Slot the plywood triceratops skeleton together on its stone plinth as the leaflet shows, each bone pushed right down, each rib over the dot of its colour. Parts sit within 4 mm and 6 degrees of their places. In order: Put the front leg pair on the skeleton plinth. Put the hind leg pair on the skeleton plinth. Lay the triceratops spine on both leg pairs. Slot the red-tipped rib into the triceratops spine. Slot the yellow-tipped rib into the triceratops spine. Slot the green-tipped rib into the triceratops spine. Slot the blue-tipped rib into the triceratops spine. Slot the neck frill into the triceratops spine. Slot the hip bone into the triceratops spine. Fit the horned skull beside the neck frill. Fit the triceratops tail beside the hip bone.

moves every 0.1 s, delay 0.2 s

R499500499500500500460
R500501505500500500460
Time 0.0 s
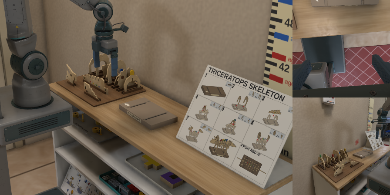C525 R463660658501600500561499421110e381561651

R502501514500500500460
R503503529500500500460
R502505542500500500473
R498507550
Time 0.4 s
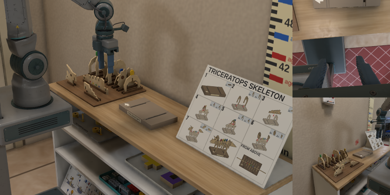C525 R464661663501600500561499421029e382561652

R496508554
R494509555
R493509555
R491509554
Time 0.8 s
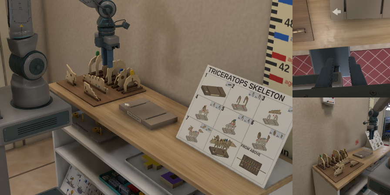C525 R463664684501600499561499421026e387560658

R490509554
R490510555
R491510555
R490510554
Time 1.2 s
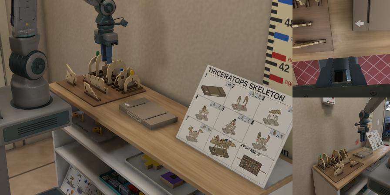C525 R460667707501600500561499421026e392561667

R490510554
R490510554
R490510554
R489510554
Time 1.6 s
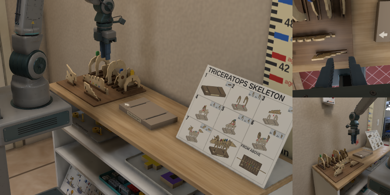C525 R457671729501600500561499421026e397563679

R489510554
R489510554
R490510554e512522551
R490510554
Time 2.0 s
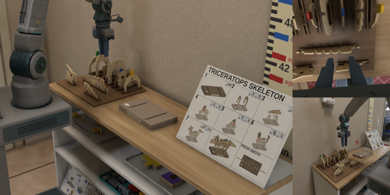C525 R452676754500600500561500421026e401567694

R490510554
R491511553
R492511552
R493511545
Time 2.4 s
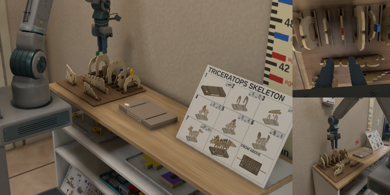C525 R449679774500600500561500421026e402574709

R495510533
R496507518
R498503507
hold
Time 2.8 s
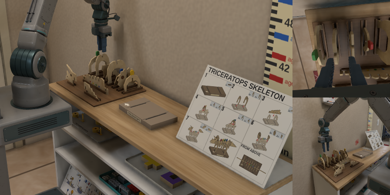C525 R447683789500600500561500421026e403581720

hold
hold
hold
hold
R498501498
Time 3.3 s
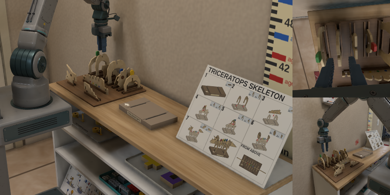C525 R447683789500600500561500421026e403582720

hold
R498500498
hold
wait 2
R499509502
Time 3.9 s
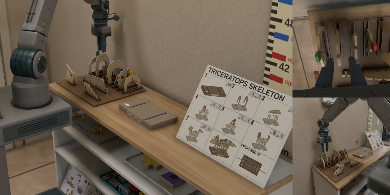C525 R447683789500600500561500421026e403581719

R499519505
R498526504
R499526501
R499522498
R499517499
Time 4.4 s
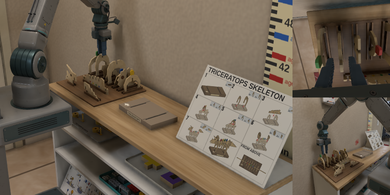C525 R447692790500600500561500421026e405585724

R498510499
hold
hold
R499500499500501500474
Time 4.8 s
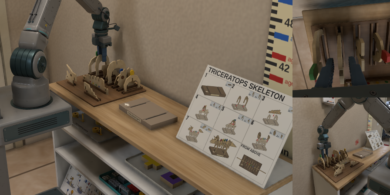C525 R447696790500600500561500421026e405587725

hold
R499500499500500500500
hold
hold
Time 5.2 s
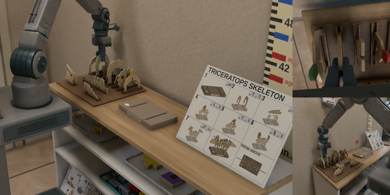C525 R447696790500600500560500420006e405587725

hold
R499490499
R499478498
R497463494
R495456487
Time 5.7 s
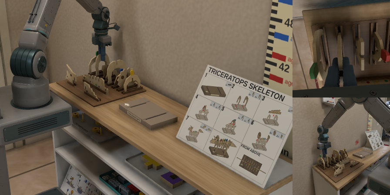C525 R447692790500600500561500420006e405585724

R491456475
R489463463500501499500
R489473453
R491483448
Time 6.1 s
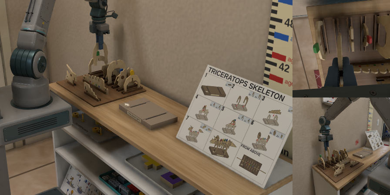C525 R444676781501600501560500420006e400575711

R496492444
R501498443500501500500
R509502444
R515505446500501499500
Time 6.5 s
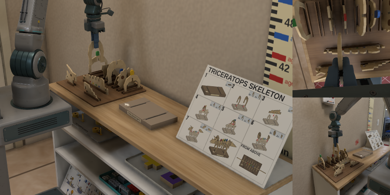C525 R442671760501600501560500420006e396566693

R522508449
R527510452500501499500
R532511455
R535512458
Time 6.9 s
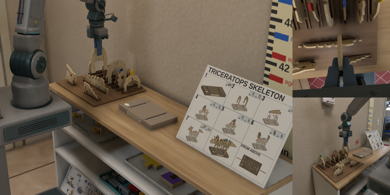C525 R451674739502600502559500419006e397563683

R538512460500501499500
R540512462e526510519
R540512462500501499500
R540512463
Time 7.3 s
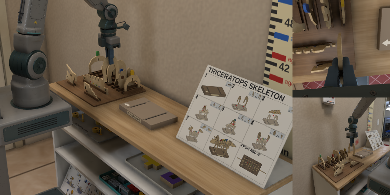C525 R468679721503600502558500419006e403564683

R540513462501501499500
R539513461
R535513459500501499500
R531513460
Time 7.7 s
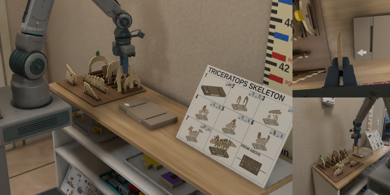C525 R483684708503600503557500418006e413567685

R522512466
R514510475
R506505486
hold
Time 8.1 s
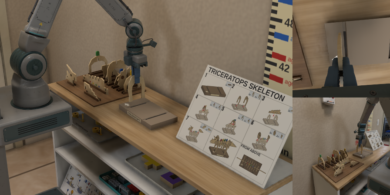C525 R493688694504600502557500418006e421570684

hold
hold
hold
R499506500501501499507
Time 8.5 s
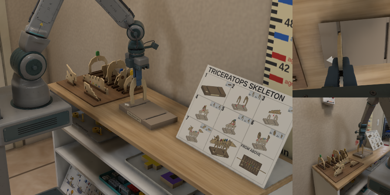C525 R494689693504600502557499418006e422571684

R498511501
R498513501
R498510500
R498506499
R497502498
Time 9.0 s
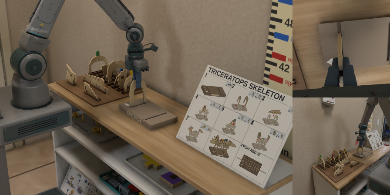C525 R493692694505600503556500417006e424572685

R499502499498500502500
R501504500497500504500
R502507501497500504507
R501508500499500502500
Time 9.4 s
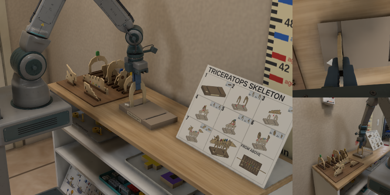C525 R493694694502600501556499417006e426573686

R500505500
hold
hold
hold
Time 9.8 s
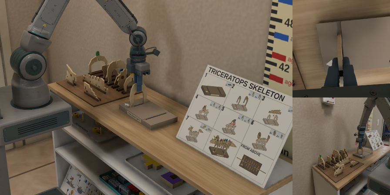C525 R494696694500600500556500417006e428574687

hold
R498502499500500500520
hold
R499502499
hold
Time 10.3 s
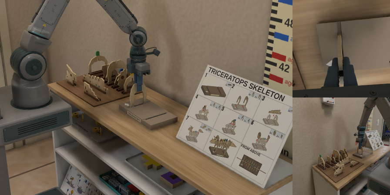C525 R494696694500600500556500417026e428574688

R500494499
R499483499
R498472501
R497465505
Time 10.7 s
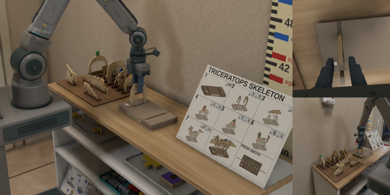C525 R494695694500600500556500417026e426573687

R493469517
R486480533500499500500
R480492546
R478499552500498500500e498507527
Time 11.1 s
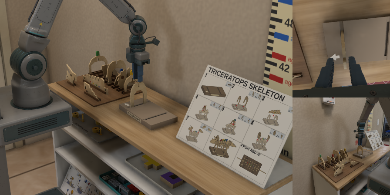C525 R492682698500600500556500417026e418569685

R478501553e500509530
R478502553e501511530
R478502553501499500500e502512530
R478502553
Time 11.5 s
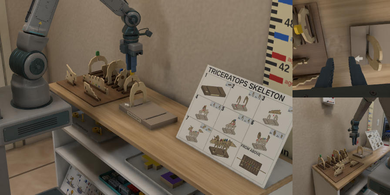C525 R484681720500600500558500418026e413570692

R478503554501498500500
R478503554
R478503553
R479503551500499500500
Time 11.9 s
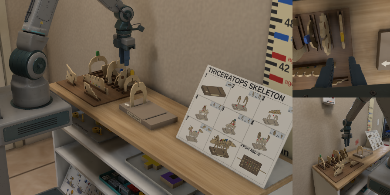C525 R474682744500600501560500420026e411572701

R481504545
R485505534
R490504520
R495503508
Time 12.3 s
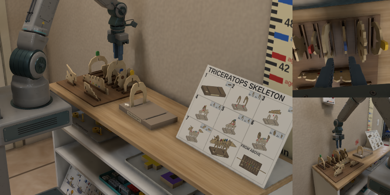C525 R468683762500600500560500420026e409576710

hold
R500500499
hold
R499501499
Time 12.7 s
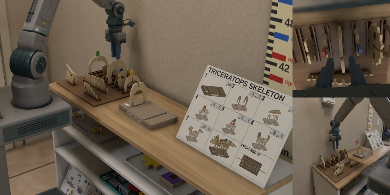C525 R466684765500600500560500420026e409577711

R499508499500499500500
R500516499
R500523499
R500524499
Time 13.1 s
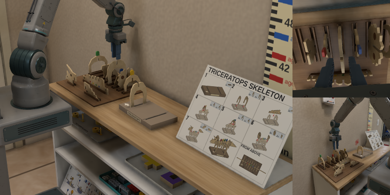C525 R466686765500600501561500421026e410578712

R499520499
R499515498
R499508499
hold
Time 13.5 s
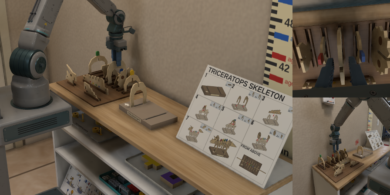C525 R466695765500600500561500421026e412581715

R499501499
R499500499500500499474
R499500499
hold
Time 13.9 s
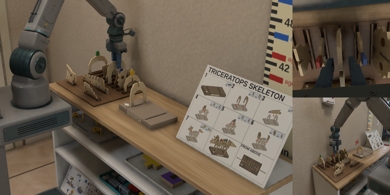C525 R466696765500600500561500421025e412581716

hold
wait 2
R499488498
R500475497
R502459493
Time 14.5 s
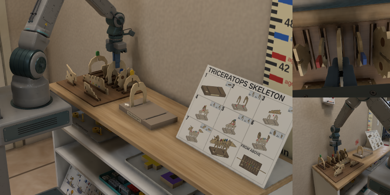C525 R466696765501600500561500421006e412581715

R505451487
R510450477
R514455468501501500500
R518466459
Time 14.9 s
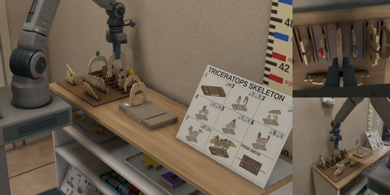C525 R468679762501600501561500421006e408574705

R520475453
R522485449
R524491448500501499500
R524495446
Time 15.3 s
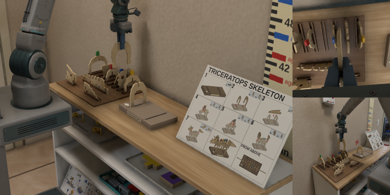C525 R476666745501600502560501420006e407568693

R524496446500501499500e514503497
R523496446500501499500e515504499
R524496447
R524496446500501499500
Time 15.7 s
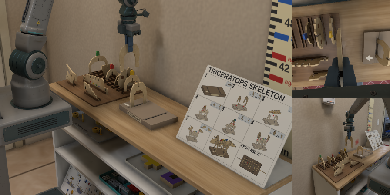C525 R486664724502600502559501420006e409566686

R524498446
R523500446500501499500
R523504447500501499500
R524509447
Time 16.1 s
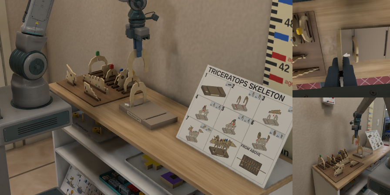C525 R497662700503600502558500419006e413566681

R524514448500501499500
R522522451500501499500
R519529455501501499500
R515539464
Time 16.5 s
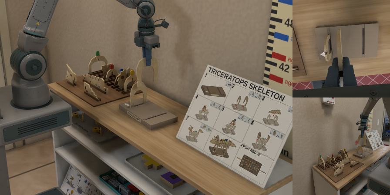C525 R506666681503600502558500418006e422569679

R511545473
R506543484
R502535492
R500520497
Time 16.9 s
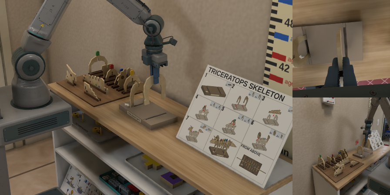C525 R512682668504600503557501418006e434576677

hold
hold
hold
hold
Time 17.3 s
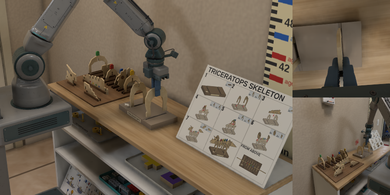C525 R512689667504600503557500418006e437577677

hold
R498500500
hold
hold
hold
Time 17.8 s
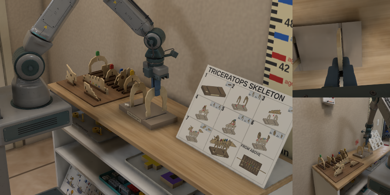C525 R512689667504600503557500418006e437577678

R500505498500501500507e513511511
R500509498
R500511499
R499509499
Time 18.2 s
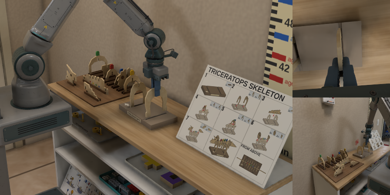C525 R512691667504600503556500417006e438578679

R497506498
R497503498
R499502499499500502500
R501504500498500504507
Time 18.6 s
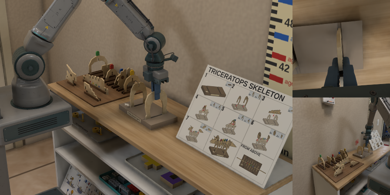C525 R512693667504600503556500417006e439579679

R502507501498500503500
R500508500
R499506500
hold
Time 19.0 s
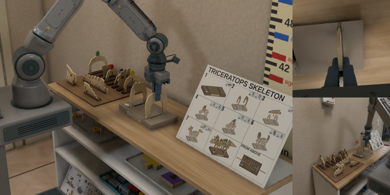C525 R513695667500600501556500417006e442581680

hold
R499503499500500501520
hold
hold
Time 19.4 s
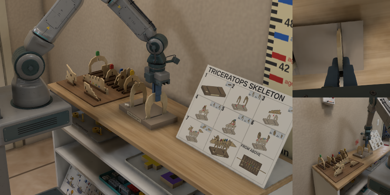C525 R513695667500600501556500417025e442581680

hold
R499499499
R499490499
R499478500
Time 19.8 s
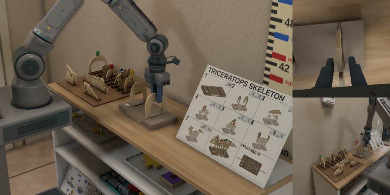C525 R513696667500600500556501417026e442582680

R496465503500502499500
R492460507500504499500
R483468517500509500500
R475482527500515501500
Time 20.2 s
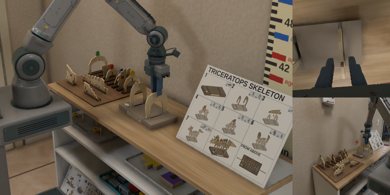C525 R512683669501600501554500416026e435576680

R469497536500519501500
R466504538500520500500
R465509538500520500500
R466510538500520500500
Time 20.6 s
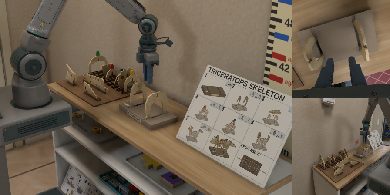C525 R501680682500600501533500406026e424571684

R466510539500520500500
R466509539500521500500
R465509538500521500500e489505526
R465509538500521500500
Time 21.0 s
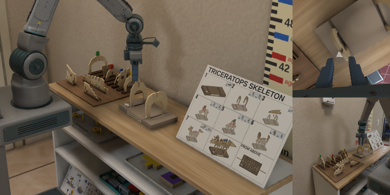C525 R487683698501600501506500400026e415569689

R466509538500520500500
R466509538500520500500
R466510538500520500500
R465510538500521500500
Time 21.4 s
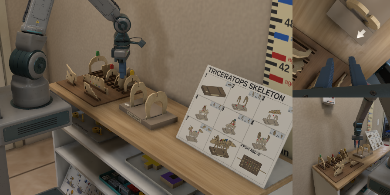C525 R472688716501600500474500403026e407568694

R466509538501521500500
R466509538501521500500
R466509538500520500500
R466510539500520500500
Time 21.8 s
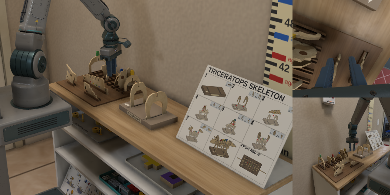C525 R459691732501600501447501415026e399569701

R466510539500521500500e484517536
R467510537500520500500e483519536
R472510531500517500500
R480510523501512500500
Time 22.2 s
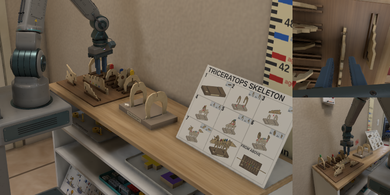C525 R447695746500600500428500430026e391573710

R489506511501507500500
R495502504
hold
hold
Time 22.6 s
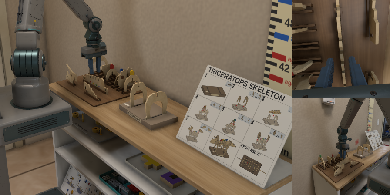C525 R441698752500600500421501439026e387575714

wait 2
R499509498
R499519498
R498526498
R499526499
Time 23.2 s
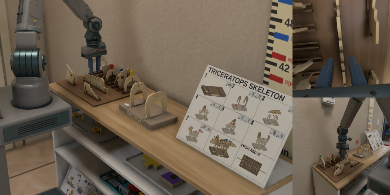C525 R442700752500600501421501439026e388577716

R499522499
R499517499
R499509499
hold
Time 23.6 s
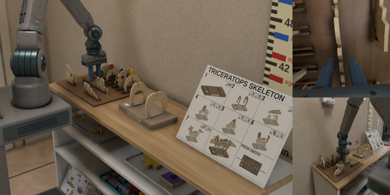C525 R442709752500600501421501439026e391581721

hold
R499500500500500500474
hold
hold
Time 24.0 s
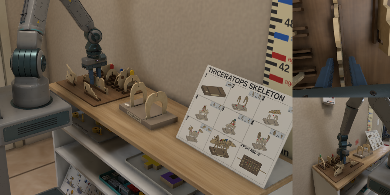C525 R441711752500600501421501439024e392581722

hold
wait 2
R499490499
R500478498
R504463494
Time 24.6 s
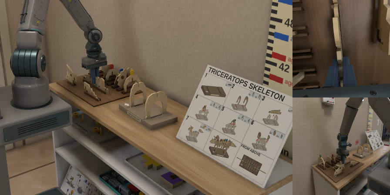C525 R441710752500600500421500439005e391581721

R508455488
R515453480
R521457473500501500500
R527465467
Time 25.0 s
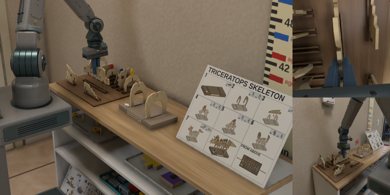C525 R446691746500600501421501439005e389573709

R531471463
R533478460500501499500
R535484458e518503502
R535489456
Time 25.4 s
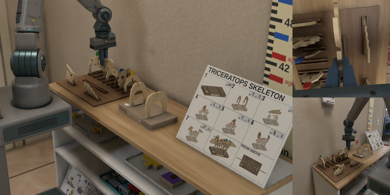C525 R457681734500600501420501440005e393567697

R536492457499501500500
R536494456
R536496456500501500500
R536497456
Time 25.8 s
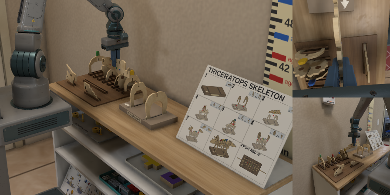C525 R472677716500600501419500441005e399567695

R536498456500501499500
R536499456
R536499457500502500500
R536500457
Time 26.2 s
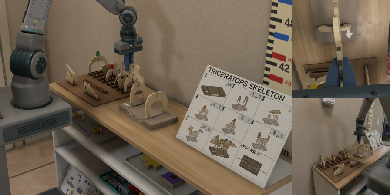C525 R487676699500600501419501442005e409569694

R534502459
R527505467
R518506477
R509505488
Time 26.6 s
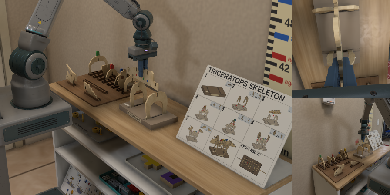C525 R501677683499600501418500443005e422574694

hold
hold
hold
hold
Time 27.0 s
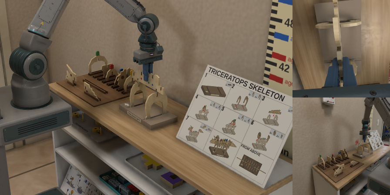C525 R503678680500600501418500443005e425575694

R499503500500501499500
R499507501
R498511501499501499500
R498514499e515515516
R499515499
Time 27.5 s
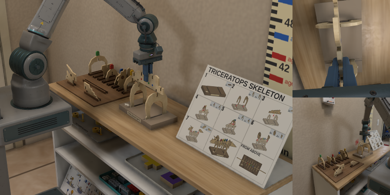C525 R504680680501600501418501443005e426576695

R499514499
R499512499
R499511499
R499507499
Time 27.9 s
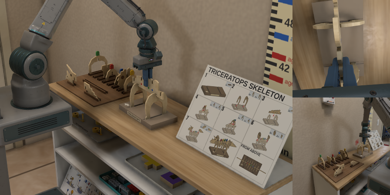C525 R503686680501600500417501444005e428578697

hold
hold
R499502499500500500521
hold
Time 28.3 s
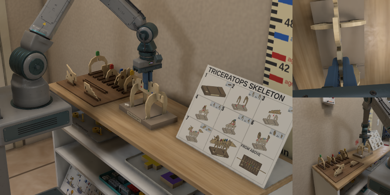C525 R503688680501600500417501444005e429579697

hold
hold
R498493500
R498482501500499500500
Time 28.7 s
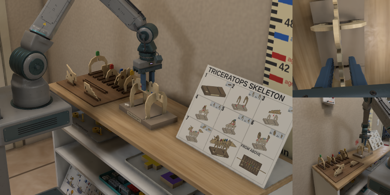C525 R503688680501600500417501444026e429579697

R496470508500496500500
R491462517500491500500
R486464527500486500500
R482476534500482500500
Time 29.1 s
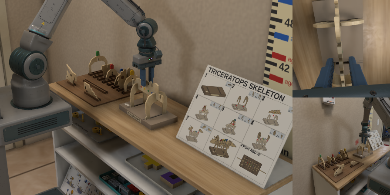C525 R503680682501600500419501441026e423574695

R481490539500480500500
R480501541500480500500
R479506540500480500500
R480509539500480500500
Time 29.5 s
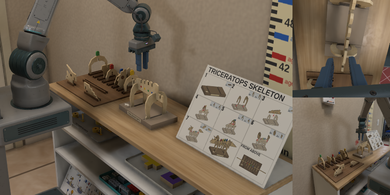C525 R496671697501600500437501423026e413570694

R480510540500480500500
R479511540500479500500
R479511540500479500500
R480510540500480500500e503512525
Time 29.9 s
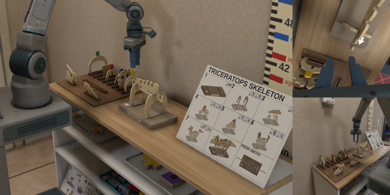C525 R488675713501600500461501408026e410570696

R481510540501480500500e504513527
R480511540501480500500
R480511539500480500500
R480510540500480500500
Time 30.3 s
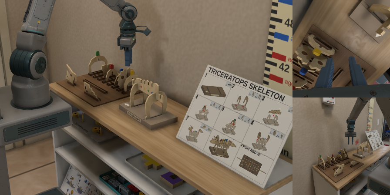C525 R481679730501600501489501401026e407572701

R480511540500479500500
R480511540500479500500
R480511539500480500500
R480511540501480500500
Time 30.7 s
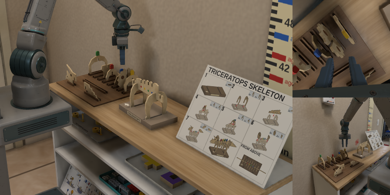C525 R472684748500600500521500402026e406574707

R480512539501480500500
R480512539500480500500
R482512536500482500500
R485511530500485500500
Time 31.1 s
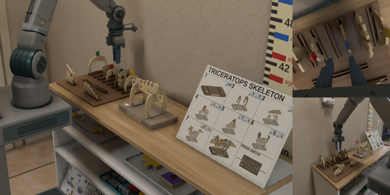C525 R465688763500600501544500410026e406579714

R490508519501490500500
R494504509501495500500
hold
hold
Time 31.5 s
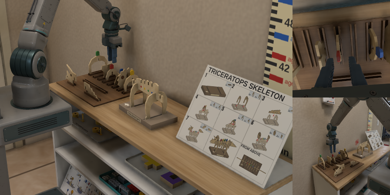C525 R460692774500600500560500420026e406582719

hold
hold
R499507498500500499500
R499513498
R499516498
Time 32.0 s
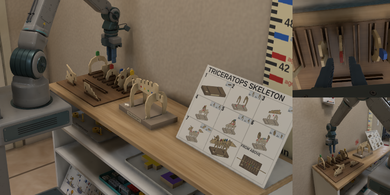C525 R460693774500600501561501420026e406582719

R499513498
R499508498
hold
hold
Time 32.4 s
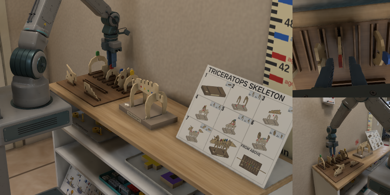C525 R460698774501600501561500420026e407584721

R499500499500500500474
hold
hold
hold
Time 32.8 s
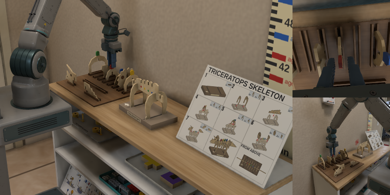C525 R460698774500600501561500420005e407584721

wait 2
R499488498
R500475497
R503460491
R506454484e499491487
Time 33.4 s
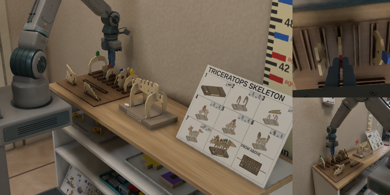C525 R460693773501600501561500420005e406582719

R511454473
R514460464
R519470455500501500500
R521478450
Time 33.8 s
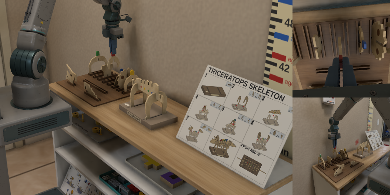C525 R464676764501600501561500420005e404574708

R522484448
R522486447499501500500
R522487447
R522488447500501500500
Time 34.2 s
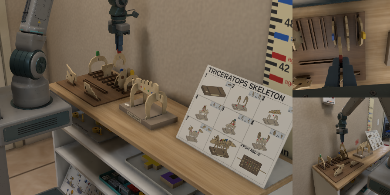C525 R475667741500600501560500420005e405569695

R522487447500501500500
R522488447
R522487447500501499500
R522488448500501499500
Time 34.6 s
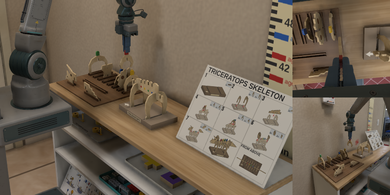C525 R484662720500600501559501419005e406566686

R522490447
R523494447499501500500e522507507
R521505451e526510511
R517515458500501500500e530512513
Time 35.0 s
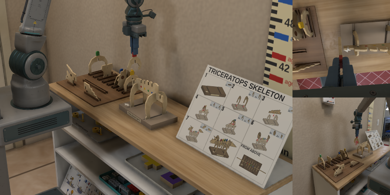C525 R492659701501600501558500418005e408565681

R511524471500501500500
R505525484
R501517495
R499507499
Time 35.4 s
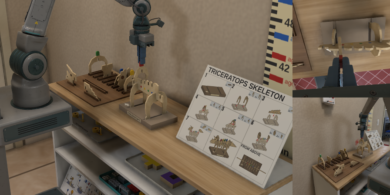C525 R498667688500600501557501418005e415567682

hold
hold
hold
R499504499
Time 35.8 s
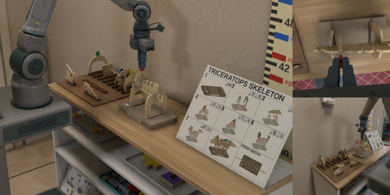C525 R498668689501600501557500418005e416568683

R498509499499501499500
R498514499
R499516500
R500517499
R499516499
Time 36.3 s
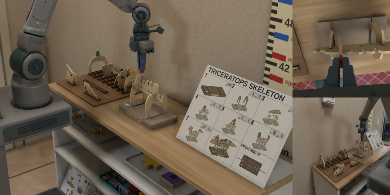C525 R497672689501600500556499417005e417569684

R498514499
R499511499
R500507499
R499503499
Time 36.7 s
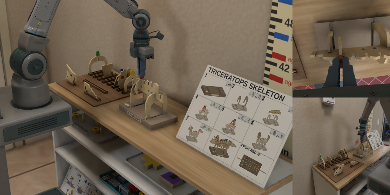C525 R497678689501600500556499417005e420570686

hold
hold
R499502499500500500512
hold
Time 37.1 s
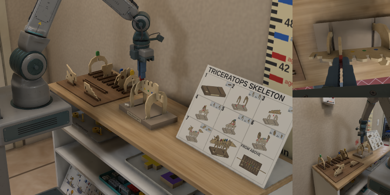C525 R498679689502600500556499417005e420570686

hold
hold
R499498500
R499490501
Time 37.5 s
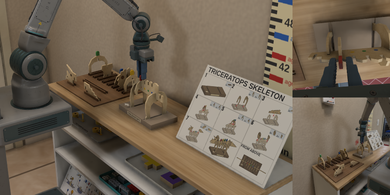C525 R498679689501600500556499417017e420570686

R498481504500500500509
R495479514500499500500
R492484526
R490496539500499500500
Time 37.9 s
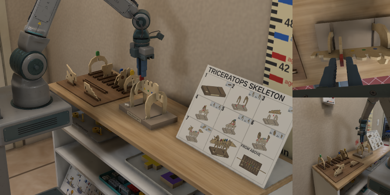C525 R497673691501600500557499418026e417569685

R488507546500498500500
R487515550
R487518550
R486518550501499500500e511518537
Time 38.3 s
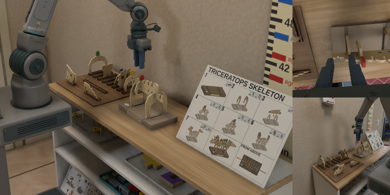C525 R494674706501600500558499419026e415570690

R487518549501498500500
R487518548
R488518544500499500500
R490516535500499500500
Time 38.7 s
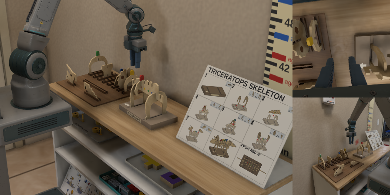C525 R489681727501600500560500420026e415574700

R493513524
R496507511
R498503504
hold
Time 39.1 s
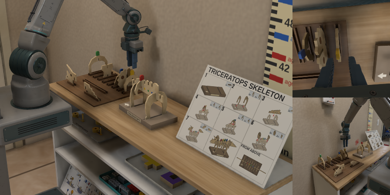C525 R486687740501600500561500420026e416577707

hold
hold
hold
R500506498
R500513498
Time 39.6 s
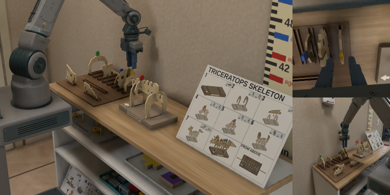C525 R486687740501600500561500420026e416577707

R500516499
R499513499
hold
hold
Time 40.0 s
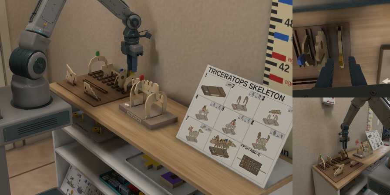C525 R486692740501600500561500420026e418579708

hold
R499501499500499500474
hold
hold
hold
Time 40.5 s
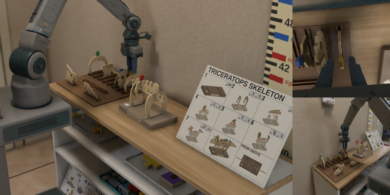C525 R486693740500600500561500421007e418579709

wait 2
R499489499
R500476497
R501461492
R503454485500501500500
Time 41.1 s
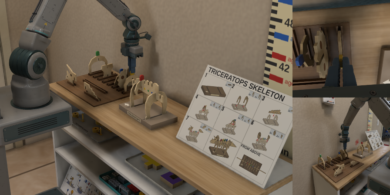C525 R486690740501600500561500421005e417578707

R504452476
R504455468500501500500
R504461460500501500500
R504467455500501500500
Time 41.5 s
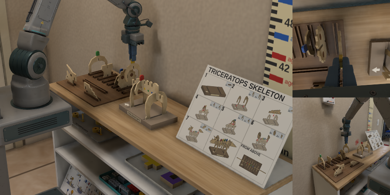C525 R487672733501600500561500421005e412571696

R504473451500501500500
R505478449500502500500
R506482447
R508486446499501500500
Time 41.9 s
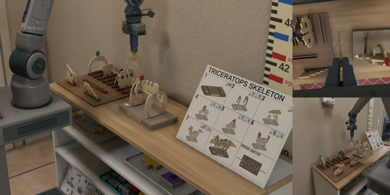C525 R489659715501600501559500420005e408566684

R512491447499501500500e515505503
R517499450500502500500
R521514459
R521526469
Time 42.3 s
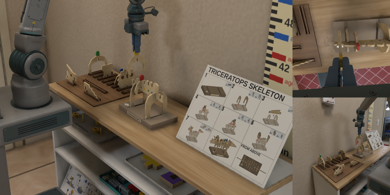C525 R494654694501600500558500418005e408565679

R514531483499501499500
R506528493
R500517498
R499507499500500500500
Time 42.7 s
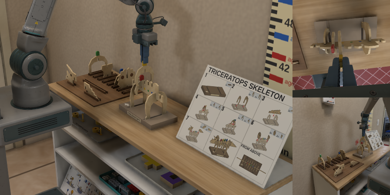C525 R501664683501600500557500418005e417568682

R499500499
hold
hold
hold
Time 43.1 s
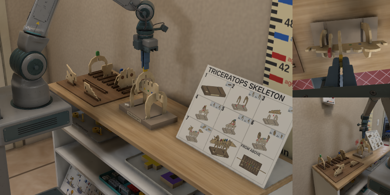C525 R501667683501600500557500418005e418569683

R499505499
R499509499
R499514499
R499516500
R498517499
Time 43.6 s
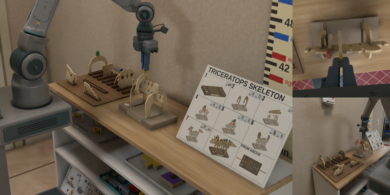C525 R501669683501600500557500418005e419569683

R499515499
R499513498
R499512499
R498508499
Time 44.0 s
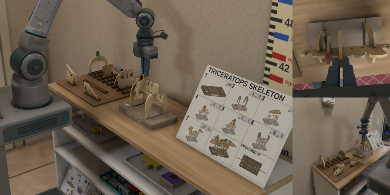C525 R501676683501600500557500418005e422571685

hold
hold
hold
R499502499500500500512
hold
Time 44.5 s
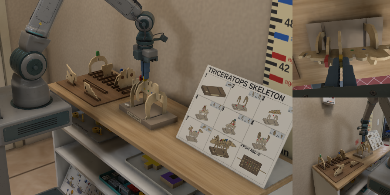C525 R501677683501600500556500417005e422571685

hold
hold
R499494500
R499485500
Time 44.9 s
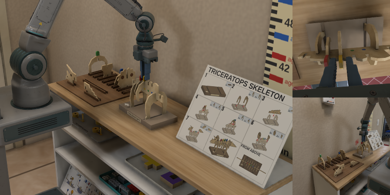C525 R501678683501600500556500417017e423571685

R494479508500500500509
R487481521
R480488536
R475496545500499500500
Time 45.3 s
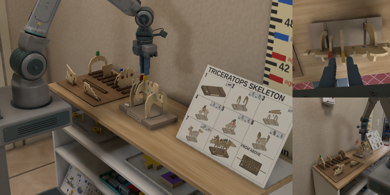C525 R499671687501600500556500417026e418569684

R472503549
R471506550500499500500e495505525
R471507550
R472506551
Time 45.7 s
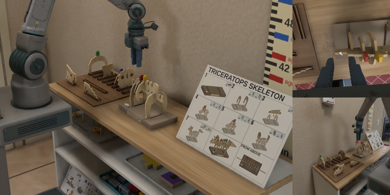C525 R489671706501600500557500418026e411567687

R472506550500499500500
R472506550
R472506550
R472506550
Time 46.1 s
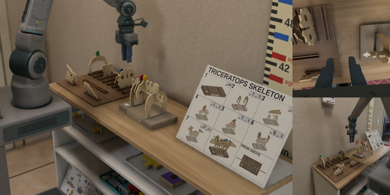C525 R478673727501600500558499419026e406568693

R473506550501499500500
R473507550
R472507550500499500500
R472507550e498520539
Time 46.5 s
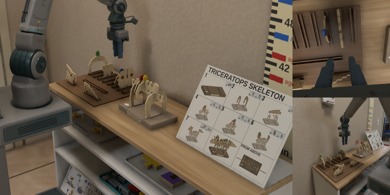C525 R468676748501600500559500419026e403570700

R472506550
R472506550501499500500
R472506550
R472507550
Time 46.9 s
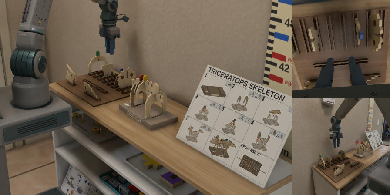C525 R457678769500600500560500420026e399575711

R473508550
R474508548500499499500
R477508541
R481508532
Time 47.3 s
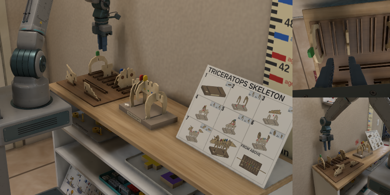C525 R446681789501600500560500420026e396582722

R488506519
R495503508
hold
hold
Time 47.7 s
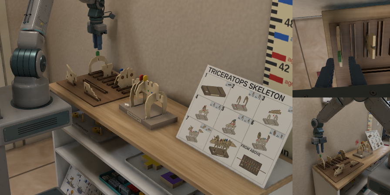C525 R441683799501600500561499421026e395587728

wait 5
R499500498
hold
hold
hold
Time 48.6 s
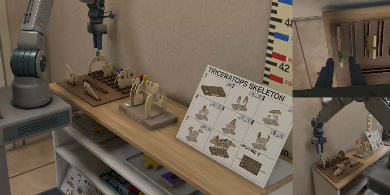C525 R441683798501600500561500421026e395586727

R498507499
R497513499501500501500
R497516499e507517516
R499513499e507516515
R499508499
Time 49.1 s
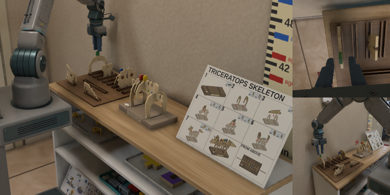C525 R441687798500600501561501420026e395588729

R499503499
hold
R499500499500500499474
hold
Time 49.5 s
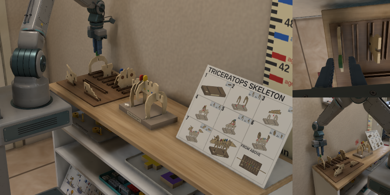C525 R440689798500600501561501421026e395588729

R499500499
hold
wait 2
R499489499
R500477497
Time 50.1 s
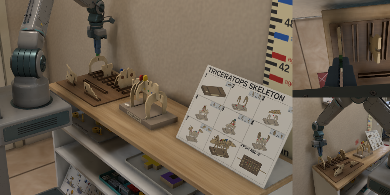C525 R440689799501600501561500421005e395588730

R503463491
R508457482
R515457471
R519463461
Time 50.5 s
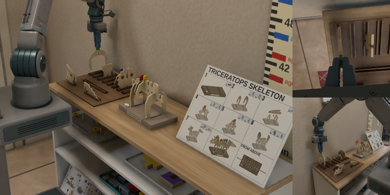C525 R443674794501600501561501421005e394583723

R523472454
R524478451
R526484450499501500500
R526488449
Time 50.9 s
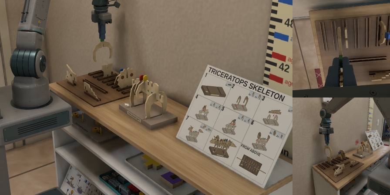C525 R451664779501600501561501421005e396574710

R526490448
R526491448500501500500
R526490448
R526491448e511500494
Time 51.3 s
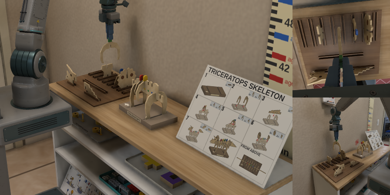C525 R462659758500600501560501420005e399568698

R526490448
R526490449
R526491448499501499500
R526491448
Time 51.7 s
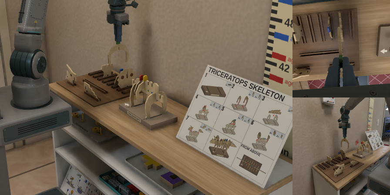C525 R473655738500600501560501420005e400565689

R526490448500501500500
R526490448500501500500
R526491448
R526491449
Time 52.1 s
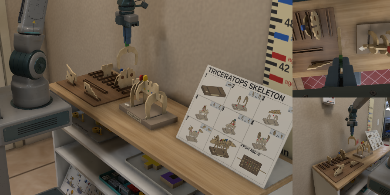C525 R484651717501600501558500419005e402564682

R527493448500501500500
R527497448
R526504449
R524512451499501499500e536514516
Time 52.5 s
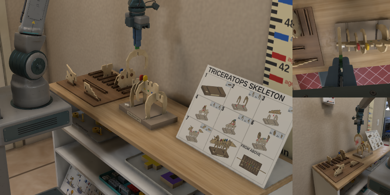C525 R495649696500600501558501418005e408565680

R520526459
R515536470
R508537483
R502530492
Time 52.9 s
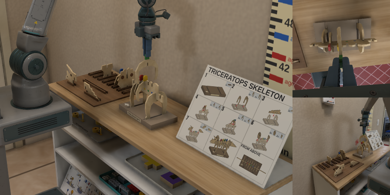C525 R504658680501600500557500418005e417568682

R498518498
hold
hold
hold
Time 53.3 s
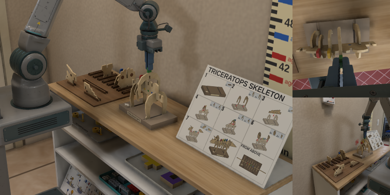C525 R505666678501600500557499418005e421570684

hold
hold
R499500500
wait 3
R498504499
R498508499501501500500
R498513499
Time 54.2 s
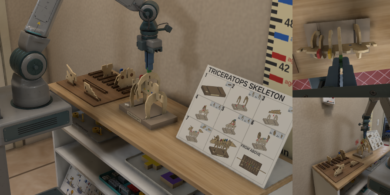C525 R505666678501600500557499418005e421570684

R499516499
R499517499
R499516499
R499514499
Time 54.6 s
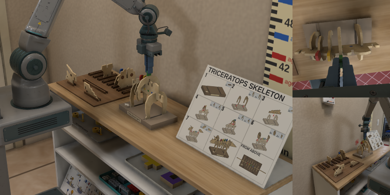C525 R505672678501600501556500417005e423571685

R499512499
hold
R499503499
hold
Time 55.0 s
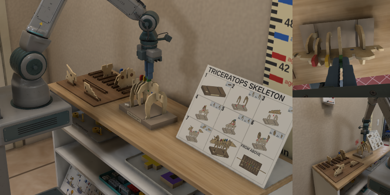C525 R505676678501600501556500417005e425572685

hold
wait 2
R499502499500500500512
hold
hold
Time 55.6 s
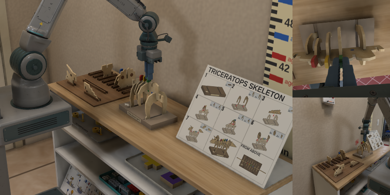C525 R505676678501600501556500417005e425572685

hold
R499499499
R499492499
R499483500500500500509
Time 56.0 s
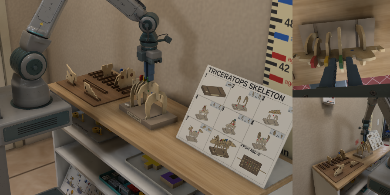C525 R505677678501600501556500417017e426573685

R495480508
R491484519500499500500
R485493533e495503518
R481500543500499500500
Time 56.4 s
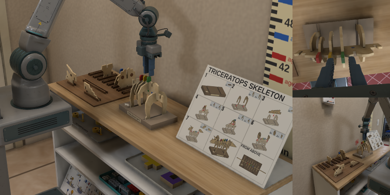C525 R504670681501600501557500418026e421570685

R478506549
R477509549500499500500
R478511549
R479512549500499500500
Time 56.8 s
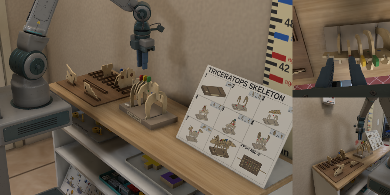C525 R496671700501600501558500418026e415569689

R479513549500499500500
R478513548500499500500
R478513548500499500500
R479513548500499500500e502517535
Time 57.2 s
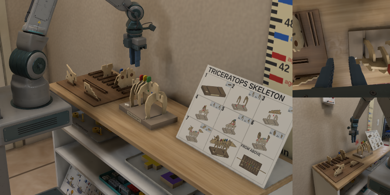C525 R488676720501600500559500419026e412570696

R479514548
R479514548500499500500
R479513547501498500500
R480514545
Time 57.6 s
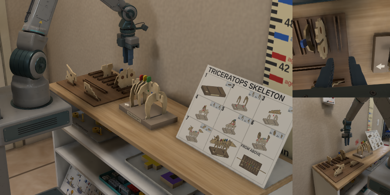C525 R480682740500600500560500420026e409574705

R483513537
R487511527
R493506514
hold
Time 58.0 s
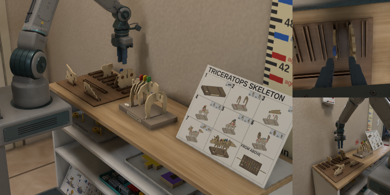C525 R473687756500600501561500421026e408578713

hold
hold
hold
hold
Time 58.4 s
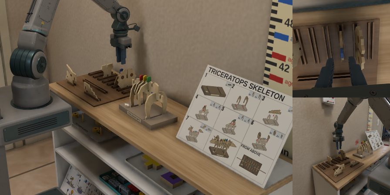C525 R472687757500600501561501421026e407579714

R500511499
R500522499
R500527499
R499521499
R499512499
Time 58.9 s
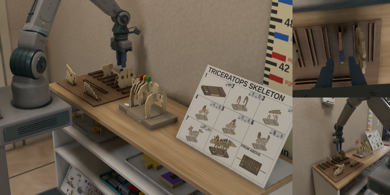C525 R473694757500600501561501421026e410581716

hold
hold
R499500499500500500474
R499500499
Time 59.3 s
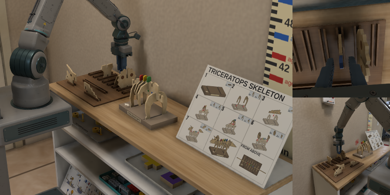C525 R473697757500600501561501421025e411582718

hold
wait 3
R499488499
R499474498e499500501
R500458496e495494495
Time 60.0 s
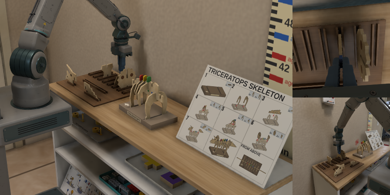C525 R473697757500600501561501421005e410582717

R501450494
R505445488
R507447481
R511458470
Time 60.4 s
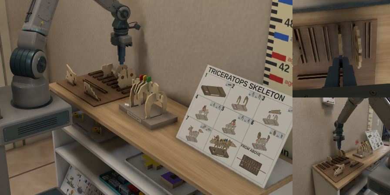C525 R474677755500600501561501421005e405575709

R516470461
R520480452500501500500
R521485448
R521487447500501500500
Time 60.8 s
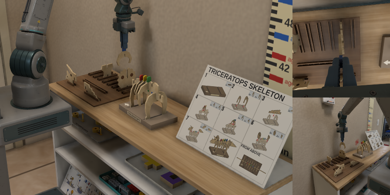C525 R479664743500600501561501421005e405569698

R521487447499501500500
R521487447499502500500e516504500
R521487447e517505501
R521486447e519506501
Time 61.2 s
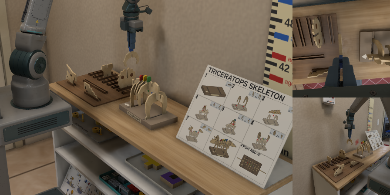C525 R488658722500600501560501420005e407567690

R522486446500501499500e521507501
R522487447
R521489447
R521494447499501500500
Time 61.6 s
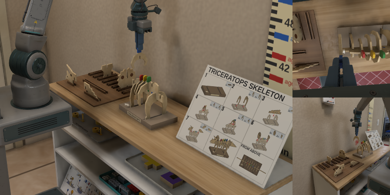C525 R497653701500600501558501419005e410567685

R520502448
R518518456
R513532466500501500500
R507536480
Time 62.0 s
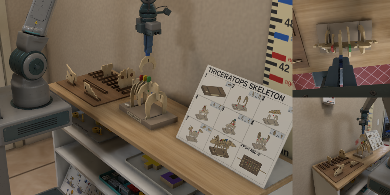C525 R506651680500600500558500418005e418569683

R502531491
R499518497
R499507499
hold
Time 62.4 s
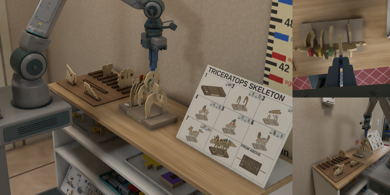C525 R509664673500600500557500418005e425572684

hold
R498504500500500499500
R498509499
R498514499
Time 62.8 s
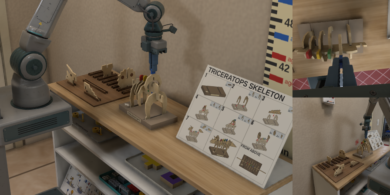C525 R509665673500600500557500418005e425572684

R499516499
R499517500
R499515500
R499514499
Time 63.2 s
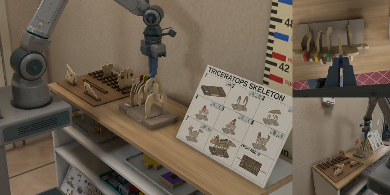C525 R509671673501600500557500418005e427573685

R499512498
R499508499
hold
hold
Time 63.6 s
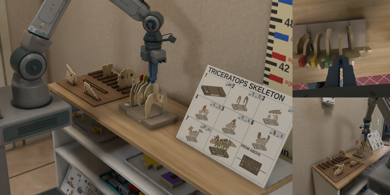C525 R509676673501600500557500418005e429574685

hold
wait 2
R499502499500500500512
Re511510511
hold
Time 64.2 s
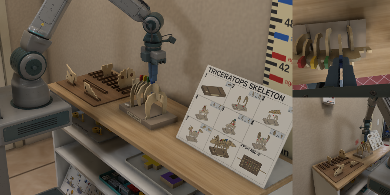C525 R509676673501600500557500418009e429574685

hold
R498498499
R499490499
R498481502500500500509
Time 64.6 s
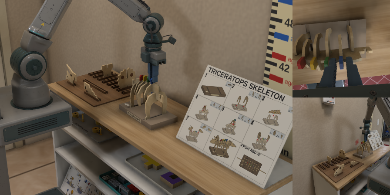C525 R509676673501600500557500418017e429575686

R494480513
R488487527
R482497541500499500500
R479504549
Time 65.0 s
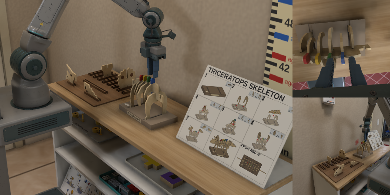C525 R508670676501600500557500418026e424572686

R478510553500499500500
R478512554500499500500
R478514553e499510530
R478514552500499500500e500512532
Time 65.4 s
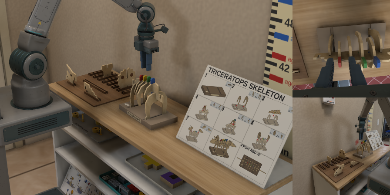C525 R499672699501600500558500419026e417571691

R478515552e501513532
R478515552500499500500e502515532
R478516551501499500500e502517533
R478516552501498500500
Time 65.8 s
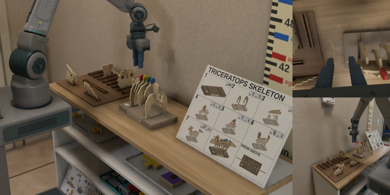C525 R492677718501600500559500419026e413572699

R479516551
R480516548
R483514539500499500500
R488511527
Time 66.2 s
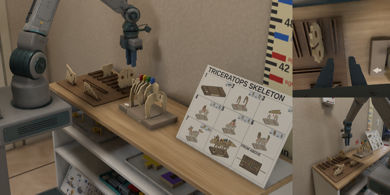C525 R483684739500600501560500420026e411577709

R494507513
hold
hold
hold
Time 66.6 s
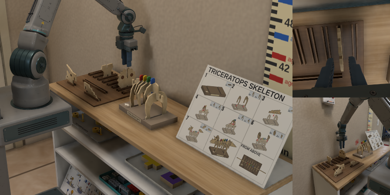C525 R479688749500600500561500421026e410579713

R499500499
R499502499
R499512499
R499524499500500499500
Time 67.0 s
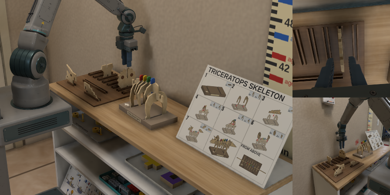C525 R479688749500600501561500421026e410579713

R499528499
R499524499
R499514498
hold
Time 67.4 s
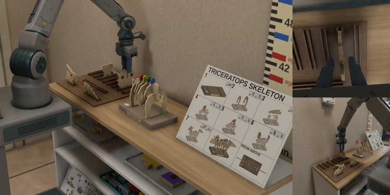C525 R479698749501600500561500421026e413582716

hold
R499500499500500500474
hold
hold
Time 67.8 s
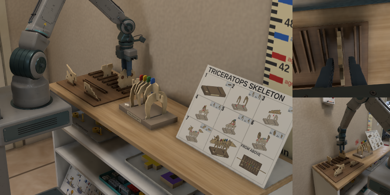C525 R479699749501600501561500421005e414583717

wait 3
R499490499
R499479497
R501465489
R503459478500501500500e498491489
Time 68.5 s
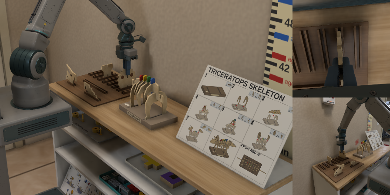C525 R479696749501600501561500421006e412581715

R507459467
R508464459500501500500
R509469453500501500500
R509472450500502500500
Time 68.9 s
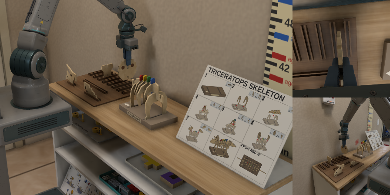C525 R481681739501600501560500420006e409573705

R510475450499502500500
R510478449499502500500
R510481449
R509484451500501500500
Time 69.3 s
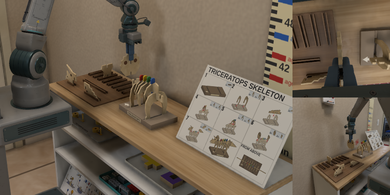C525 R486670720501600501559500419006e407568692

R507493462500501500500
R505502474
R502505487499501500500
hold
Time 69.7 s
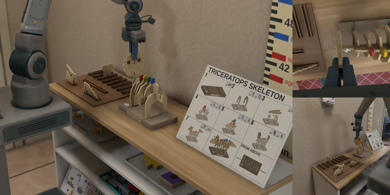C525 R489665702501600501557500418006e408566686

hold
hold
hold
R498504499
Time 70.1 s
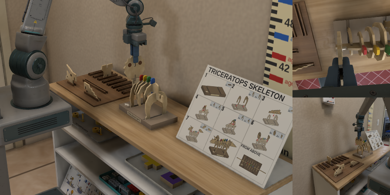C525 R490666700500600500557500418006e408566686

R497509500500500499500
R498514500
R499515500
R499516499e516512521
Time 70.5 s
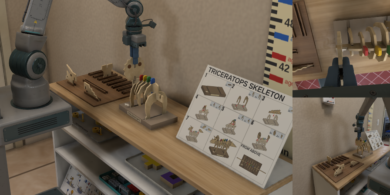C525 R490669701501600500557499418006e409567687

R499515498e516512521
R498513499
R499511499
R499507499
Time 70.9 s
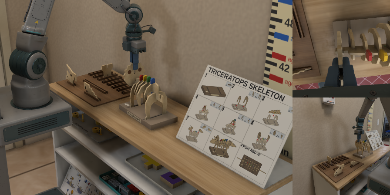C525 R490675701501600500557499418006e411568690

hold
hold
hold
hold
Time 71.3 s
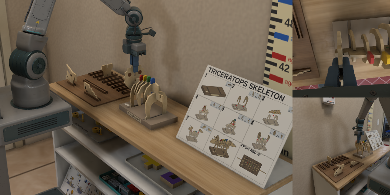C525 R490677700501600500557499418006e412569691

R498501499500500500520
hold
hold
hold
hold
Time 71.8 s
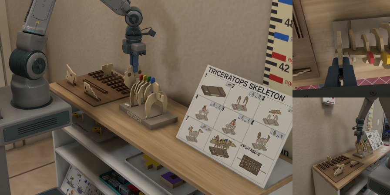C525 R490677700501600500557499418006e412569691

hold
R500499499
R500490499
R499480500
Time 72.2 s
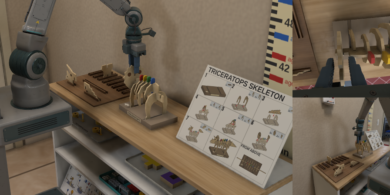C525 R490677700501600500557499418026e412569691

R497472503501500499500
R495471509
R490479522501499499500
R484491537501499499500
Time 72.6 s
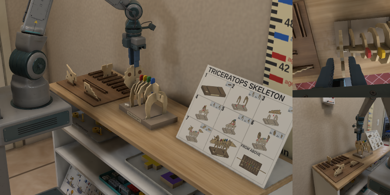C525 R489667702502600501557500418026e408566686

R480503547501499498500
R479510550501499498500
R479515549501499498500
R479518549502499498500e503513537
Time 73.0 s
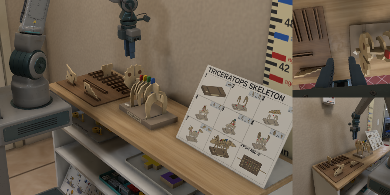C525 R483666719504600502558500419026e403566688

R479519548502500498500
R480519547502499497500
R481520547
R480521547502499498500
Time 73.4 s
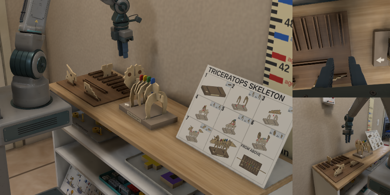C525 R475674739507600504559500419026e401569698

R480521548502499498500
R480521547502499498500
R480521547502499498500
R481521547502499498500
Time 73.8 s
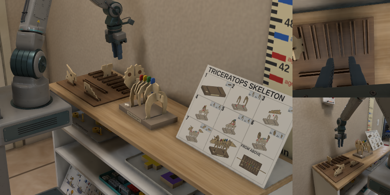C525 R466683761509599507560500420026e400574709

R481521546502499497500e498529541
R482521543
R485518535501500498500
R490514525502500499500
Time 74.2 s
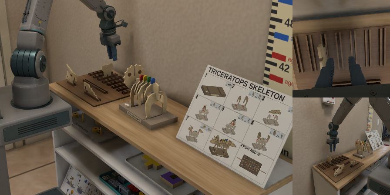C525 R459692780512599508561499421026e396581721

R494508513
hold
hold
hold
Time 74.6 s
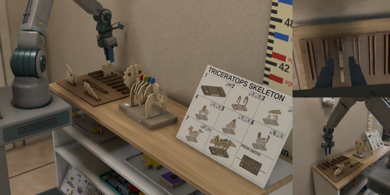C525 R457695785512599510561500421026e395585726

hold
R499511499
R498522499
R498526499
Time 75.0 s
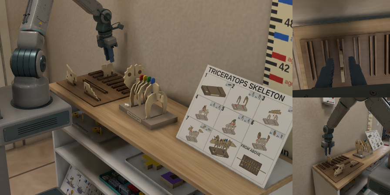C525 R457696785512599510561500421026e396585726

R499521499
R499512498
hold
hold
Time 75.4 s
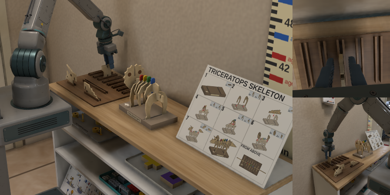C525 R457704785512599510561500421026e398589729

R499499500500499500474
hold
hold
hold
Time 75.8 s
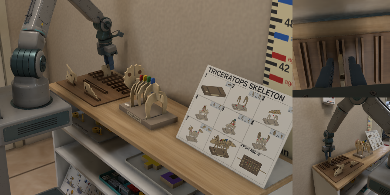C525 R457704785512599510561500421005e398589729

R499501499
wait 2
R499489499
R500476498
R502460493
R506451486
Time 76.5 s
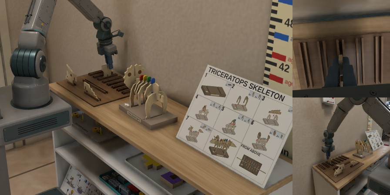C525 R457702785512599510561500421005e397587727

R512449477500501500500e503485482
R517453469
R522461463
R526466458
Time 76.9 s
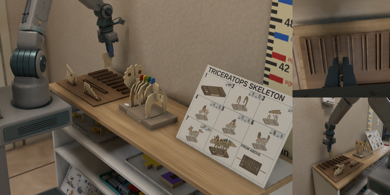C525 R461683778512599510561501421005e395577716

R528471455500501500500
R530474454
R532478454
R533481454
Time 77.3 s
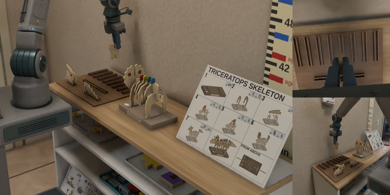C525 R471669762512599510560501420005e399571703

R533484453499501499500
R533485452e520505501
R534487452500501500500e522507504
R534488452500501500500
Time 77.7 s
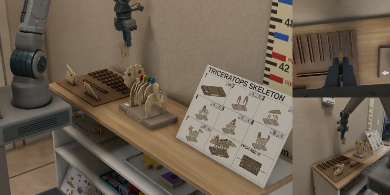C525 R485662743513599509560500420005e403568695

R533490450
R531490450
R530491449500501499500
R529493448
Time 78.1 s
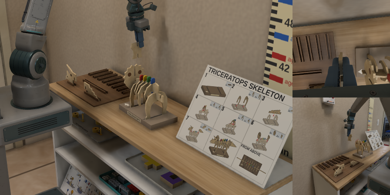C525 R501657721513599509559500419005e409568691

R527495446500501500500
R525496445500501500500
R522499444
R519502443e532514501
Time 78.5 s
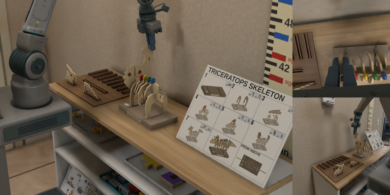C525 R511654703513599509558500419005e417569687

R515508442500501500500
R512513443
R507524447500501499500
R504532456
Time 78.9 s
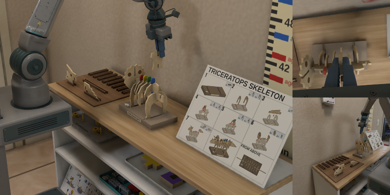C525 R518656680513599509557500418005e425572683

R501536471499501500500
R500531485
R498520495
R498507498500500499500
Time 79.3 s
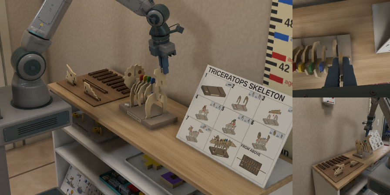C525 R521668664513599509557500418005e432575680

hold
hold
hold
R500505500
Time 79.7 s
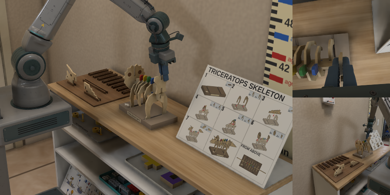C525 R520671664514599509557499417005e433575680

R500510500
R500515499500500501500
R499517499
R499517499
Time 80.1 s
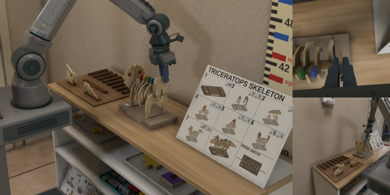C525 R521675664513599509557500418005e434576680

R499518499
R499516499
R499515500
R499508499
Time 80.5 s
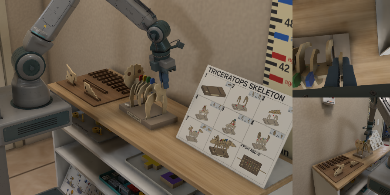C525 R521681664513599509557500418005e438578681

hold
hold
hold
hold
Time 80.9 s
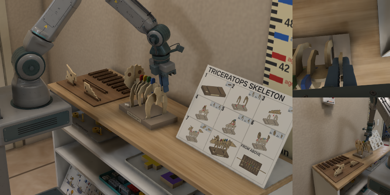C525 R521683664513599509557500418005e438579681

hold
hold
hold
hold
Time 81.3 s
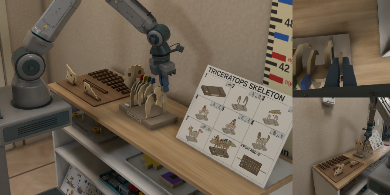C525 R521683664513599509557500418005e438579681

hold
hold
hold
hold
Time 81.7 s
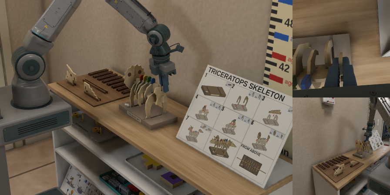C525 R521683664513599509557500418005e438579681

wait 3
R499502499500500500521
hold
hold
R499500499
R499499499
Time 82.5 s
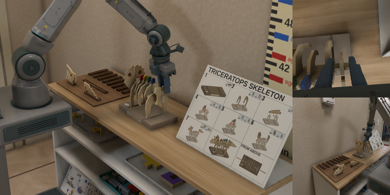C525 R521684664513599509557500418026e439579681

R499490500e505506510
R499478502
R497464509500503500500
R494455517500506500500
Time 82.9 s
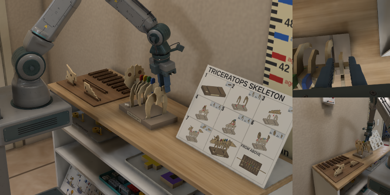C525 R521678665513599509556500417026e437578681

R487457529500509501500
R478466538500513501500
R471480543500516502500
R466491545500517502500
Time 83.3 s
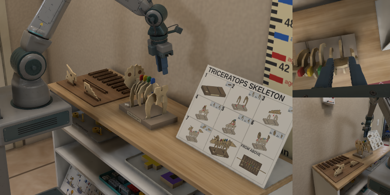C525 R516663675513599507546500411026e425572684

R463500545500517502500e479499522
R461505545501517502500e481500522
R460507544501518502500
R459508543500518502500
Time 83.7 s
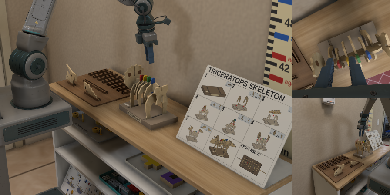C525 R502662693512599505524502403026e411568688

R458509541500518502500
R456509541500518502500
R456508540501518502500
R455508539501517502500
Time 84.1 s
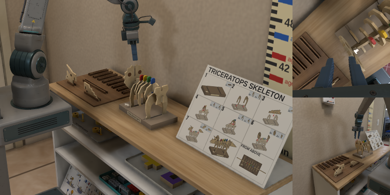C525 R486666711510599503499503400026e401565689

R454508538501517502500e486506524
R453509537500518502500
R452509536500518502500
R451510535500518502500
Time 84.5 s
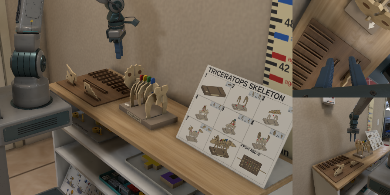C525 R466670729507600501472503404026e392565690

R451510533501518502500
R451511533501518502500
R450512530501517501500
R449513529500517501500e478513532
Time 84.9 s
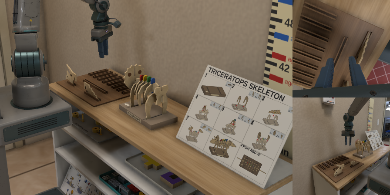C525 R450674741505600501452503412026e385565694

R448515527500517502500e476515532
R449518525501517502500e477516532
R450522521501516502500
R452524518501515501500
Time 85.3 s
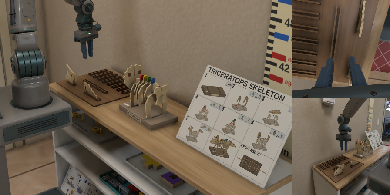C525 R430680753502600500433502426026e375569700

R463526513500512501500
R476525507501507501500
R489517502501503501500
hold
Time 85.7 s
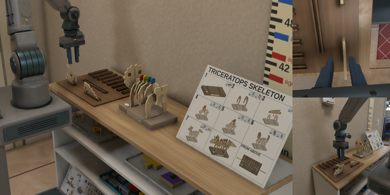C525 R414690759501600500421501438026e367573707

hold
R499499499500500500500
hold
R499500499
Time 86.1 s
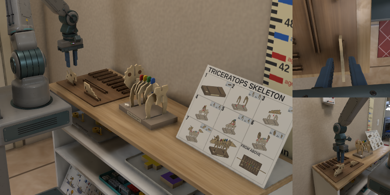C525 R414692759500600501421500439026e367574708

R499504499
R499512499
R498521499
R498527499
R499527499
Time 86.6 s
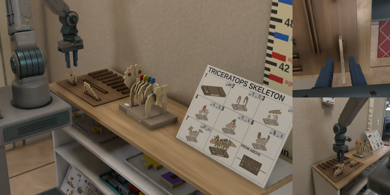C525 R414695759500600501421500439026e367575711

R500523499
R499516499
hold
R499502499
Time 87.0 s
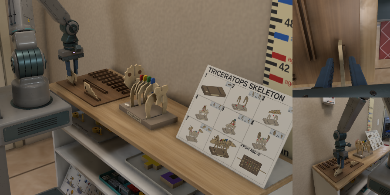C525 R414705759500600500421500439026e368580718

hold
R499500499500500499474
hold
hold
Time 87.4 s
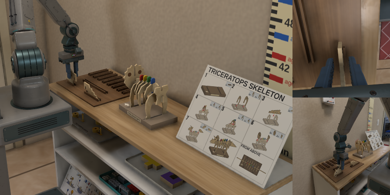C525 R414706759500600501421501439022e368580718

hold
hold
hold
R499489499
R501478498
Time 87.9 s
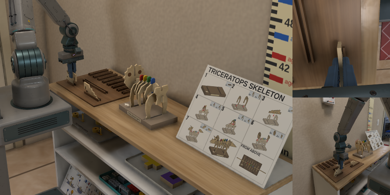C525 R413706759501600501421501439006e368580718

R511469491
R524468482500501500500
R535469475
R541471471e523493493
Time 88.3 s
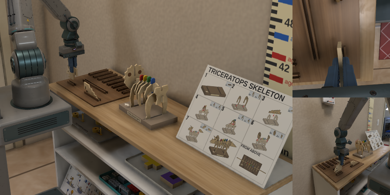C525 R420694755500600501421501439006e370574710

R544474470500501500500
R545475471
R546476471
R546476471499501499500
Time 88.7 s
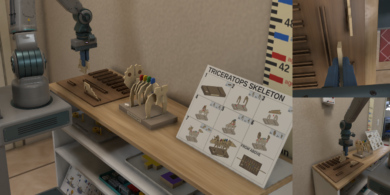C525 R438684743500600501420501440006e378569701

R546478470
R546478469
R546478468500501500500
R544477467
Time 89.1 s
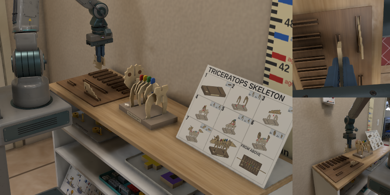C525 R455676733500600500419501441006e386567697

R543478466500501500500e526510518
R542479464500501499500e526511519
R540481462
R535483462500501499500
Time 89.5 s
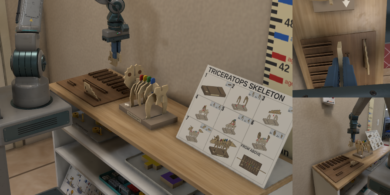C525 R476666717500600501419501442006e394567696

R526490467
R517497475
R507501486499501500500
hold
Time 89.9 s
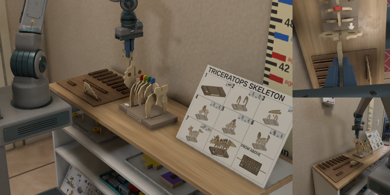C525 R486663706500600501418501442006e401568696

R499500499
hold
hold
R498504500
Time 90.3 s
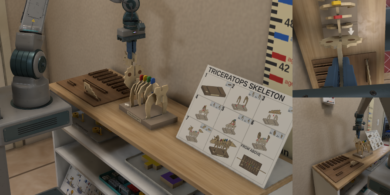C525 R487663705500600500418500443006e402568697

R497509500
R497517500500500499500
R498522499
R498527499
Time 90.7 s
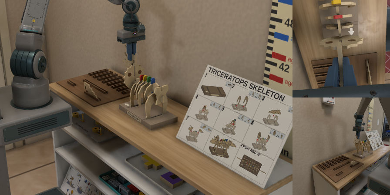C525 R486667705500600500418500443006e403569698

R499528499
R498525499
R499520499
R499516499
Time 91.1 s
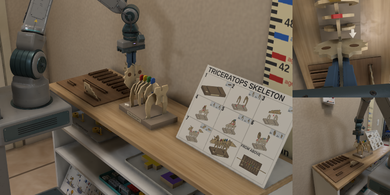C525 R486678705501600500418501443006e407572702

R499512500
R498507499
hold
hold
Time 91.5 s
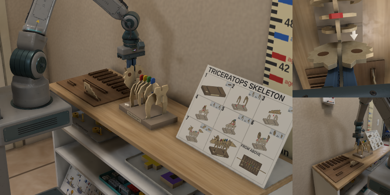C525 R486683705501600500418501443006e409574704

hold
R499500499500500500520
hold
hold
hold
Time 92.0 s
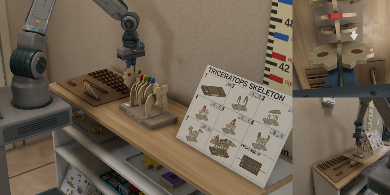C525 R486683705501600500418501443024e410574704

R499497500
R499487501
R497474502e497501506
R492463509e489498502
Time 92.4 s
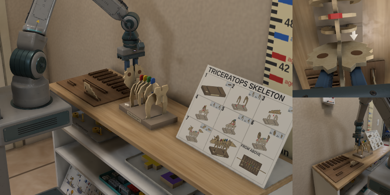C525 R486683705501600500418501443026e409573704

R486461517500499500500e484496500
R475473526
R464490532500499500500
R456509533500499500500
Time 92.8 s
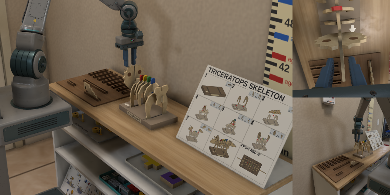C525 R483669710501600500418501443026e399568698

R453520528500499500500
R452528522500499500500
R451531518500499500500
R450533515500499500500
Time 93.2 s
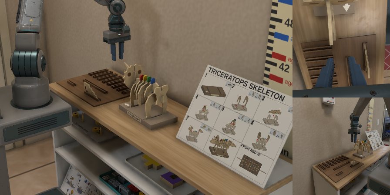C525 R464675724500600500419501441026e391567696

R451534512500499500500
R453535508500499500500e490512527
R458536505
R468533502500499500500
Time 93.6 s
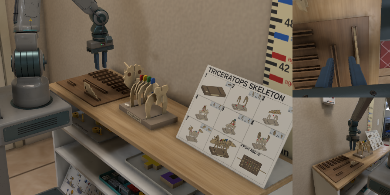C525 R445689730500600500420500440026e385568699

R480526500
R491515499
hold
hold
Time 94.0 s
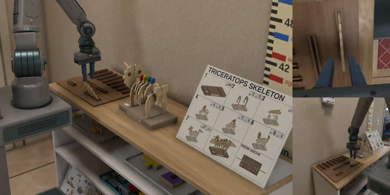C525 R436700731500600500421500439026e384571705

hold
hold
R500512500
R500524500501500499500
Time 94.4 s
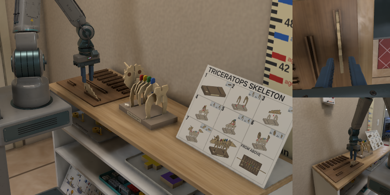C525 R436700730500600500421500439026e384571705

R500529499
R500523498
R499513498
hold
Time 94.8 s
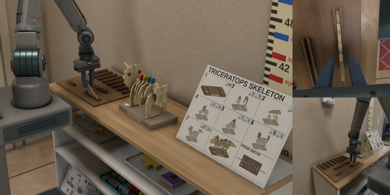C525 R436709731501600501421501439026e390575713

hold
R499500499500499500474
R499501500
R499501500500500500500
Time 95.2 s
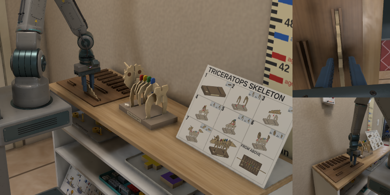C525 R436711730501600501421501439025e390575713

hold
hold
hold
R499490499
R502479500
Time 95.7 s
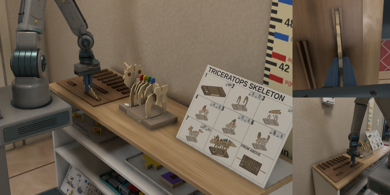C525 R436711731500600501421501439005e390575713

R512469499
R524467497
R534469485
R537474471500501500500
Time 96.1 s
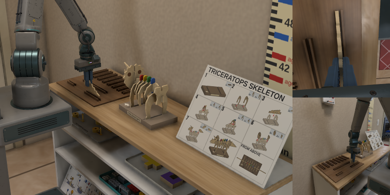C525 R439702730500600501421501439005e387571707

R535479459e520499496
R532481455
R528481453
R528480452500501499500
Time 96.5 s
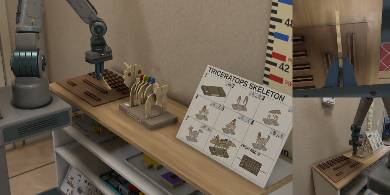C525 R454692718500600501420501440005e393568699

R527481451
R526481451
R526481451499501500500
R526480451
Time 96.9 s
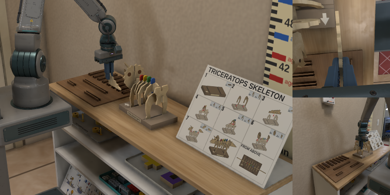C525 R465684699500600502420501440005e398565689

R528481452
R529482452
R531483453500501499500
R533484455e539515517
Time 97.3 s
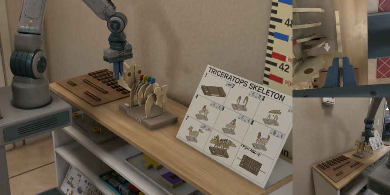C525 R477677679500600501419501441005e404565685

R537485458500501500500
R541487462
R546490468500501500500
R550492476
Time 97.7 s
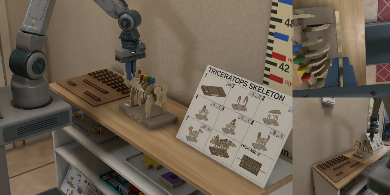C525 R491670662500600501419501442005e418570687

R552499491500501499500
R550507502
R536516507
R520520506
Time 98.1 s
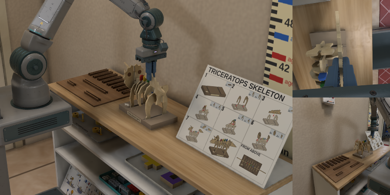C525 R512668655500600501418501443005e436580688

R506514504500501499500
hold
R499500500
hold
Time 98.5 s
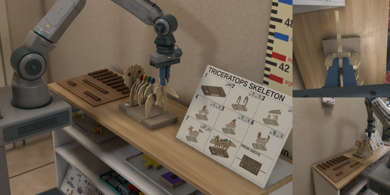C525 R520674657500600501418501443005e441584690

hold
R499504499499500500500
R499508499
R500514500
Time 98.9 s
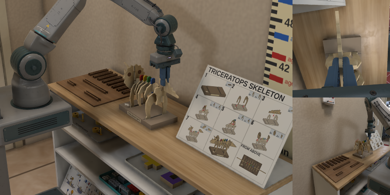C525 R520675657500600501418501443005e441584690

R499517499
R499518499
R498517499e514517509
R499514499
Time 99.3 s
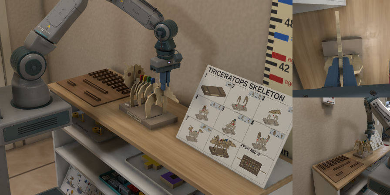C525 R520680657500600500418500443005e444586690

R498511499
R498506499
hold
hold
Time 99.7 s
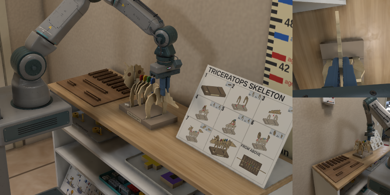C525 R520685657500600500418501443005e445588691

R499501499500500500521
hold
hold
hold
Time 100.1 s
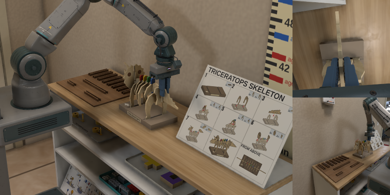C525 R520685657500600500418500443026e445588691

R499498499
R499491499
R499481499
R497470499
R494461500500500500540
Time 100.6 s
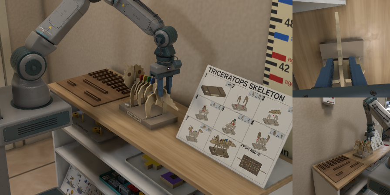C525 R520683657500600500418501443026e444587691

R485458499500500500540
R475460499500500500526
R467465498
R465471498
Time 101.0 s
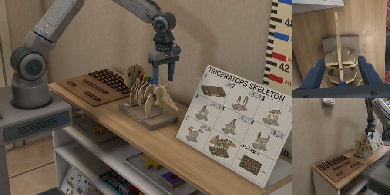C525 R516667657500600500418500443070e434579689

R471480498e482490503
R479489499e491497506
R489496500
hold
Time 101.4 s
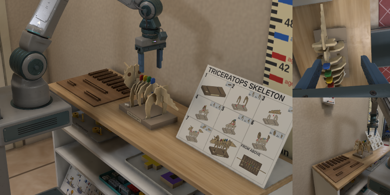C525 R504657656501600500418501443069e422571687

hold
R499500499
hold
hold
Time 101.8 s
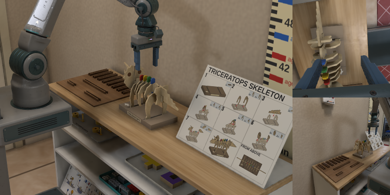C525 R502656657500600500418500443069e421571687

hold
hold
hold
hold
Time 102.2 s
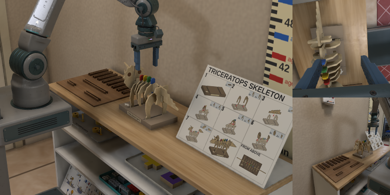C525 R502656657500600500418500443069e421571687

hold
hold
hold
hold
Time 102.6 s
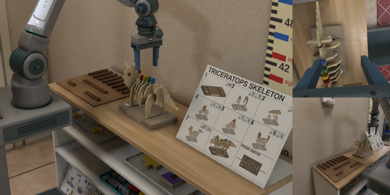C525 R502656657500600500418500443069e421571687

done
